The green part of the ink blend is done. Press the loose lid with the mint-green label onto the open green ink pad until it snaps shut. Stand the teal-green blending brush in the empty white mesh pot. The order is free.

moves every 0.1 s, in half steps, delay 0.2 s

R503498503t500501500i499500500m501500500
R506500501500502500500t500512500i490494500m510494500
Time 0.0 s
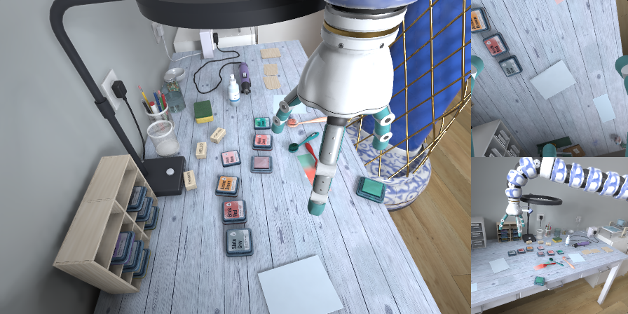C548 R527562302500600500565500424142t500418647i571541647m429541647e557482361

R508502502498506500500
R513504507498508502500t500510499i491495499m509495499
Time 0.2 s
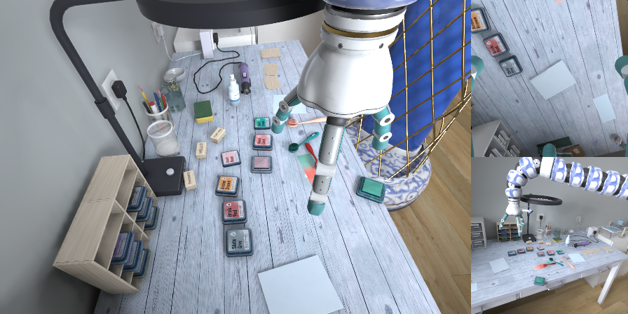C548 R527562302500600500565500424142t500419647i570540647m430540647e557482361

R516506510496508501500t500507499i491495499m509495499
R517510514498508502500t500506500i490495500m510495500
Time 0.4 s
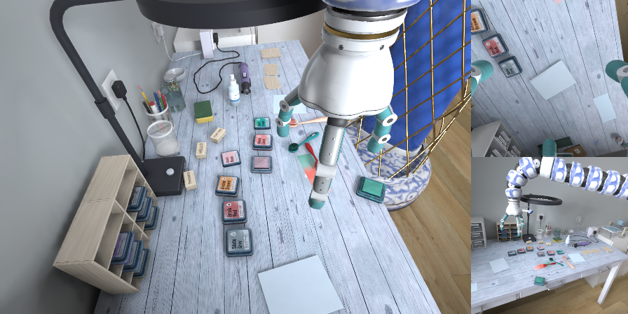C548 R527562302500600500563500422125t500429647i561535647m439535647e557482361

R518510512498512502500t500506500i490494500m510494500
R524514511496518501500t500506500i489494500m511494500
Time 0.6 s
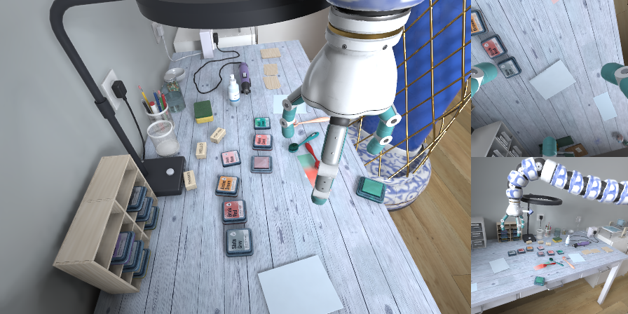C548 R528563303500600498561499421112t500434646i555532646m445532646e559494363

R532518513494524501500t500507500i490494500m510494500e531566517
R539528518494528501500t500508500i491495500m509495500e538574522
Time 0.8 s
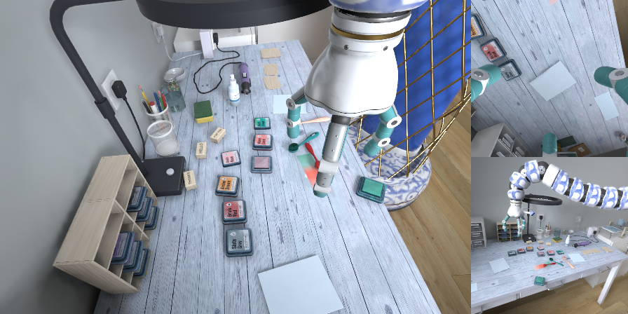C548 R530564304499600497557498418100t500438646i549528647m451528647e561499364

R541524519491530502500t500508500i496497500m504497500e544564526
R544530522493532503500t500509500i497498500m503498500e542560533
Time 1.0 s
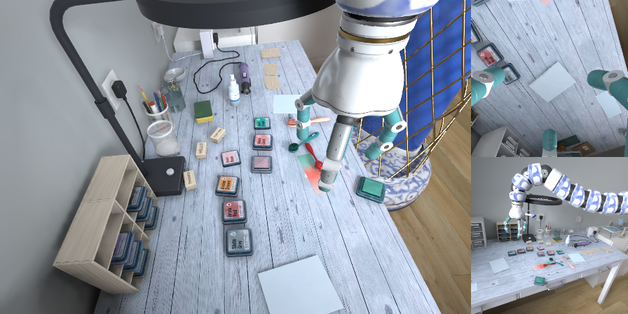C548 R533566305499600495551496414088t500443647i543525647m457525647e564505366

R544528522493534503500t500509500e537552537
R544530522494534501500t500502500i493496499m507496499e528548541
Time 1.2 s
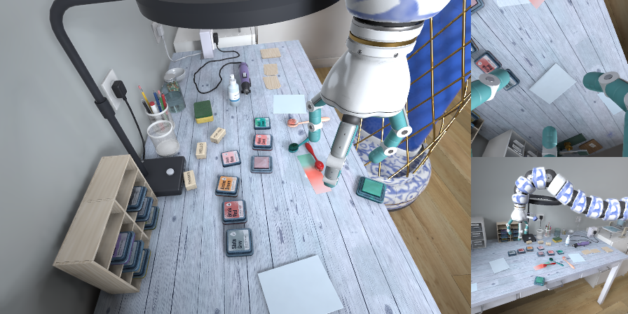C548 R537569307498600493542494409082t500448646i541524647m459524647e568511369

R544530524492536500500t500501500i499500500m501500500e521548545
R549538531492542498500t500502500e516552561
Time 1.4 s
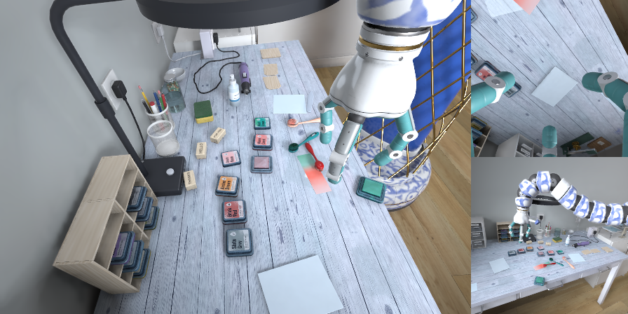C548 R539571308497600491535493406078t500452647i540523647m460523647e569514371

R554542536490546498500e512552568
R557546541491550496500t500502500e503554574
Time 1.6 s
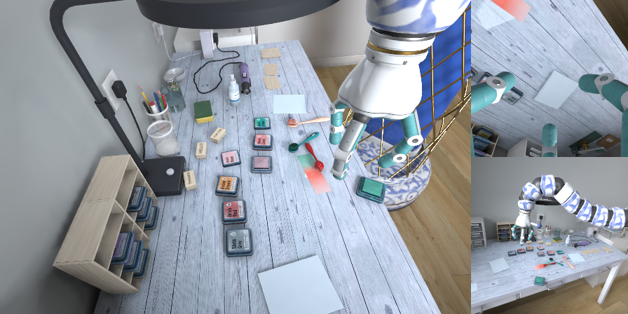C548 R543574310496599489524491403074t500451646i538522646m462522646e571518375

R556550545491552494500i501500500m499500500
R553552550491554492500
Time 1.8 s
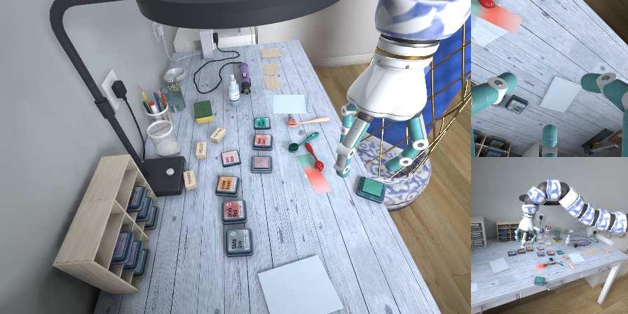C548 R549578314494599486506486401075t500454647i539523647m461523647e572525384

R546556555492556490500
R540558562494558491500e477550579
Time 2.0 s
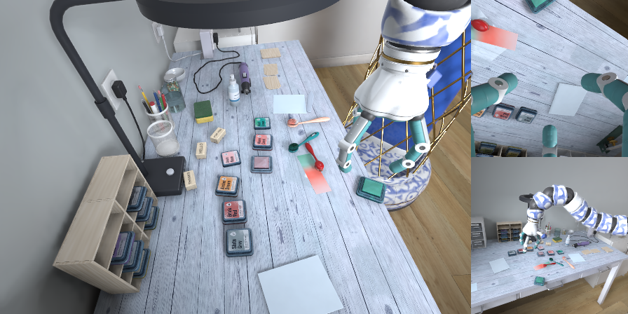C548 R552582317493599485494484401075t500454647i540523647m460523647e572528387

R532560570494560489500
R524560579494564489500
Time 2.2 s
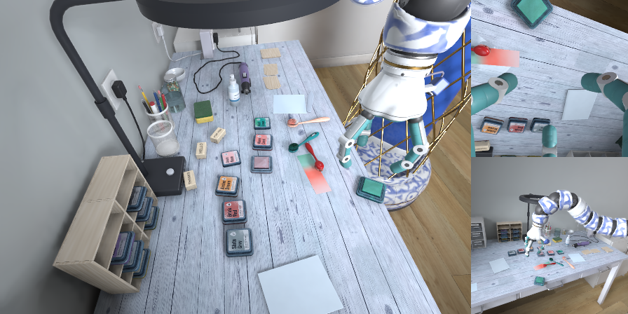C548 R556587321493598483477482404076t500454647i540523647m460523647e570533394

R510562590494568489500
R497558593495570487500e459534598
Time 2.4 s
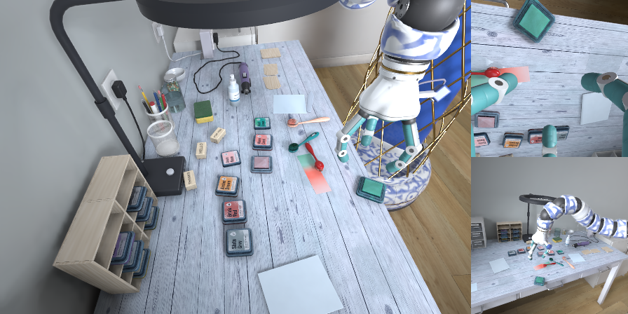C548 R559593330493598483455481413076t500454647i540523647m460523647e566540405

R482556596497572487500
R469548596499572487500
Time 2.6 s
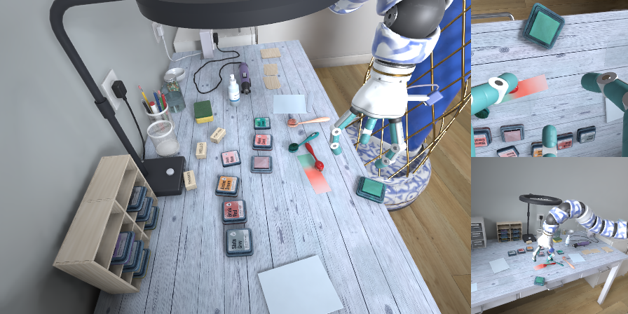C548 R560597335492598483442481421076t500454647i540523647m460523647e565542409

R457544597501572488500e459526585
R449538594501572488500e460522583
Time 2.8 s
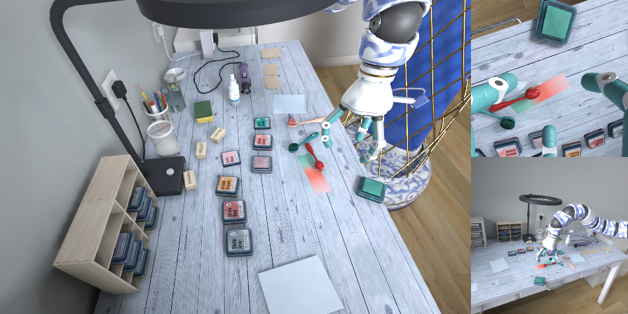C548 R558602344492598483426483435076t500454647i540523647m460523647e561544418

R444530592501570488500e459516579
R438530591502570488500e461516576
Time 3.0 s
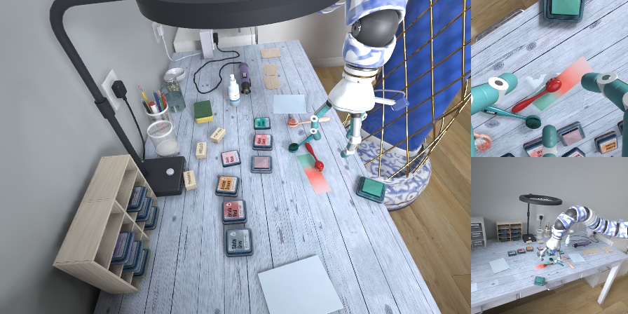C548 R553607354492599485410486458076t500454647i540523647m460523647e556548429

R434526590504570489500
R430522587504572491500
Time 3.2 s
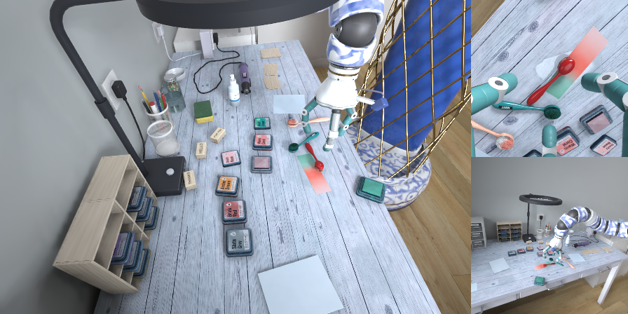C548 R549609360492599486404489473076t500454647i540523647m460523647e554549433

R429518585504572491500
R427516585506572491500
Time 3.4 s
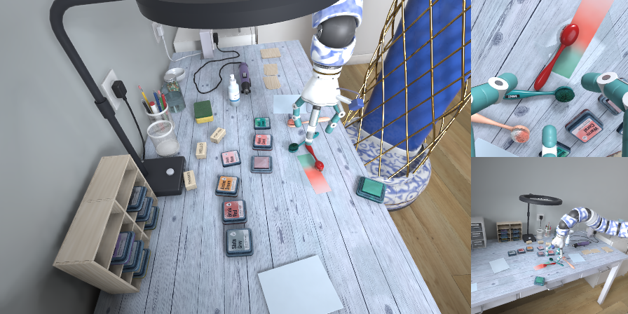C548 R541612370493599490400493499076t500454647i540523647m460523647e549551442

R427514585506570489500e466500554
R425512582506570491500e466496552
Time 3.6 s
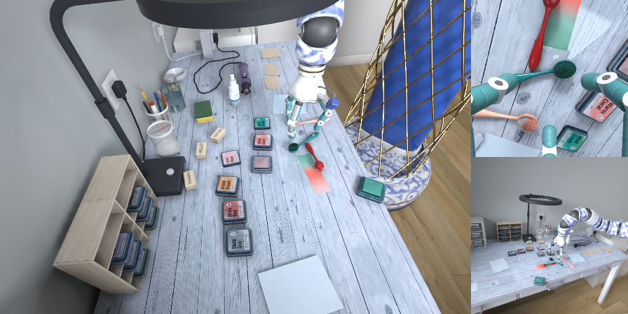C548 R537613376494599491401495516076t500454647i540523647m460523647e548551445

R426510578506566491500e467494550
R431510573508562493500
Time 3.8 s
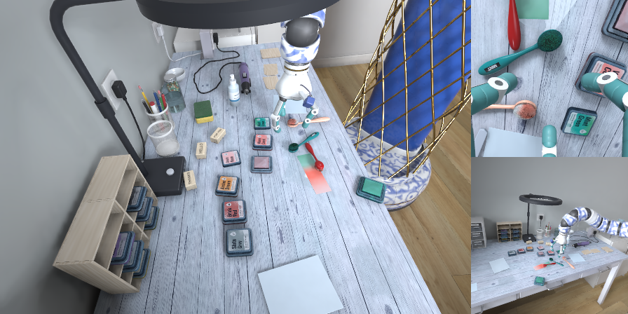C548 R530615383496600495407498536076t500454647i540523647m460523647e545552450

R444506560506552493500
R458504544505540497500
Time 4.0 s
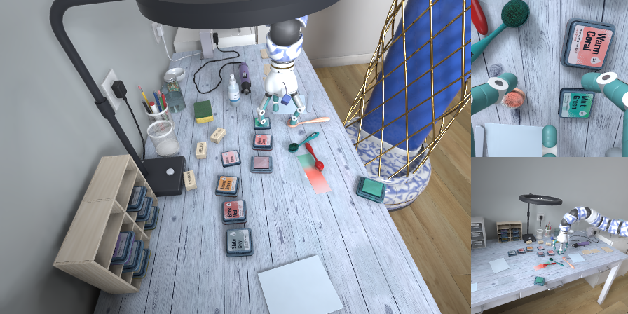C548 R523616390498600497416500554076t500454647i540523647m460523647e542551455

R473502529502526498500
hold
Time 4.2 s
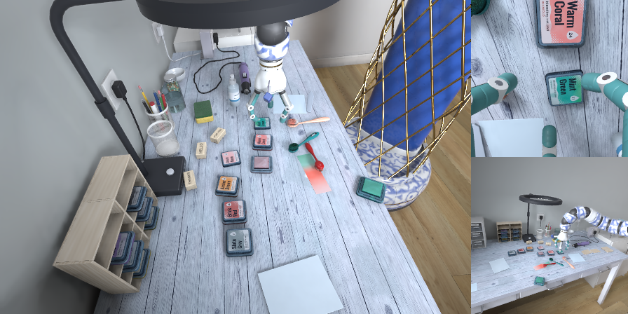C548 R517616397500600499427501569076t500454647i540523647m460523647e539551459

hold
hold
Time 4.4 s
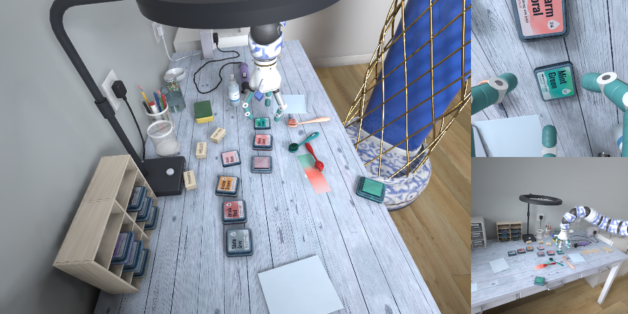C548 R516617398500600500431500573076t500454647i540523647m460523647e538551460

hold
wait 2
R502496498
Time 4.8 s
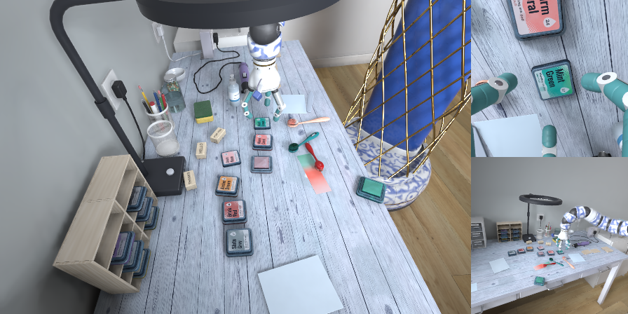C548 R516617399500600500431500573076t500454647i540523647m460523647e538551460

hold
hold
R504498501
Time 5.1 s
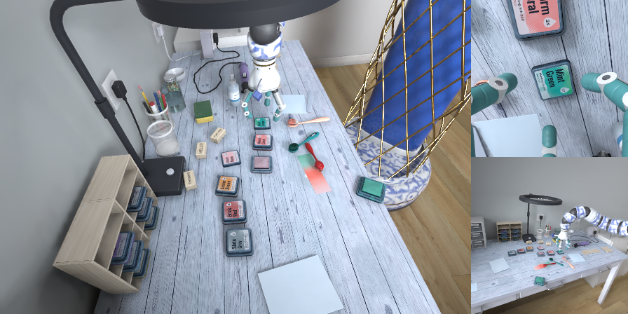C548 R516617398500600500431500573076t500454647i540523647m460523647e538551460

hold
hold
Rt500501500i499499500m501499500
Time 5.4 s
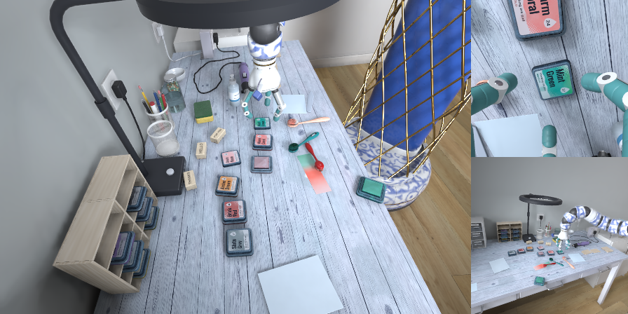C548 R516617398500600500431500573076t500454647i540523647m460523647e538551460

R500502498t500505499i494496499m506496499
R500506498500502500500t500501500i499499500m501499500
R500510498i501501500m499501500
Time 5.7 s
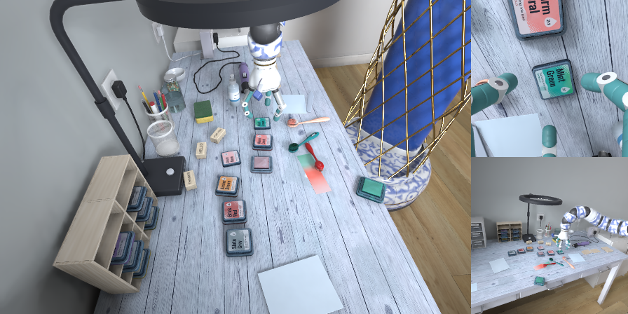C548 R516617398500600500431500573075t500454646i539523647m461523647e538551460

R500512500
R500512500500502500500
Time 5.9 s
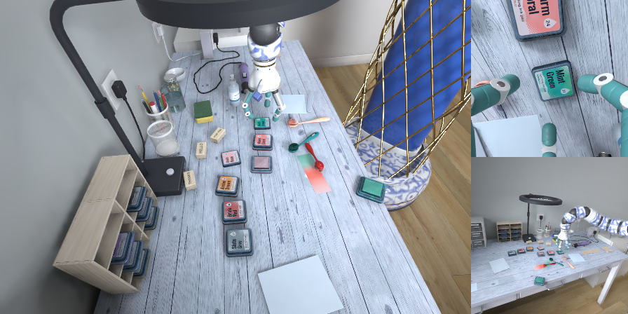C548 R516617398500600500432500573070t500456646i537521646m463521646e538552460

R500512498
R500510498
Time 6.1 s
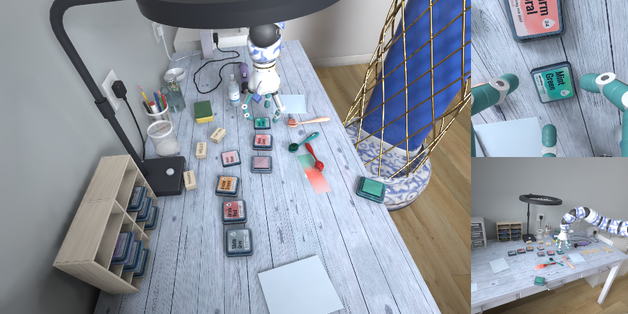C548 R515619398500600500432500573073t500455646i539522646m461522646e539553459

R500510498500502500500
R500510498
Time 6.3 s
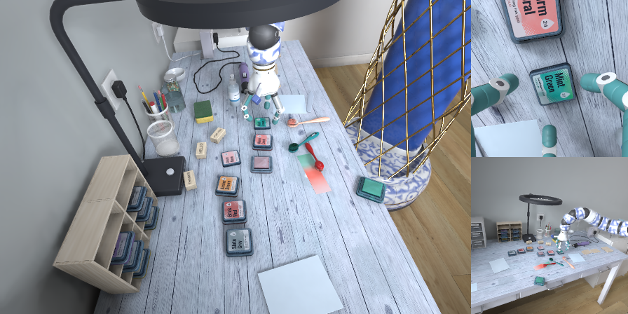C548 R515620398500600500432500574074t500455646i539523646m461523646e539553459

R500512498
R500512498
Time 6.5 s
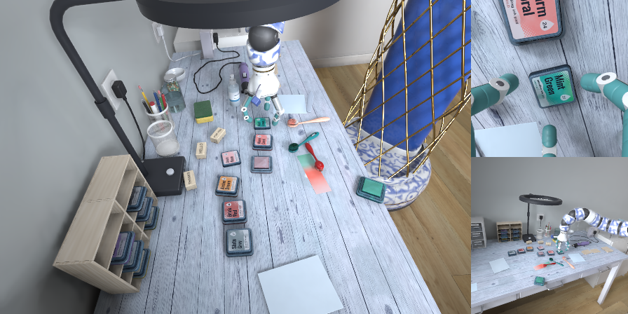C548 R515621398501600500433501574074t500455646i539523646m461523646e539554459

R502510500
R502510500
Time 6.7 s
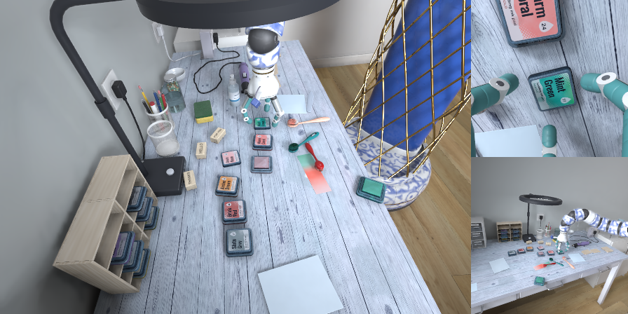C548 R515622398501600500433501574074t500455646i539523646m461523646e539554459

R502510500
R502510498
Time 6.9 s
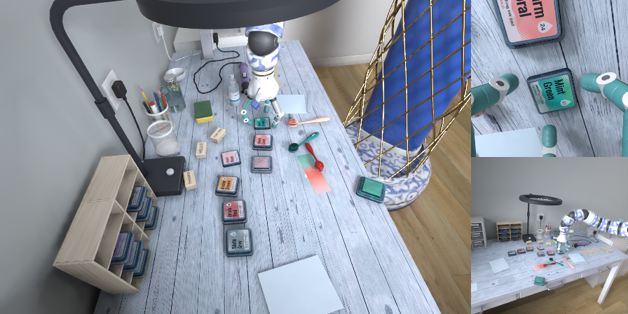C548 R515623398501600500433500574074t500455646i539523646m461523646e540555458

R502510498
R502510498
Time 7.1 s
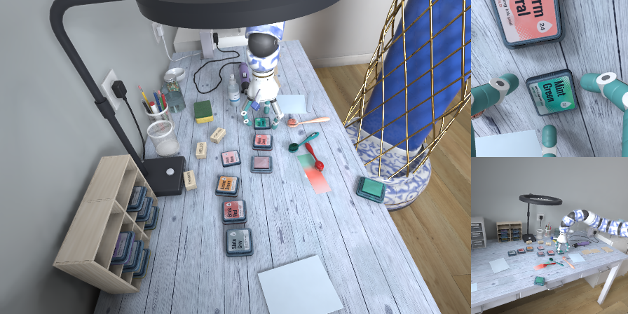C548 R515624398501600500433500574074t500455646i539523646m461523646e540555458

R502510500
R502510500
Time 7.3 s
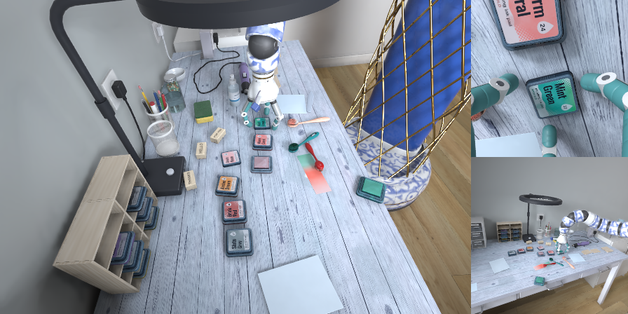C548 R515625398501600500433500574074t500455646i539523646m461523646e540556458

R502498500
hold
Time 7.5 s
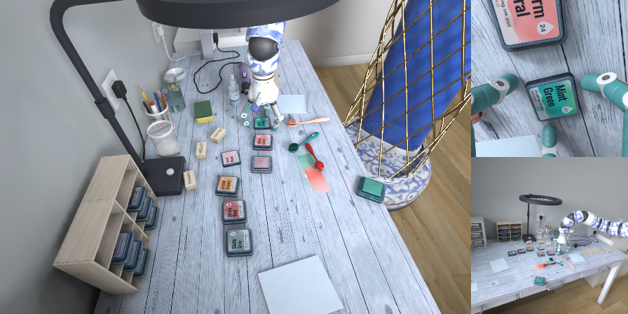C548 R515626398500600500433500574074t500455646i539523646m461523646e541557458

Rm500500501
Ri500500501
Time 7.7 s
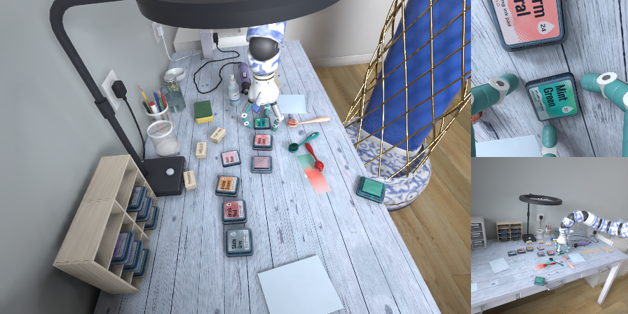C548 R515626398500600500433500574074t500455646i539523646m461523646e541557458

hold
hold
Rt500502500i498499500m502499500
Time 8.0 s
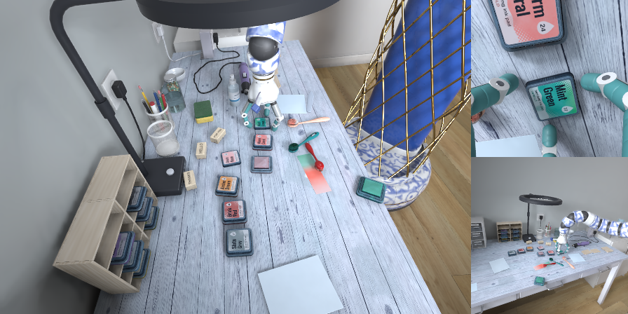C548 R515626398500600500433500574074t500455646i539523647m461523647e540557458

Rt500505500i495497500m505497500
hold
Rt500505500i495497500m505497500
Rt500505500i495497500m505497500
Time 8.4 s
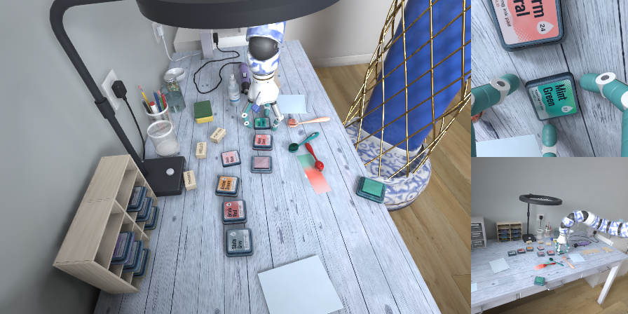C548 R515626398500600500433500574069t500458647i537521647m463521647e540557458

Rt500505500i495497500m505497500
Rt500505500i495497500m505497500
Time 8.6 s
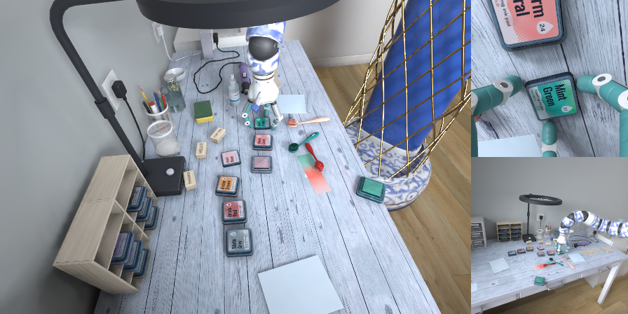C548 R515626398500600500433500574065t500460647i535520647m465520647e540557458

Rt500501500i498499500m502499500
Rt500502500i497498499m504498499
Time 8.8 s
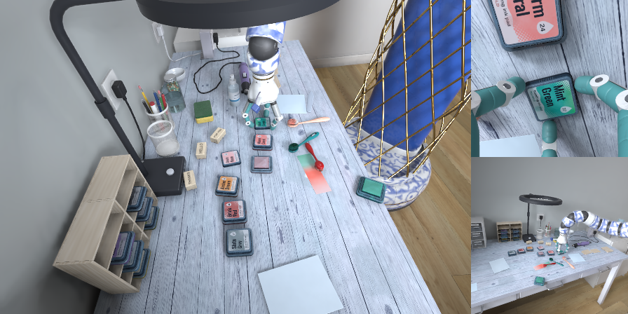C548 R515626398500600500433500574057t500464647i533519647m468519647e540557458

R502500500t500502499
hold
Rm503498499
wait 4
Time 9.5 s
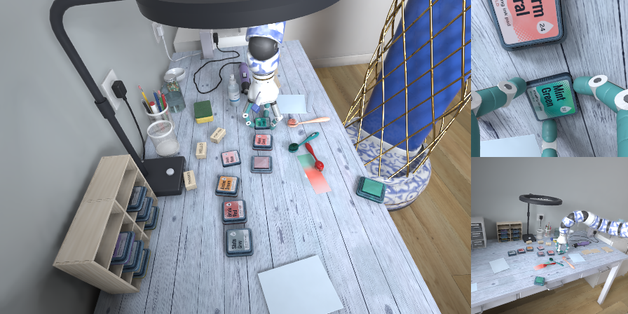C548 R515626398500600500433500574057t500464646i532518647m468518647e540557458

hold
R502502500
R502508500
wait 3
R502504500
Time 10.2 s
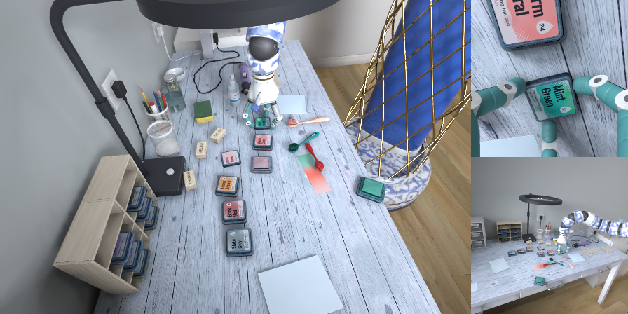C548 R515626398500600500433500574057t500464646i532518646m468518646e541557458

R502500500
R502498500
R502496500
R502494500
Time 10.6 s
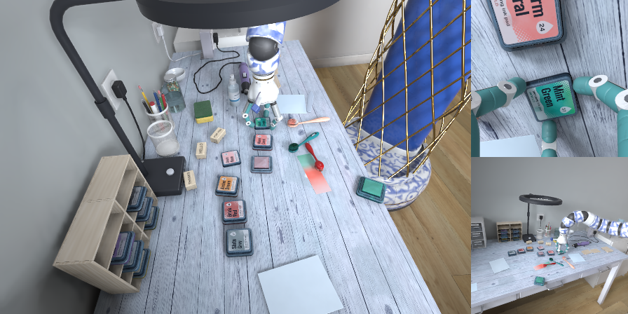C548 R515626398500600500433500574057t500464646i532518646m468518646e540557458

R502484498
R504468499
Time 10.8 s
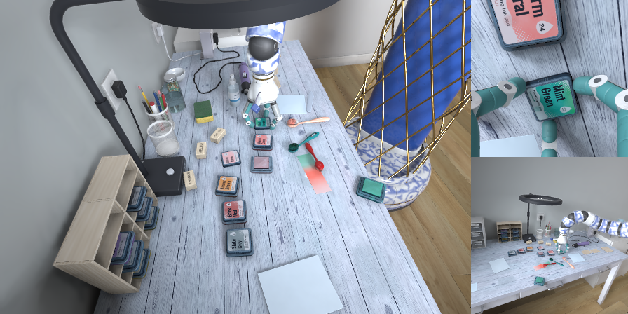C548 R515626398500600500433500574057t500464646i532518646m468518646e540557458

R518458483500492502500
R537458461500482500500
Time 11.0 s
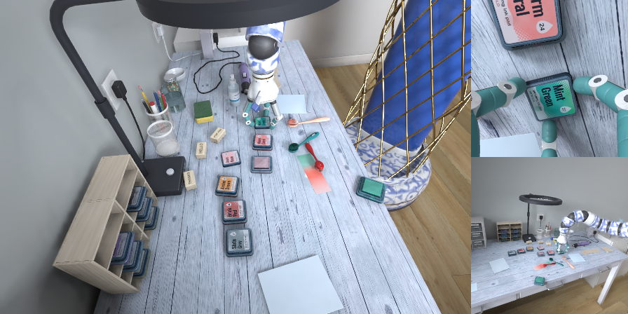C548 R515625398500600500433500574057t500464646i532518646m468518646e540556458

R559468435500470500500
R573476417500462500500
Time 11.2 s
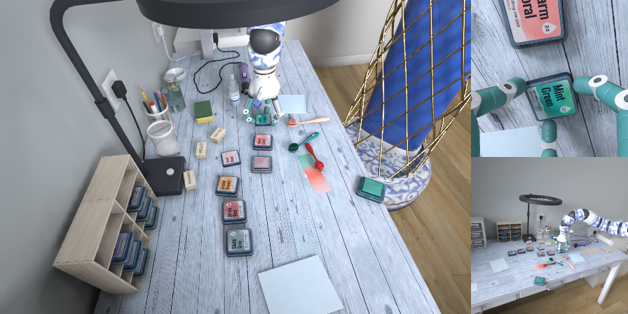C548 R517620395500600500430500571057t500464646i532518646m468518646e540554457

R583484409500456500500e531494421
R587486408502454500500
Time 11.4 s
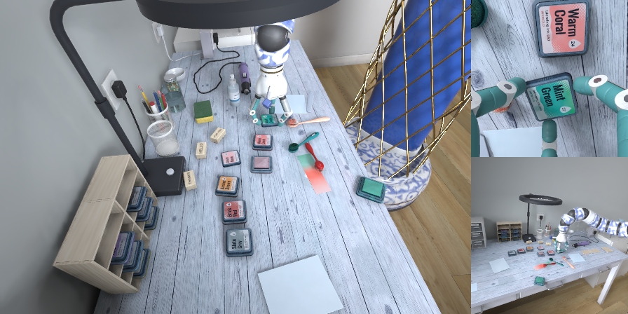C548 R521618390500600500425500566057t500464646i532518646m468518646e541554454

R587490408502454500500
R587490406500454500500
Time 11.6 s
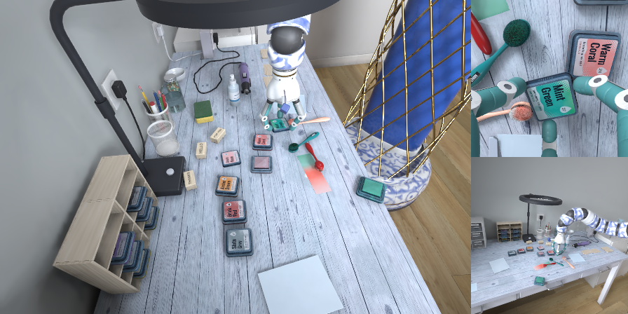C548 R530617380500600500415500552057t500464646i532518646m468518646e545553444

R585492406500454500500
R586492404498454500500
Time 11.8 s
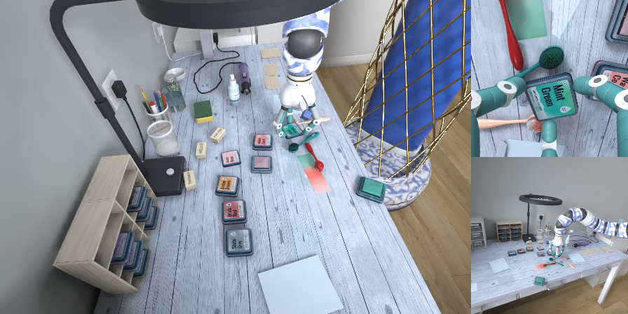C548 R536616374500600500410500543057t500464646i532518646m468518646e547553440

R588496404498454500500
R586496404498454500500e558492410
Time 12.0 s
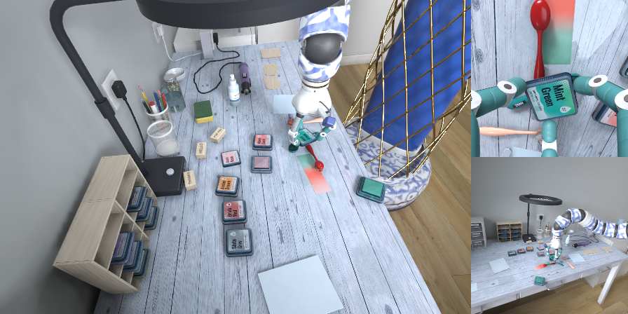C548 R545616364500600500404500526057t500464646i532518646m468518646e554554428

R585498406500454500500e565490407
R585500406500454500500e571488407
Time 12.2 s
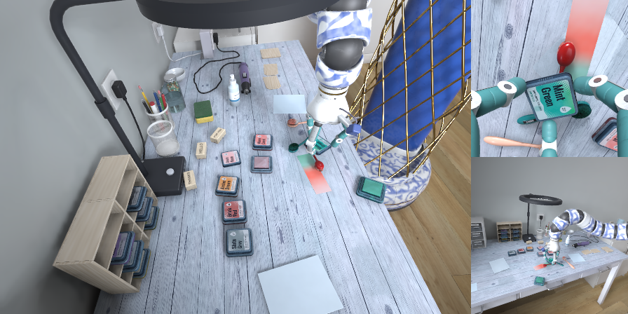C548 R552615356500600500401500513057t500464646i532518646m468518646e559553420

R582502413500458502500
R577500418498462502500
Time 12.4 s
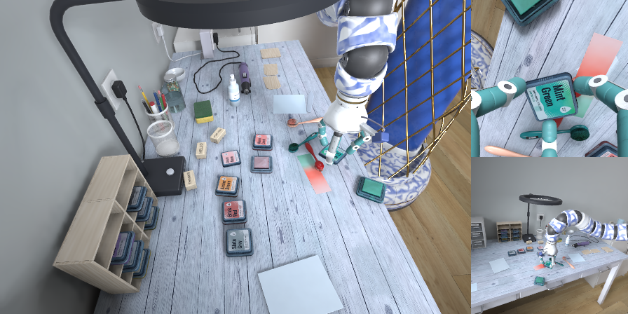C548 R558616350501600500400501502057t500464646i532518646m468518646e562553416

R561502435500468502500
R545502452500476500500
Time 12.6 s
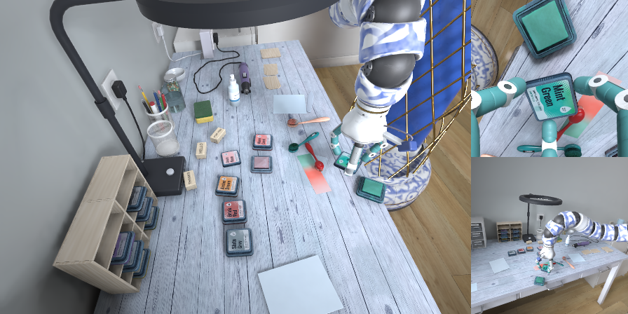C548 R565616342501600500401501489057t500464646i532518646m468518646e568552408

R529500471500484502500e528482473
hold
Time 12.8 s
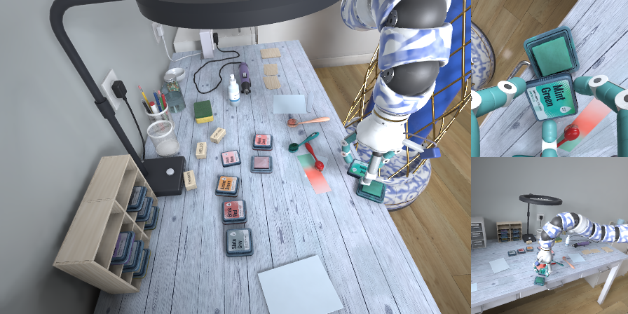C548 R571616335500600501402500478057t500464646i532518646m468518646e576551400

R505496495498498502500
hold
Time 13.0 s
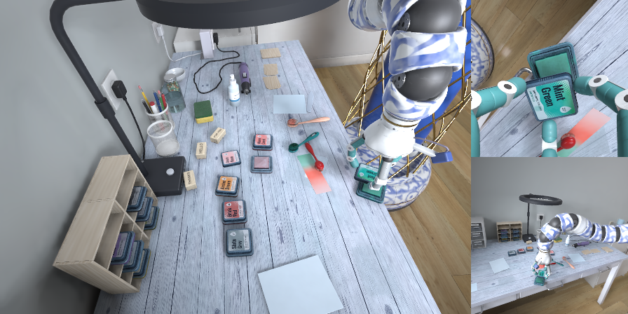C548 R572616334500600501403500475057t500464646i532518646m468518646e577550399

hold
R510512492
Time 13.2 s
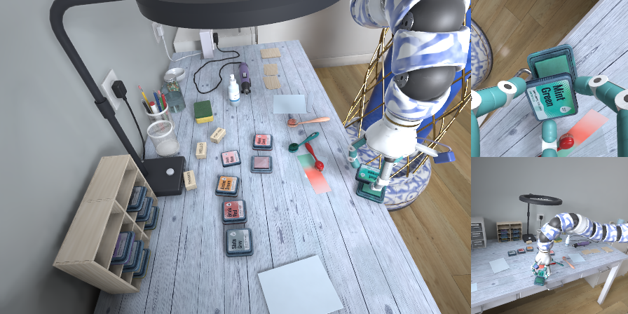C548 R572616333500600500403500475057t500464646i532518646m468518646e578549399

R516522483
R519532477500498500500
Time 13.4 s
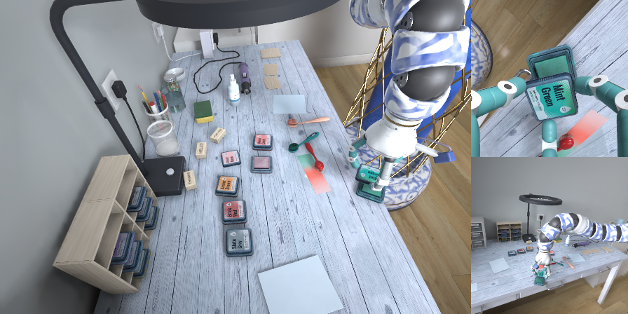C548 R572616333500600500403500475057t500464646i532518646m468518646e578549399

R514532483
R508528490
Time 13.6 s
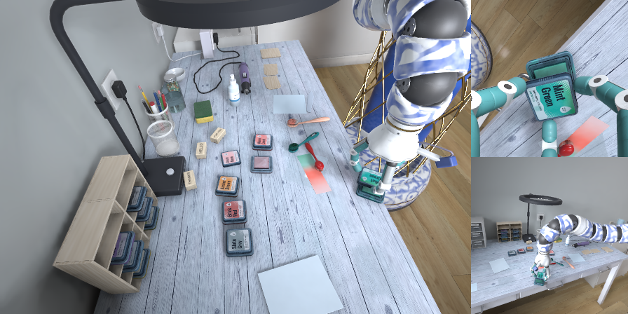C548 R574619331500600500403500475057t500464646i532518646m468518646e580550397

R505522495e518498494
Re511492498
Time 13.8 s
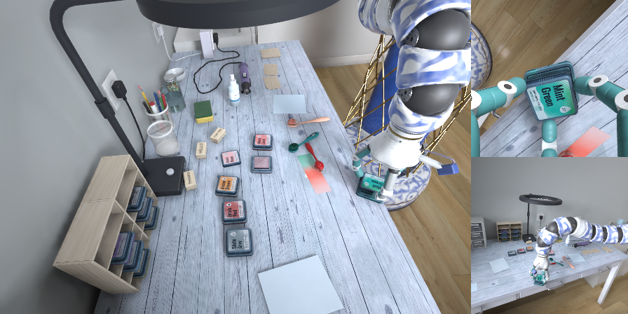C548 R575622330500600500403500475057t500464646i532518646m468518646e583551395

R500504500
R500500502m502498500
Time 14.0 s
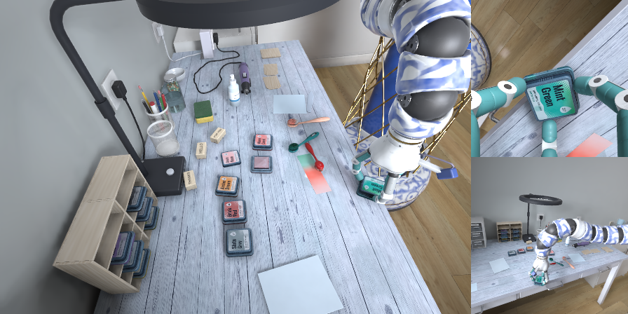C548 R576624329500600500403500474057t500464646i532518646m468518646e584551395

hold
R502500500
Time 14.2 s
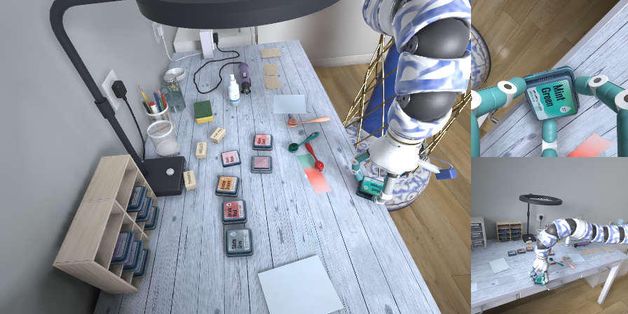C548 R575624330500600500403500475057t500464646i532518646m468518647e584550395

Rt500502500i498499500m502498500
Rt500501500i499500500m501499500
R502500500t500499500i501500500m499501500
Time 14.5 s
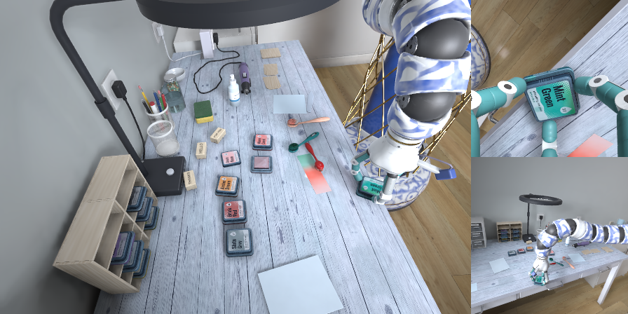C548 R575624329500600500403500474058t500463646i533519647m468519647e584550395

Rt500497500i503501500m497502500
Rt500496500i504502500m496502500
hold
Rt500497500m498501500
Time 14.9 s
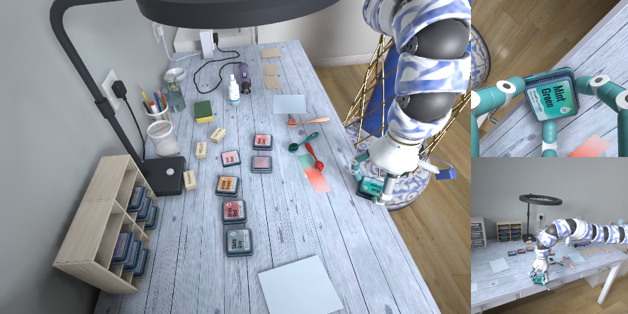C548 R575624329500600500403500474062t500461646i534520647m466520647e584550395

hold
hold
R502494500
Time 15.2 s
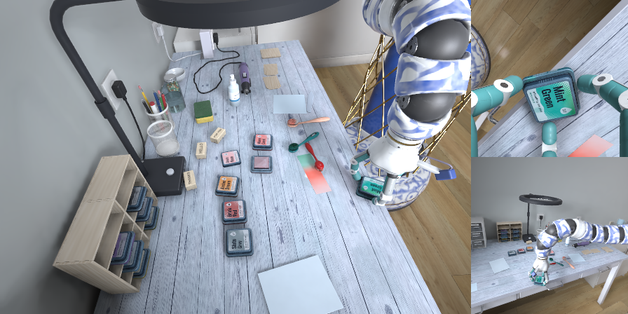C548 R575624329500600500403500474066t500459646i536521647m464520647e584550395

R502490500
R502484500
R502482500
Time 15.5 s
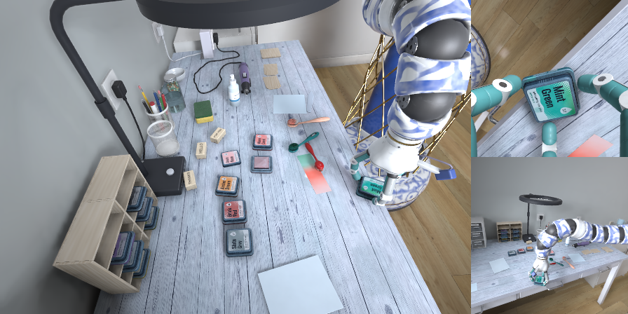C548 R575624329500600500403500474067t500458646i536521647m464521647e584550395

R502484502
R502488502
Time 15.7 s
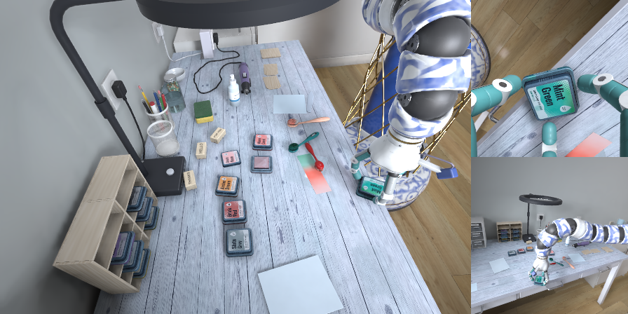C548 R575623329500600500403500474067t500458646i536521647m464521647e584550395

R500492502
hold
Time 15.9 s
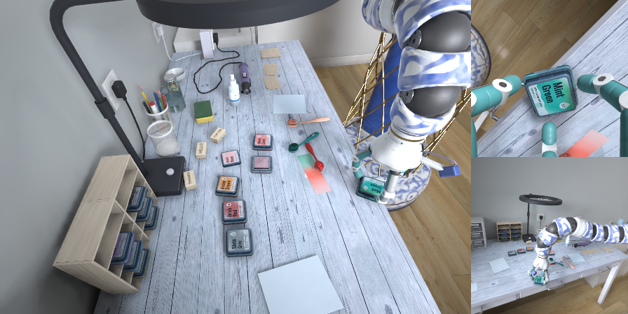C548 R575621329500600500403500474067t500458646i536521647m464521647e583549395

hold
hold
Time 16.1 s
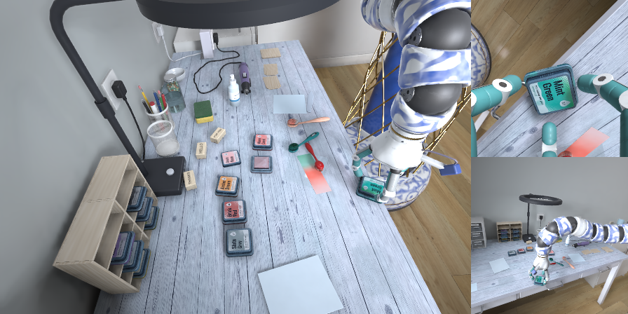C548 R575621330500600500403500474067t500458646i536521647m464521647e583549395

Rt500506500i495497500m506497500
Rt500512500i490494500m511494500
R502500500t500512500i490494500m511494500
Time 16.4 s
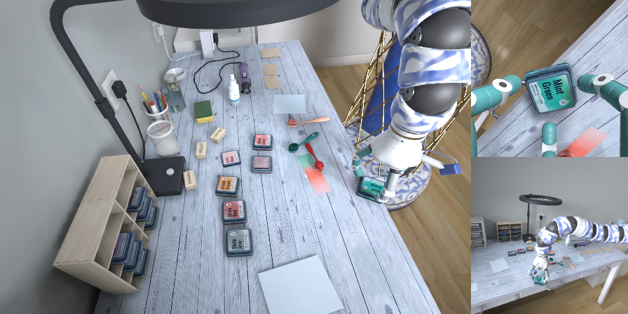C548 R575620329500600500403500474067t500458646i536521647m464521647e583549395

Rt500512500i489494500m511494500
Rt500502500i498499500m502499499
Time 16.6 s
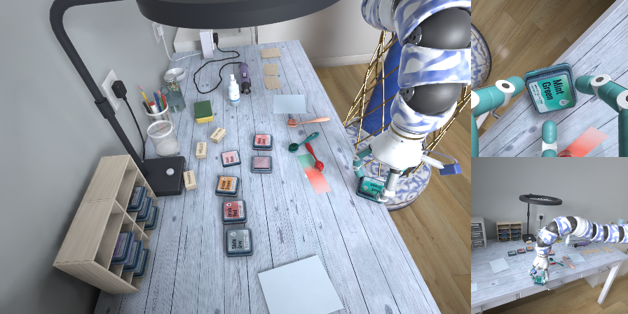C548 R575620329500600500403500474052t500466646i530517647m471517647e583549395

Rt500506498i491495497m509495497
Rt500504500i496498500m504498500
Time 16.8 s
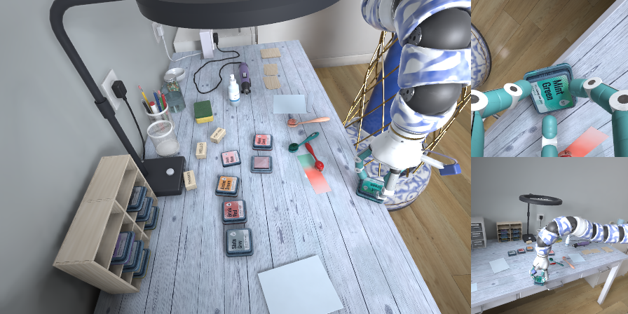C548 R575621329500600500403500474039t500473646i525514647m476514647e583549395

hold
Rt500500501i500501501m499501501
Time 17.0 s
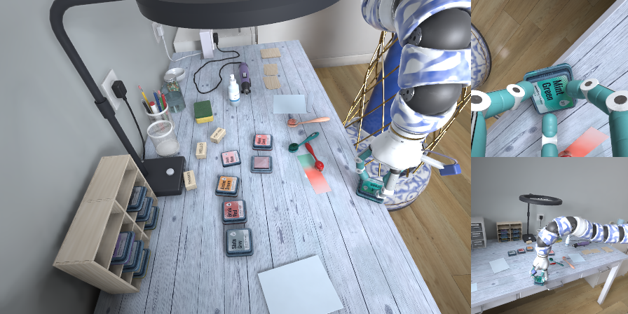C548 R575621329500600500403500474037t500473646i524513646m477513646e583549395

Rt500508497i489494495m511494495
Rt500501500i499500500m501499500
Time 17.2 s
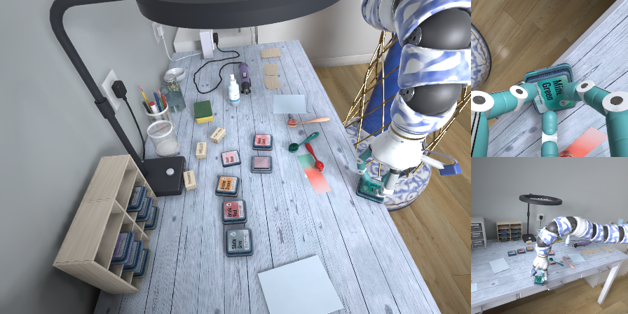C548 R575621329500600500403500474030t500477646i521512646m480512647e583549395

Rt500506498i492495497m508495497
Rt500497502i504502503m495503503
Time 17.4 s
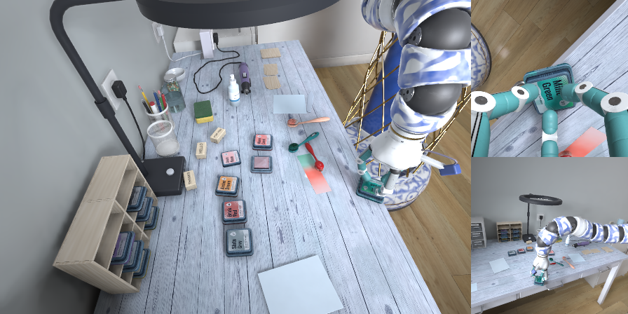C548 R575621329500600500403500474019t500481645i515509644m486509644e583549395

Rm496502502
R500500500
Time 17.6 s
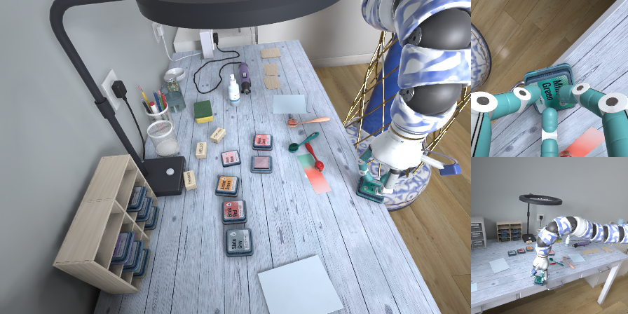C548 R575621329500600500403500474018t500481645i515509644m486508645e583549395

hold
R500500498t500499500
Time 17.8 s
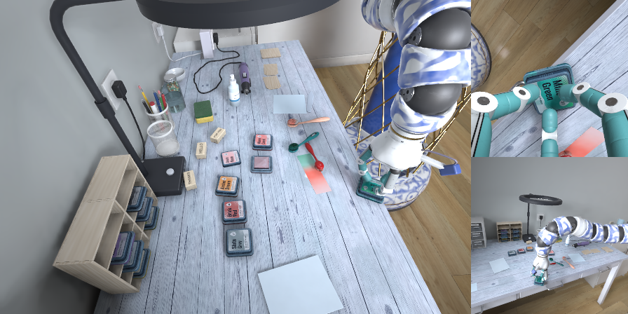C548 R575621329500600500403500474026t500478647i518511647m482511647e583549395

hold
R502500498
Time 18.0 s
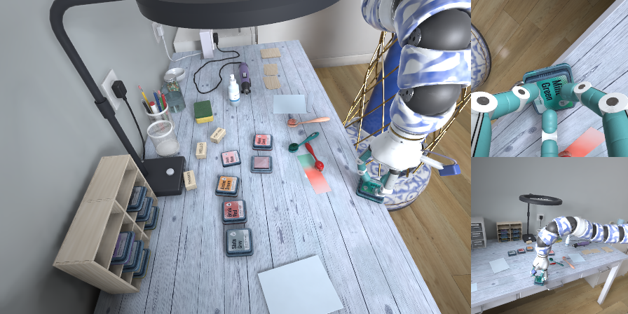C548 R575621329500600500403500474027t500478647i519511647m481511647e583549395

R502504500
R502508500
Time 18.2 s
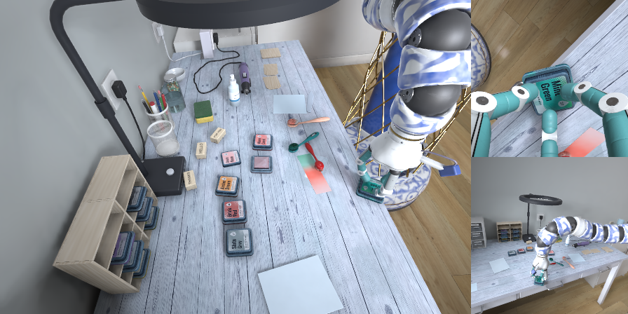C548 R575621329500600500403500474027t500478647i519511647m481511647e583549395

R502512502
R502512502
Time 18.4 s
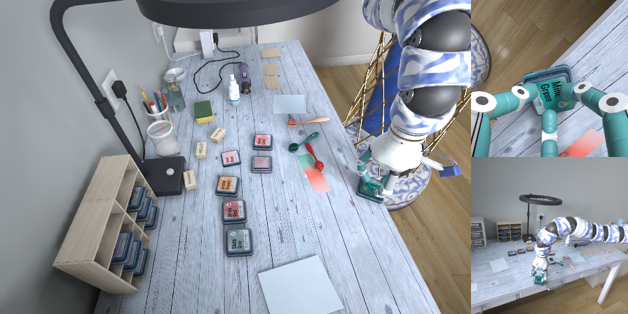C548 R575622329500600500403500474028t500478647i519511647m481511647e584549394

R502518502m499501500
R502522502i501501500
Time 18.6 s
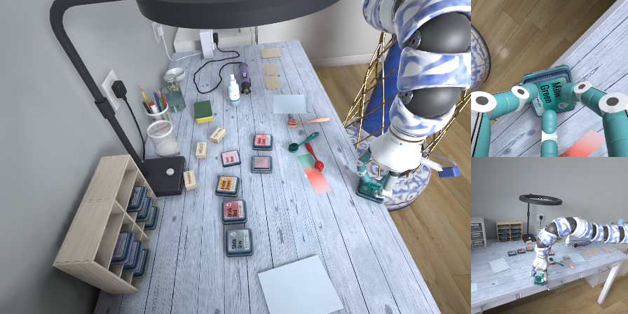C548 R575622329500600500403500474027t500478646i519511647m481511646e584549395

R502526502
R500500500
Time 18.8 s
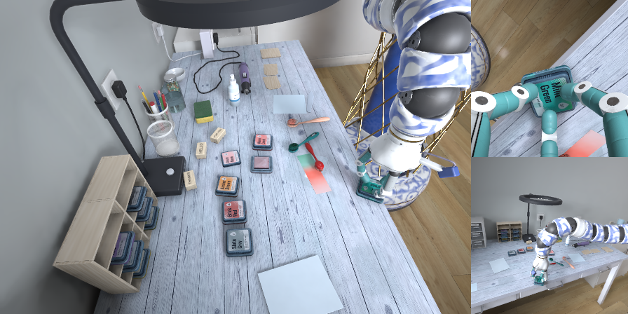C548 R575622329500600499403500474028t500478646i519511646m481511646e584549394

Ri499499500m501500500
Rt500505498i493495497m507496497
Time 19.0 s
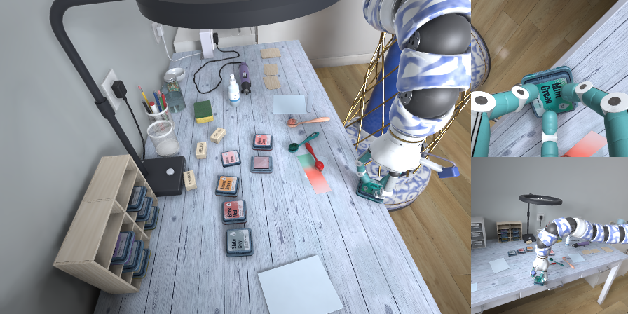C548 R575622329500600499403500474028t500478646i519511646m481511646e584550394

Rt500511496i486492494m513492494
Rt500512495i485491493m514491493
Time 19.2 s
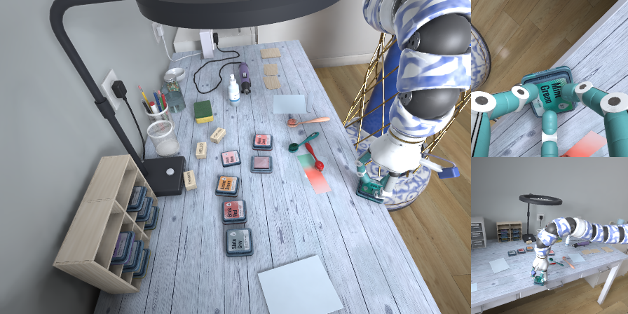C548 R575622329500600500403500474025t500479646i517510645m482511645e584549394

Ri490494495m510494495
Rt500491504i511506505m490506505
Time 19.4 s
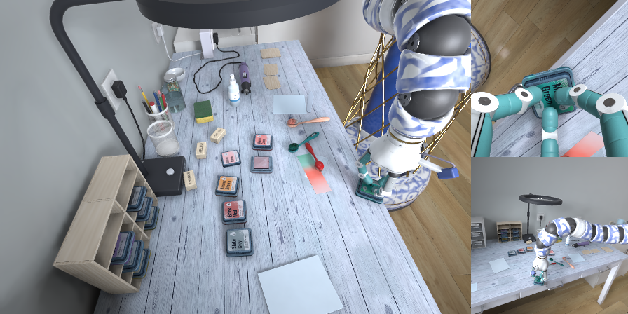C548 R575622329500600500403500474005t500487643i508505641m491505641e584550394

R502494502t500488505i513508506m488508506
R502486502
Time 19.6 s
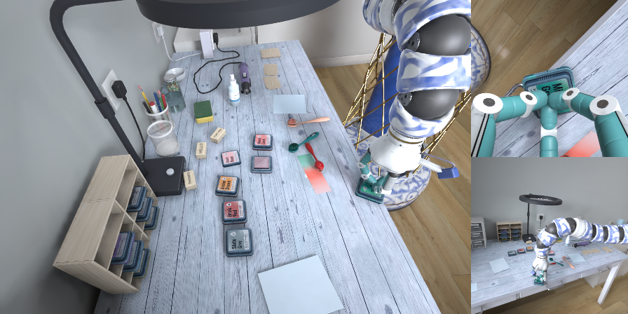C548 R575622329500600500403500474004t500488643i507504641m492504641e584550394

R497476505500502500500i506504502
R492466510500504500500
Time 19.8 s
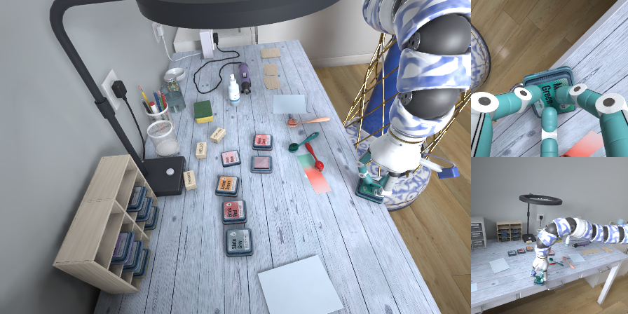C548 R575622329500600500403500474022t500480646i516509645m484509645e584550394

R473464529496508501500m499501501
R450468551493514503500
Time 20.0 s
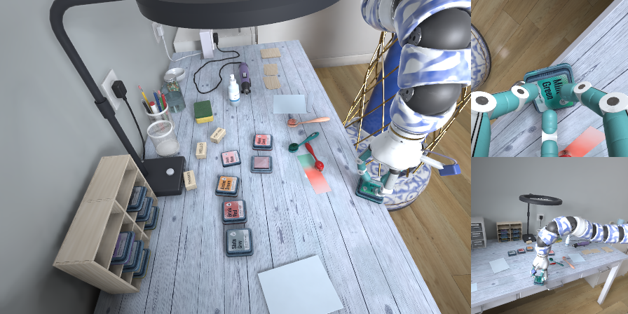C548 R574620330500600500403500475027t500478647i519511646m482511646e583549395

R427472573491520502500
R411478590491526502500
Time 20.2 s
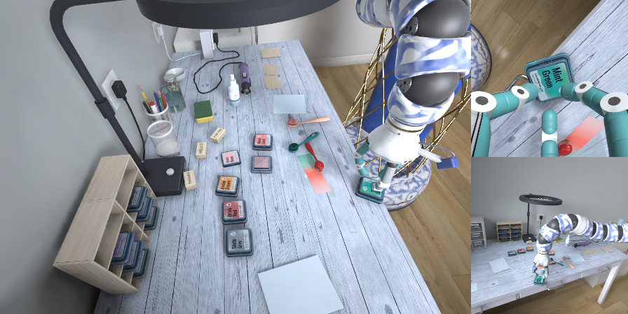C548 R572616332499600499403499478028t500477647i519511646m481511646e580548397

R406480595489528504500
R405486599489530504500
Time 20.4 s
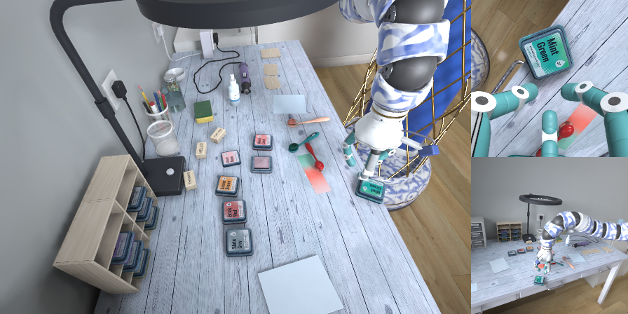C548 R565614338498600496401497484029t500477647i519511646m481511647e573548404

R405492600489528504500
R406492597489528504500
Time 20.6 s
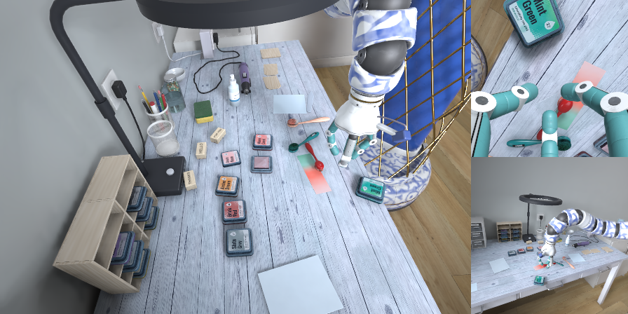C548 R557613346496600493400495493029t500477647i520511646m481511647e564547414

R411496593491528504500e441476614
R416500588493526505500
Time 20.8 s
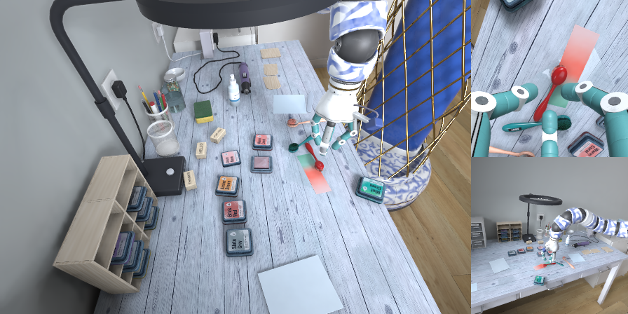C548 R548612355494599489400494501029t500477647i520511646m481511647e557547425

R429500573493522505500e466490585
R448500554495516503500e479512561
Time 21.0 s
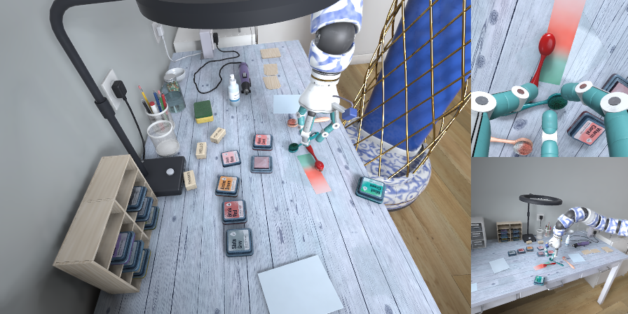C548 R540612363492599487401493510029t500477647i520511646m481511647e551547436

R468502536498510502500e490522539
hold
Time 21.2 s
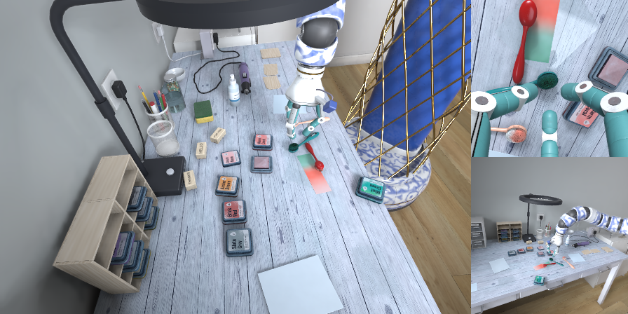C548 R533612371489598485402492518029t500477647i520511646m481511647e546545447

hold
hold
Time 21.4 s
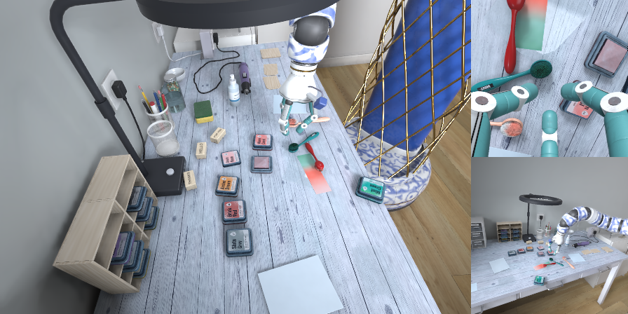C548 R531612373489598485402492520029t500477647i520511646m481511647e546547449

R502498498500502500500t500499500i501501500m499500500
R503504495502506498500t500495500i505503500m495503500
R504510489506512493500t500495500e505518466
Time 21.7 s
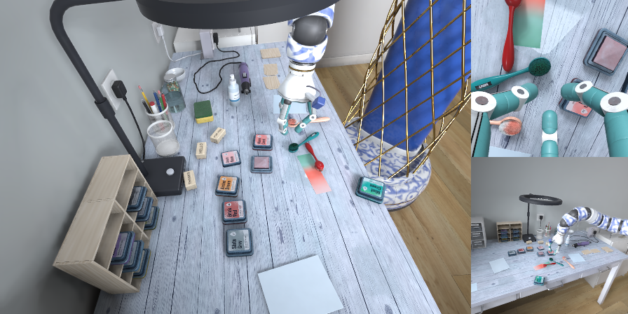C548 R531612373489598485402492520029t500477647i520511646m481511647e546547449

R510520480513522488500m496502500
R514526472515528485500
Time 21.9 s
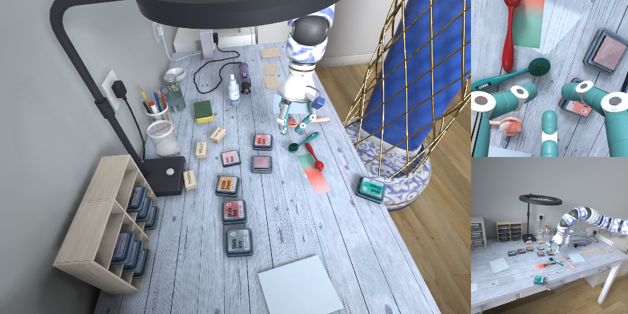C548 R531612373489598485403492521032t500476647i521512646m480512647e546547448

R514530470518532483500
R514534474515530485500
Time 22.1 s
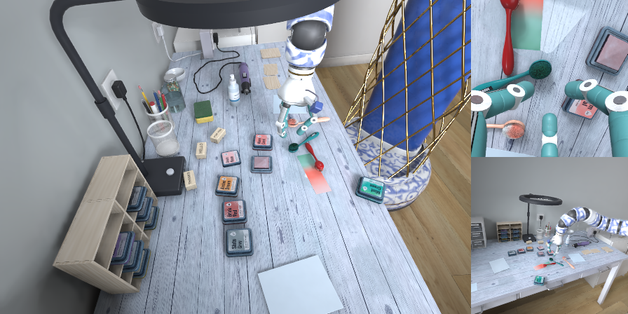C548 R531614371492599490404495528039t500472647i524514646m476514647e547550440

R510534484510520490500
R508534491
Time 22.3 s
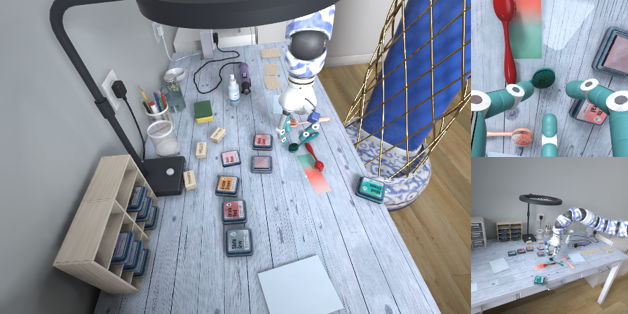C548 R532617369496600495406498535040t500472647i524514646m476514647e548550437

R504530499502504500500
R502528500
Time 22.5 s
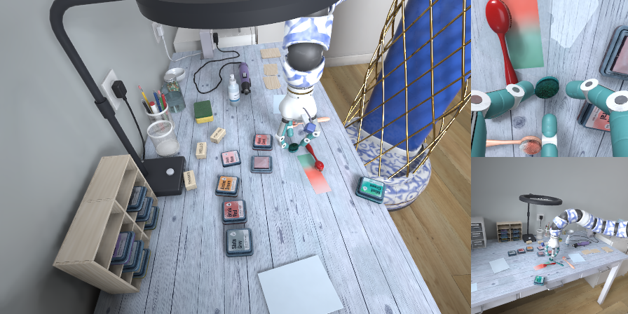C548 R533620367500600499409501542040t500472647i524514646m476514647e550552432

R502518500
hold
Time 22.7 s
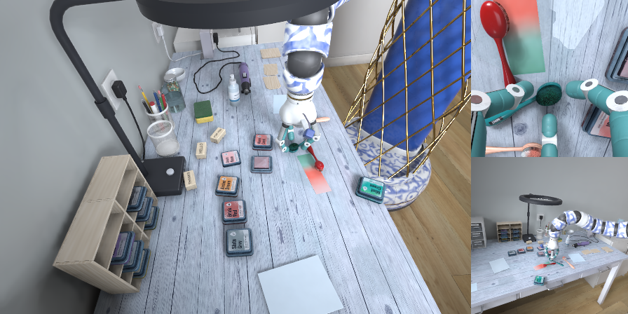C548 R534624367500600500410500543040t500472647i524514646m476514647e551554430

hold
hold
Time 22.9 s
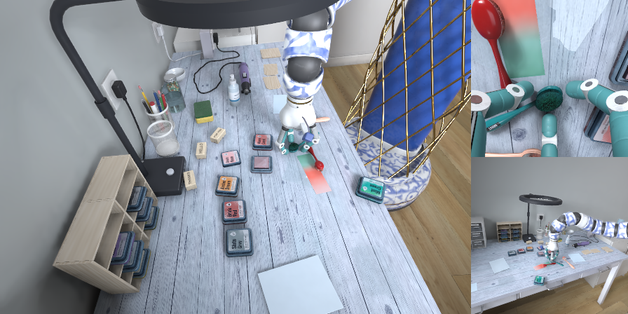C548 R534625367500600500410500544040t500472647i524514646m476514647e551555430

Rt500505500i496498500m505497500
hold
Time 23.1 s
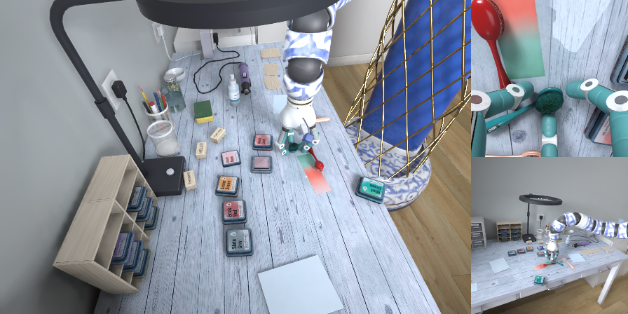C548 R534625367500600500410500544040t500472647i524514646m476514647e551555431

Rt500505500i496498500m505497500
Rt500505500i496497500m505497500
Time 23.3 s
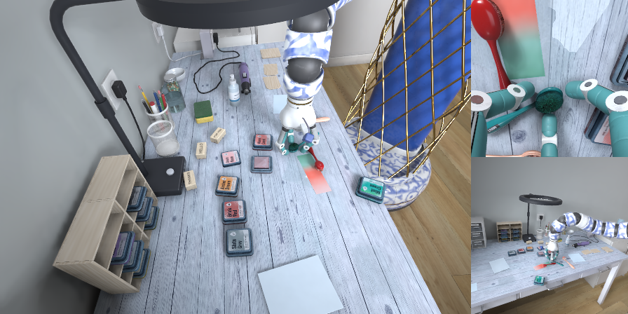C548 R534625367500600500410500544033t500476647i522513646m479512647e551555431

Rt500505500i496497500m505497500
Rt500505500i496497500m505497500
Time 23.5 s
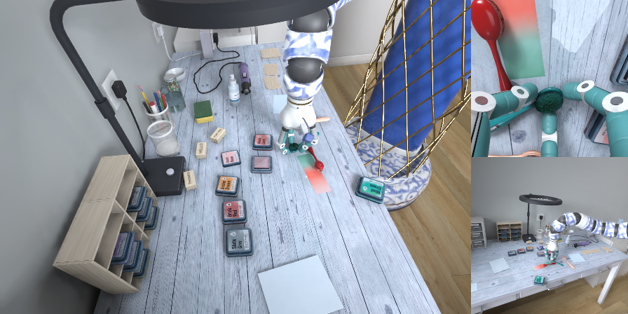C548 R534625367500600500410500544028t500478647i520512646m481511647e551555431

Rt500501500i500499500m503498500
Rt500503498i496497498m505497497
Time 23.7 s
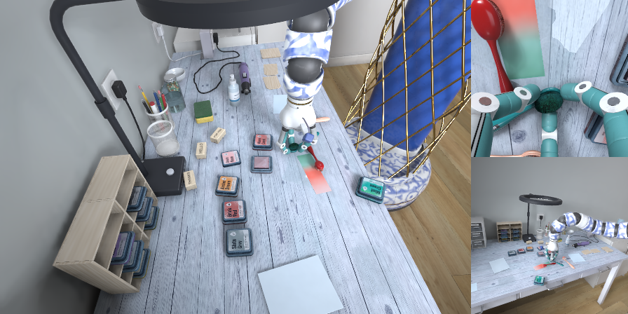C548 R534625367500600500410500544024t500480647i519511647m483510647e551555431

Rt500507497i491495496m509495495
Rt500505497i493497497m506497496
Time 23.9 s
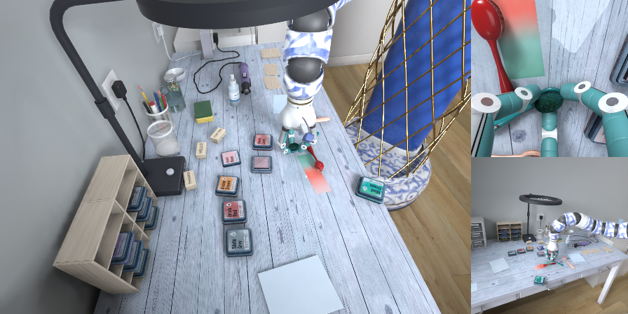C548 R534625367500600500410500544024t500480647i519511647m484509648e551555431

Rt500505498m505497497
hold
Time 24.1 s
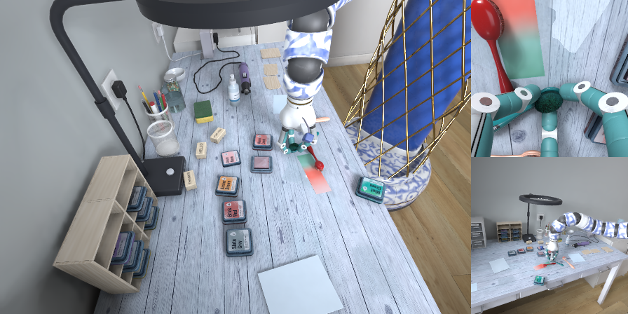C548 R534625367500600500410500544023t500481647i518510647m484509647e551555431

hold
hold
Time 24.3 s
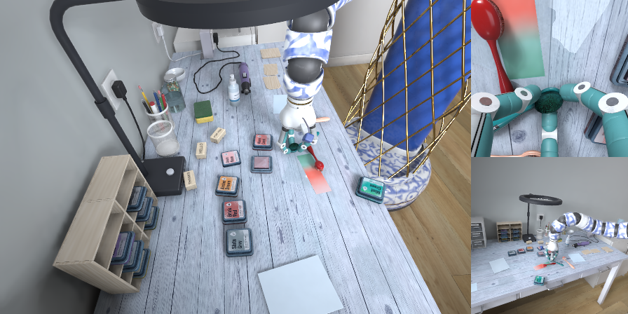C548 R534625367500600500410500544023t500481646i518511646m484509646e551555431

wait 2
R502496498i494496497m507496497
R502484498498500508500t500505498
R502466500494500517500
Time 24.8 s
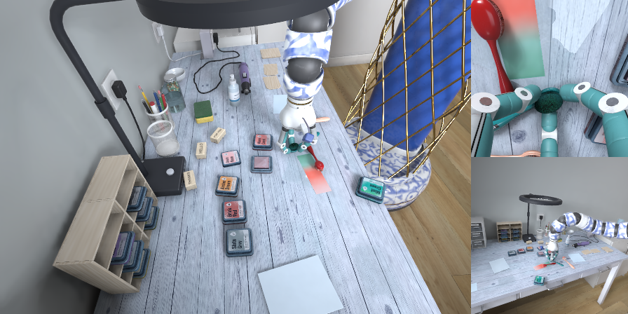C548 R534625367500600500410500544023t500481646i518511646m484509646e551555431

R496440501491502531500i494496497
R487420505488504536500
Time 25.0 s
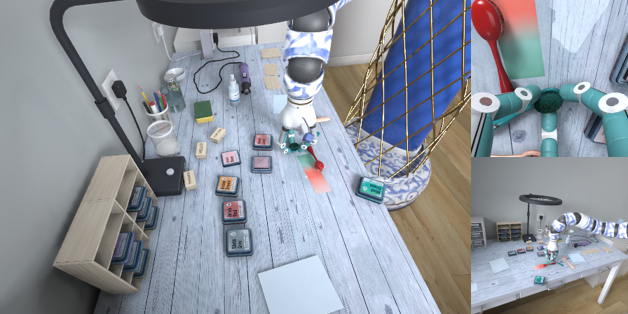C548 R534624367498600499410498543023t500481646i518510646m484509646e551554432

R472406504487506540500t500506497i494496497m507496496e501466533
R450398506485510542500t500507497m508495496e497468534
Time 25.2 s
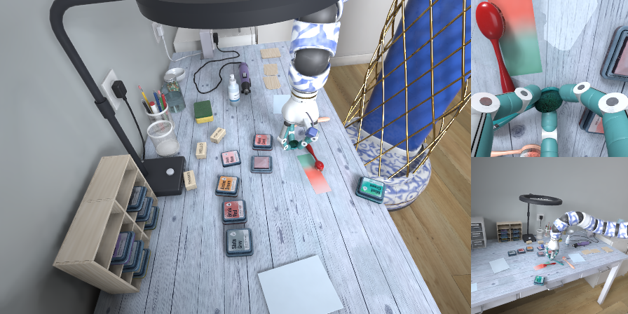C548 R533619367488599496411491544022t500481646i517510646m484509646e552551435

R425406507483512543500e497486532
R406418511480512545500m507494497e499504533
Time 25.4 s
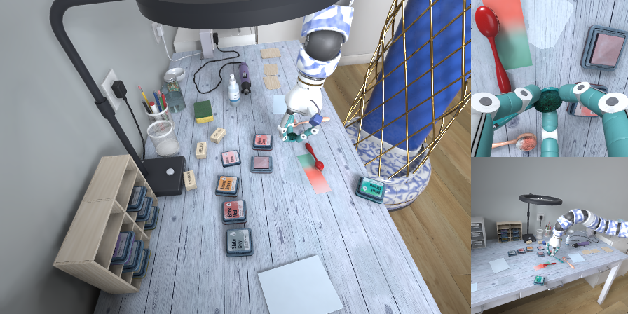C548 R531613367479598493412484546022t500481646i517510646m484509646e552550437

R391434512481512543500e499516533
R383442514481512541500e500524531
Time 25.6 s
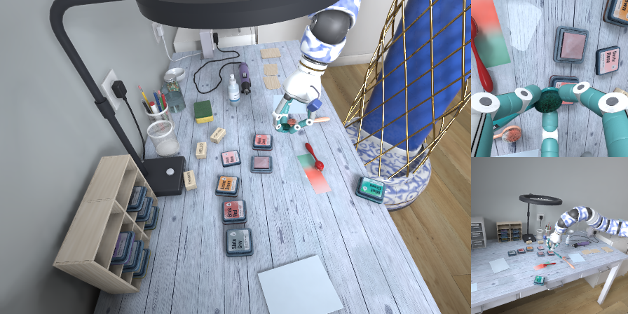C548 R525604368466594489417476550021t500481646i517510646m485510646e551548440

R381452512482510539500e496524530
R381458514482510539500e497530526
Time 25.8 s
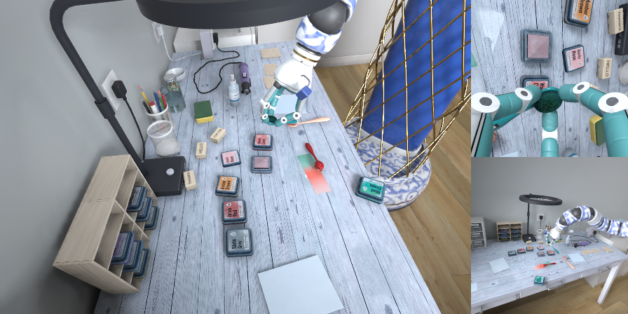C548 R512597369452586485424467555021t500481646i517510646m484509646e551550444

R378462515482508537500e494530529
R376466515482508535500e495538522
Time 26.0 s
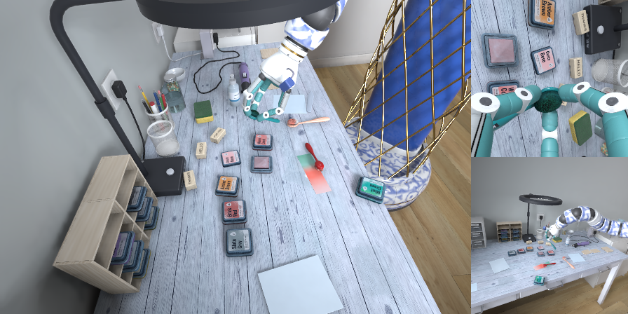C548 R504593369444581482428463559021t500481646i517510646m484509647e551551445

R376470517483506533500e490534520
R376472515485506532500e484522517
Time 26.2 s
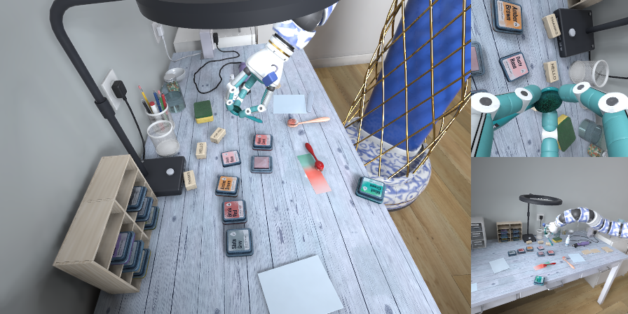C548 R491589370433572479435458563021t500481646i517510646m484509647e550554448

R377474513483504531500e478514516
R374474514483506531500e479514510
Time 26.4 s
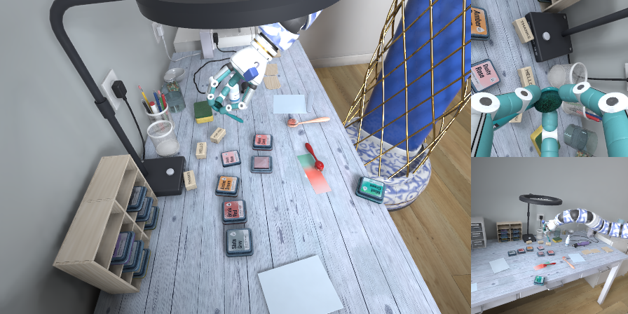C548 R479586372427564477441456567021t500481646i517510646m484509647e549557450

R374476516483504531500m507493496e482528500
R373478518486504530500e479528492
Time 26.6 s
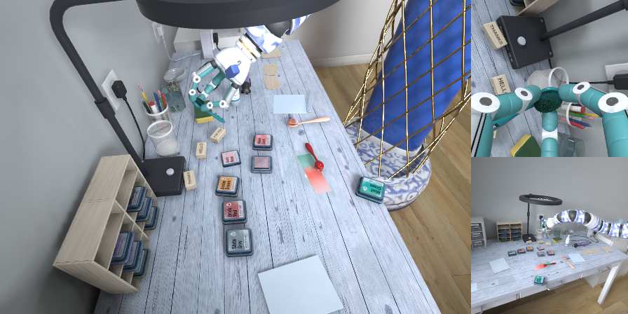C548 R468584372421557476446454570021t500481646i517510646m484509647e547557450

R385480514486502526500e479524485
R395484513487502524500
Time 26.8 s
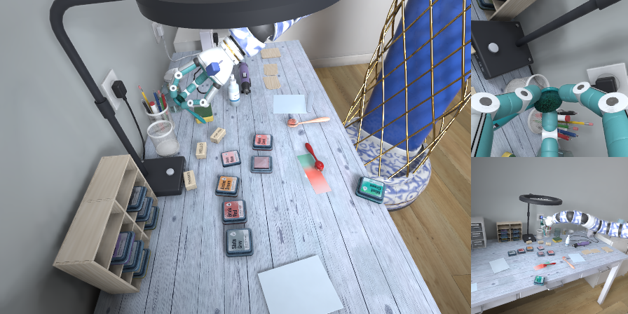C548 R459582373417550475450453573021t500481646i517510646m484509647e546558450

R419486507488502518500
R441490506491502514500
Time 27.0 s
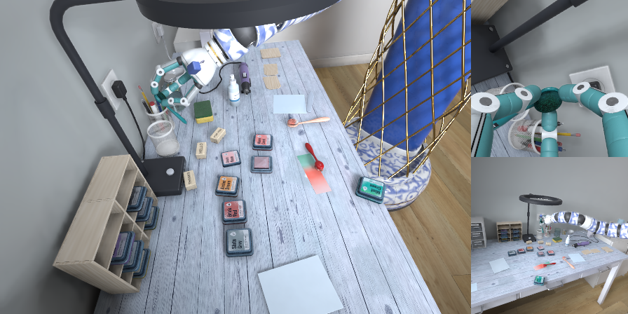C548 R448580375413542474454452575021t500481646i517510645m484509647e544560449

R468494506
hold
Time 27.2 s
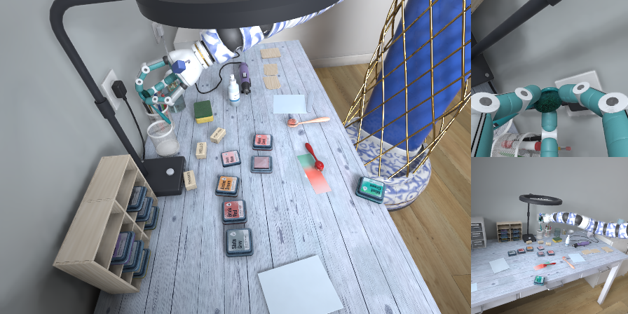C548 R440578375411536473457453577021t500481646i517510645m484509647e543561447

Rt500504498i497499499m504494497
R502498500
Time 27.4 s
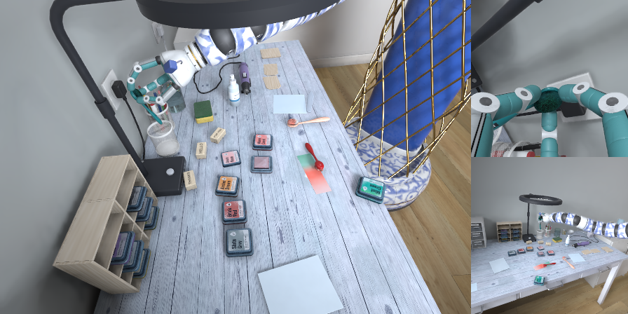C548 R436578376410533473459453578021t500481646i517510645m484509647e542562446

Rt500505498
R502500500m505495497
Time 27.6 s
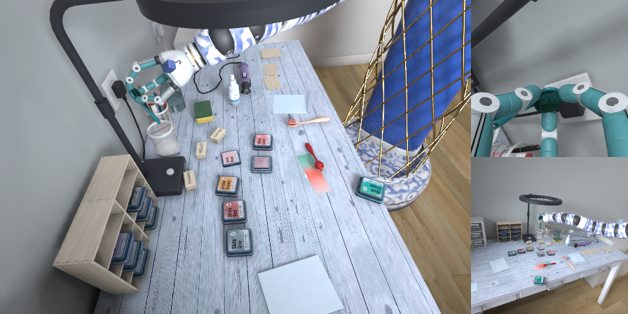C548 R436577376410533473459453578022t500481646i517510645m484509647e542562446

R498512500
R494530499
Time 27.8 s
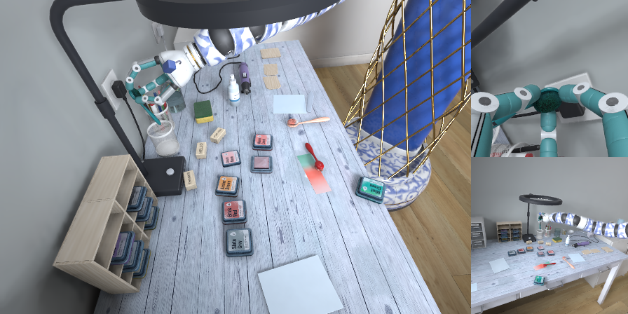C548 R436578376410533473459453578022t500481646i517510646m483508646e542562446

R492554498
R492572498
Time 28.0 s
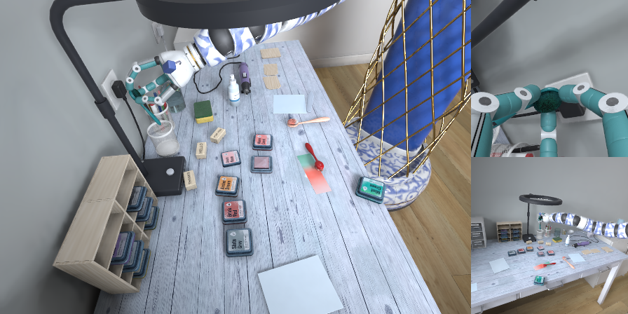C548 R435579376410533472459453578022t500481646i517510646m483508646e542563446

R496582499
R500580498i498497499m505496497
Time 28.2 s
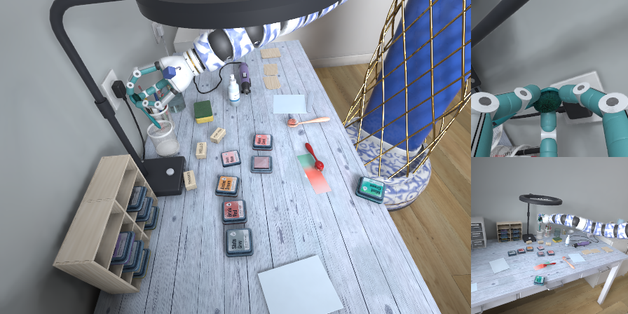C548 R434584376409533473459453578022t500481646i517510646m483508646e543566444

R502570502
R505554497
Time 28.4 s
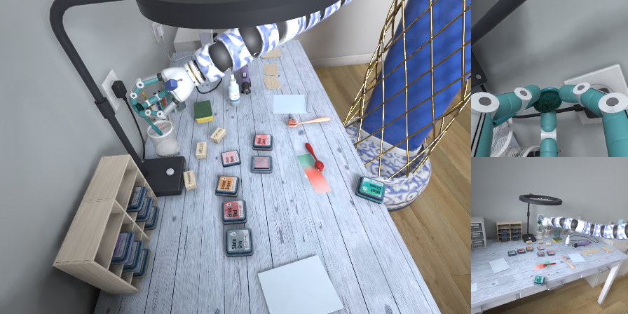C548 R434591375410532473459453578022t500481646i517510646m483508646e544569443

R504536499
R502526502
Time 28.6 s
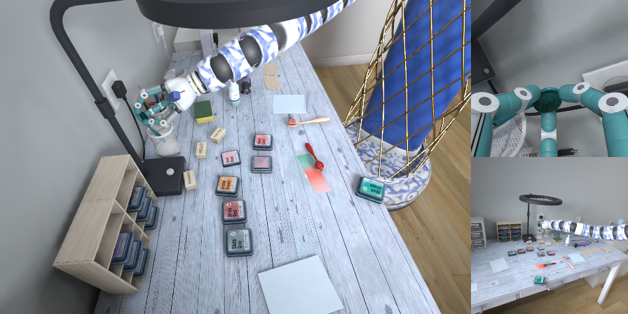C548 R434597376409533473459453578022t500481646i517510646m484509646e545571442

R504514501
hold
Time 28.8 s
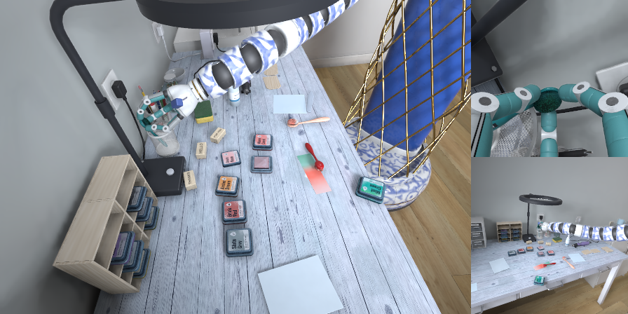C548 R434600375409532472459453578022t500481646i517509646m484509646e546572441

hold
hold
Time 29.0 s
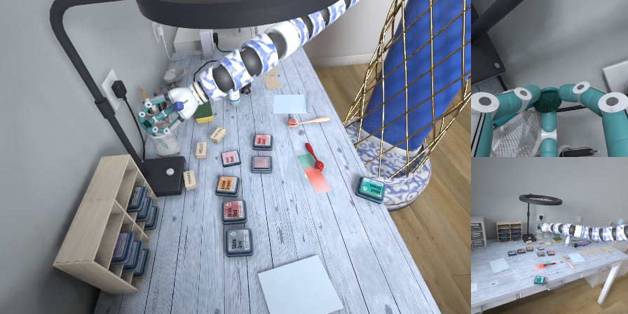C548 R434602376409533473459453578022t500481646i518510646m484509646e546573440

hold
Rt500503499i498499499m502497499
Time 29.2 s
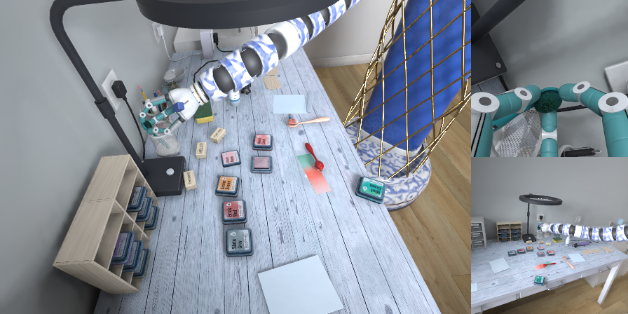C548 R434602376410533473459453578022t500481646i518509646m484509646e546573440

Rt500499500i499500500m500499500
Rt500498500i502501500m498501500
R502496500t500496500i504502500m496502500
Rt500494500i506503500m493504500
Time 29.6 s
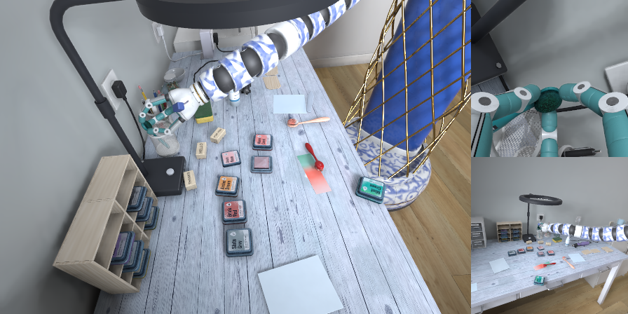C548 R434602376410533473459453578023t500480646i518510646m484509646e546573440

Rt500494500i504503500m492504500
Rm492504500
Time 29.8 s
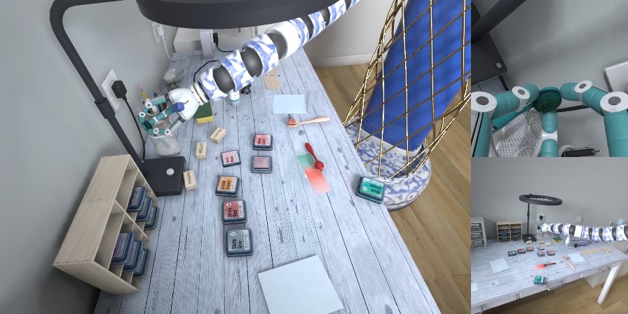C548 R434602376410533473459453578028t500477646i520511646m483510646e546573440

Rm493503501
Rm493502501
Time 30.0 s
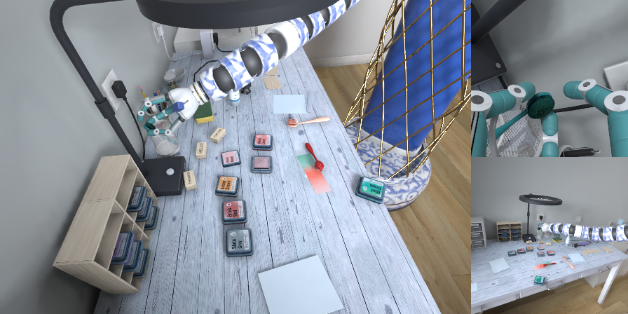C548 R434602376410533473459453578036t500473646i523513646m479514645e546573440

R502498500m494501502
R510492502t500503500i496498499m501497500
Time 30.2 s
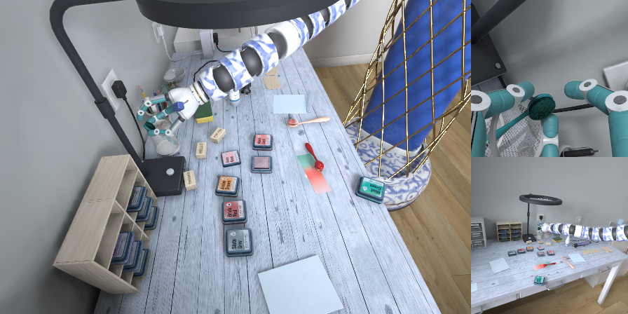C548 R434602376410533473459453578038t500473646i523513646m477515646e546573440

R521486507t500508497i490494496m509493496
R536474512t500513495i484491493m516489493e508500539
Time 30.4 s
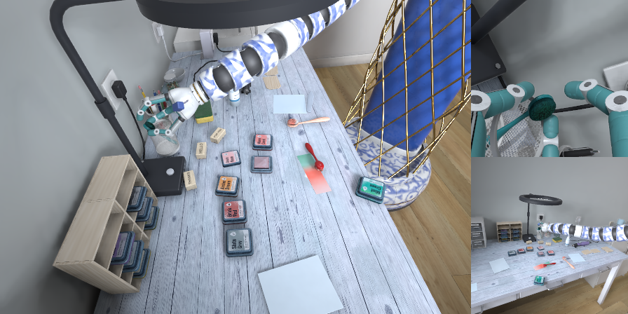C548 R434602376410533473459453578038t500473646i523513646m476516646e546573441

R550464517t500497501i504502502m498501501e510496551
R564454518t500492503e512492560
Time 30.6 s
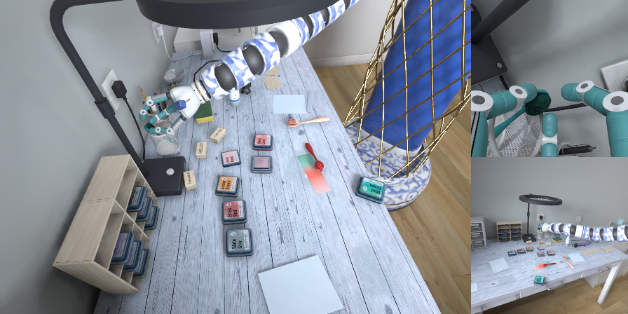C548 R437600377410533473459453578020t500481644i515508643m484510643e547573444

R573452524
R572452517
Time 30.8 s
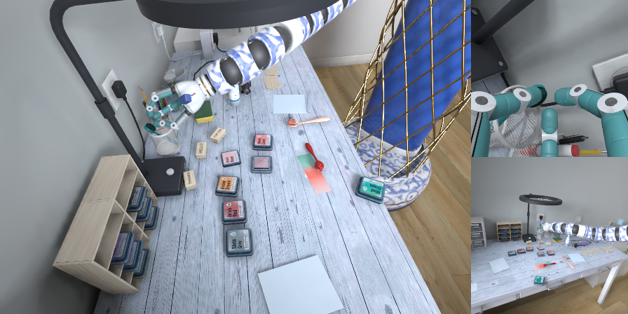C548 R442597378410533473459453578029t500476646i519511645m481511645e548573449

R560462517
R538472512
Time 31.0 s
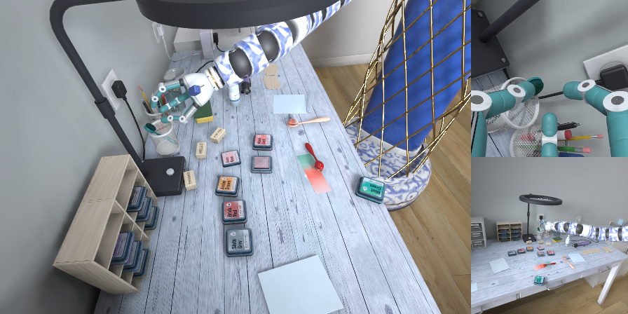C548 R448593380410533472459453578037t500473646i523513647m477513646e549572455

hold
R507494504
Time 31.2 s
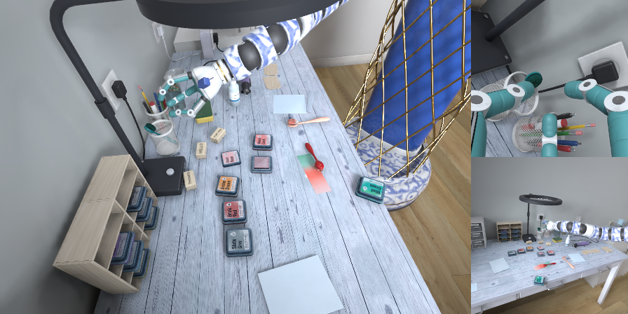C548 R452590381410533472459453578038t500473647i524513647m477514646e550572457

hold
hold
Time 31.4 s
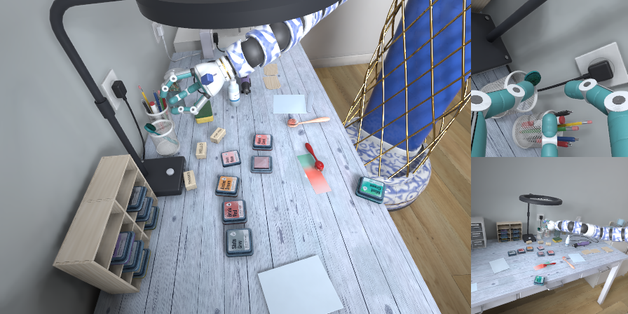C548 R453589381410533472459453578038t500473647i524513647m477514646e550572458

hold
hold
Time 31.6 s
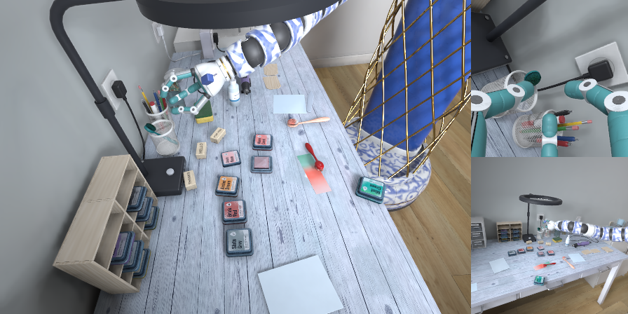C548 R453589381410533473459453578038t500473647i524513647m477514646e550572458

hold
hold
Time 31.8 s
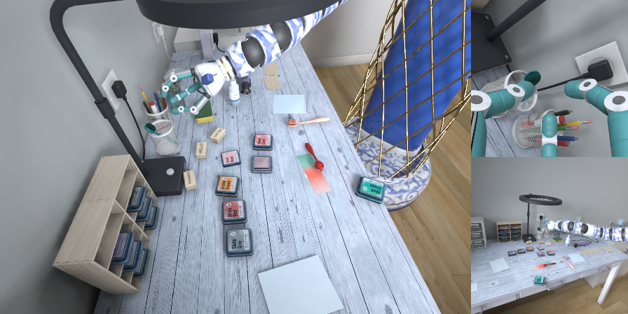C548 R453589381410533473459453578038t500473647i524513647m477514646e551572458

hold
hold
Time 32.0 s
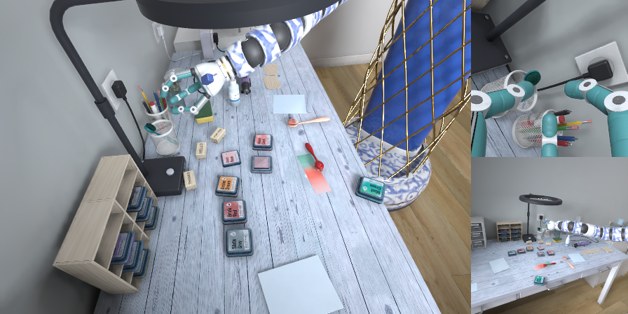C548 R453589381410533473459453578038t500473647i524513647m477514646e551572458

hold
hold
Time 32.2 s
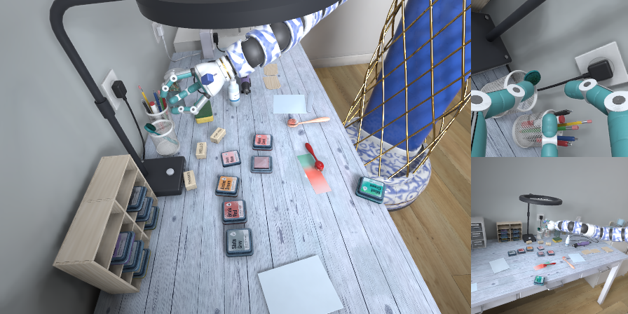C548 R453589381410533473459453578038t500473647i524513647m477514646e551572458

done
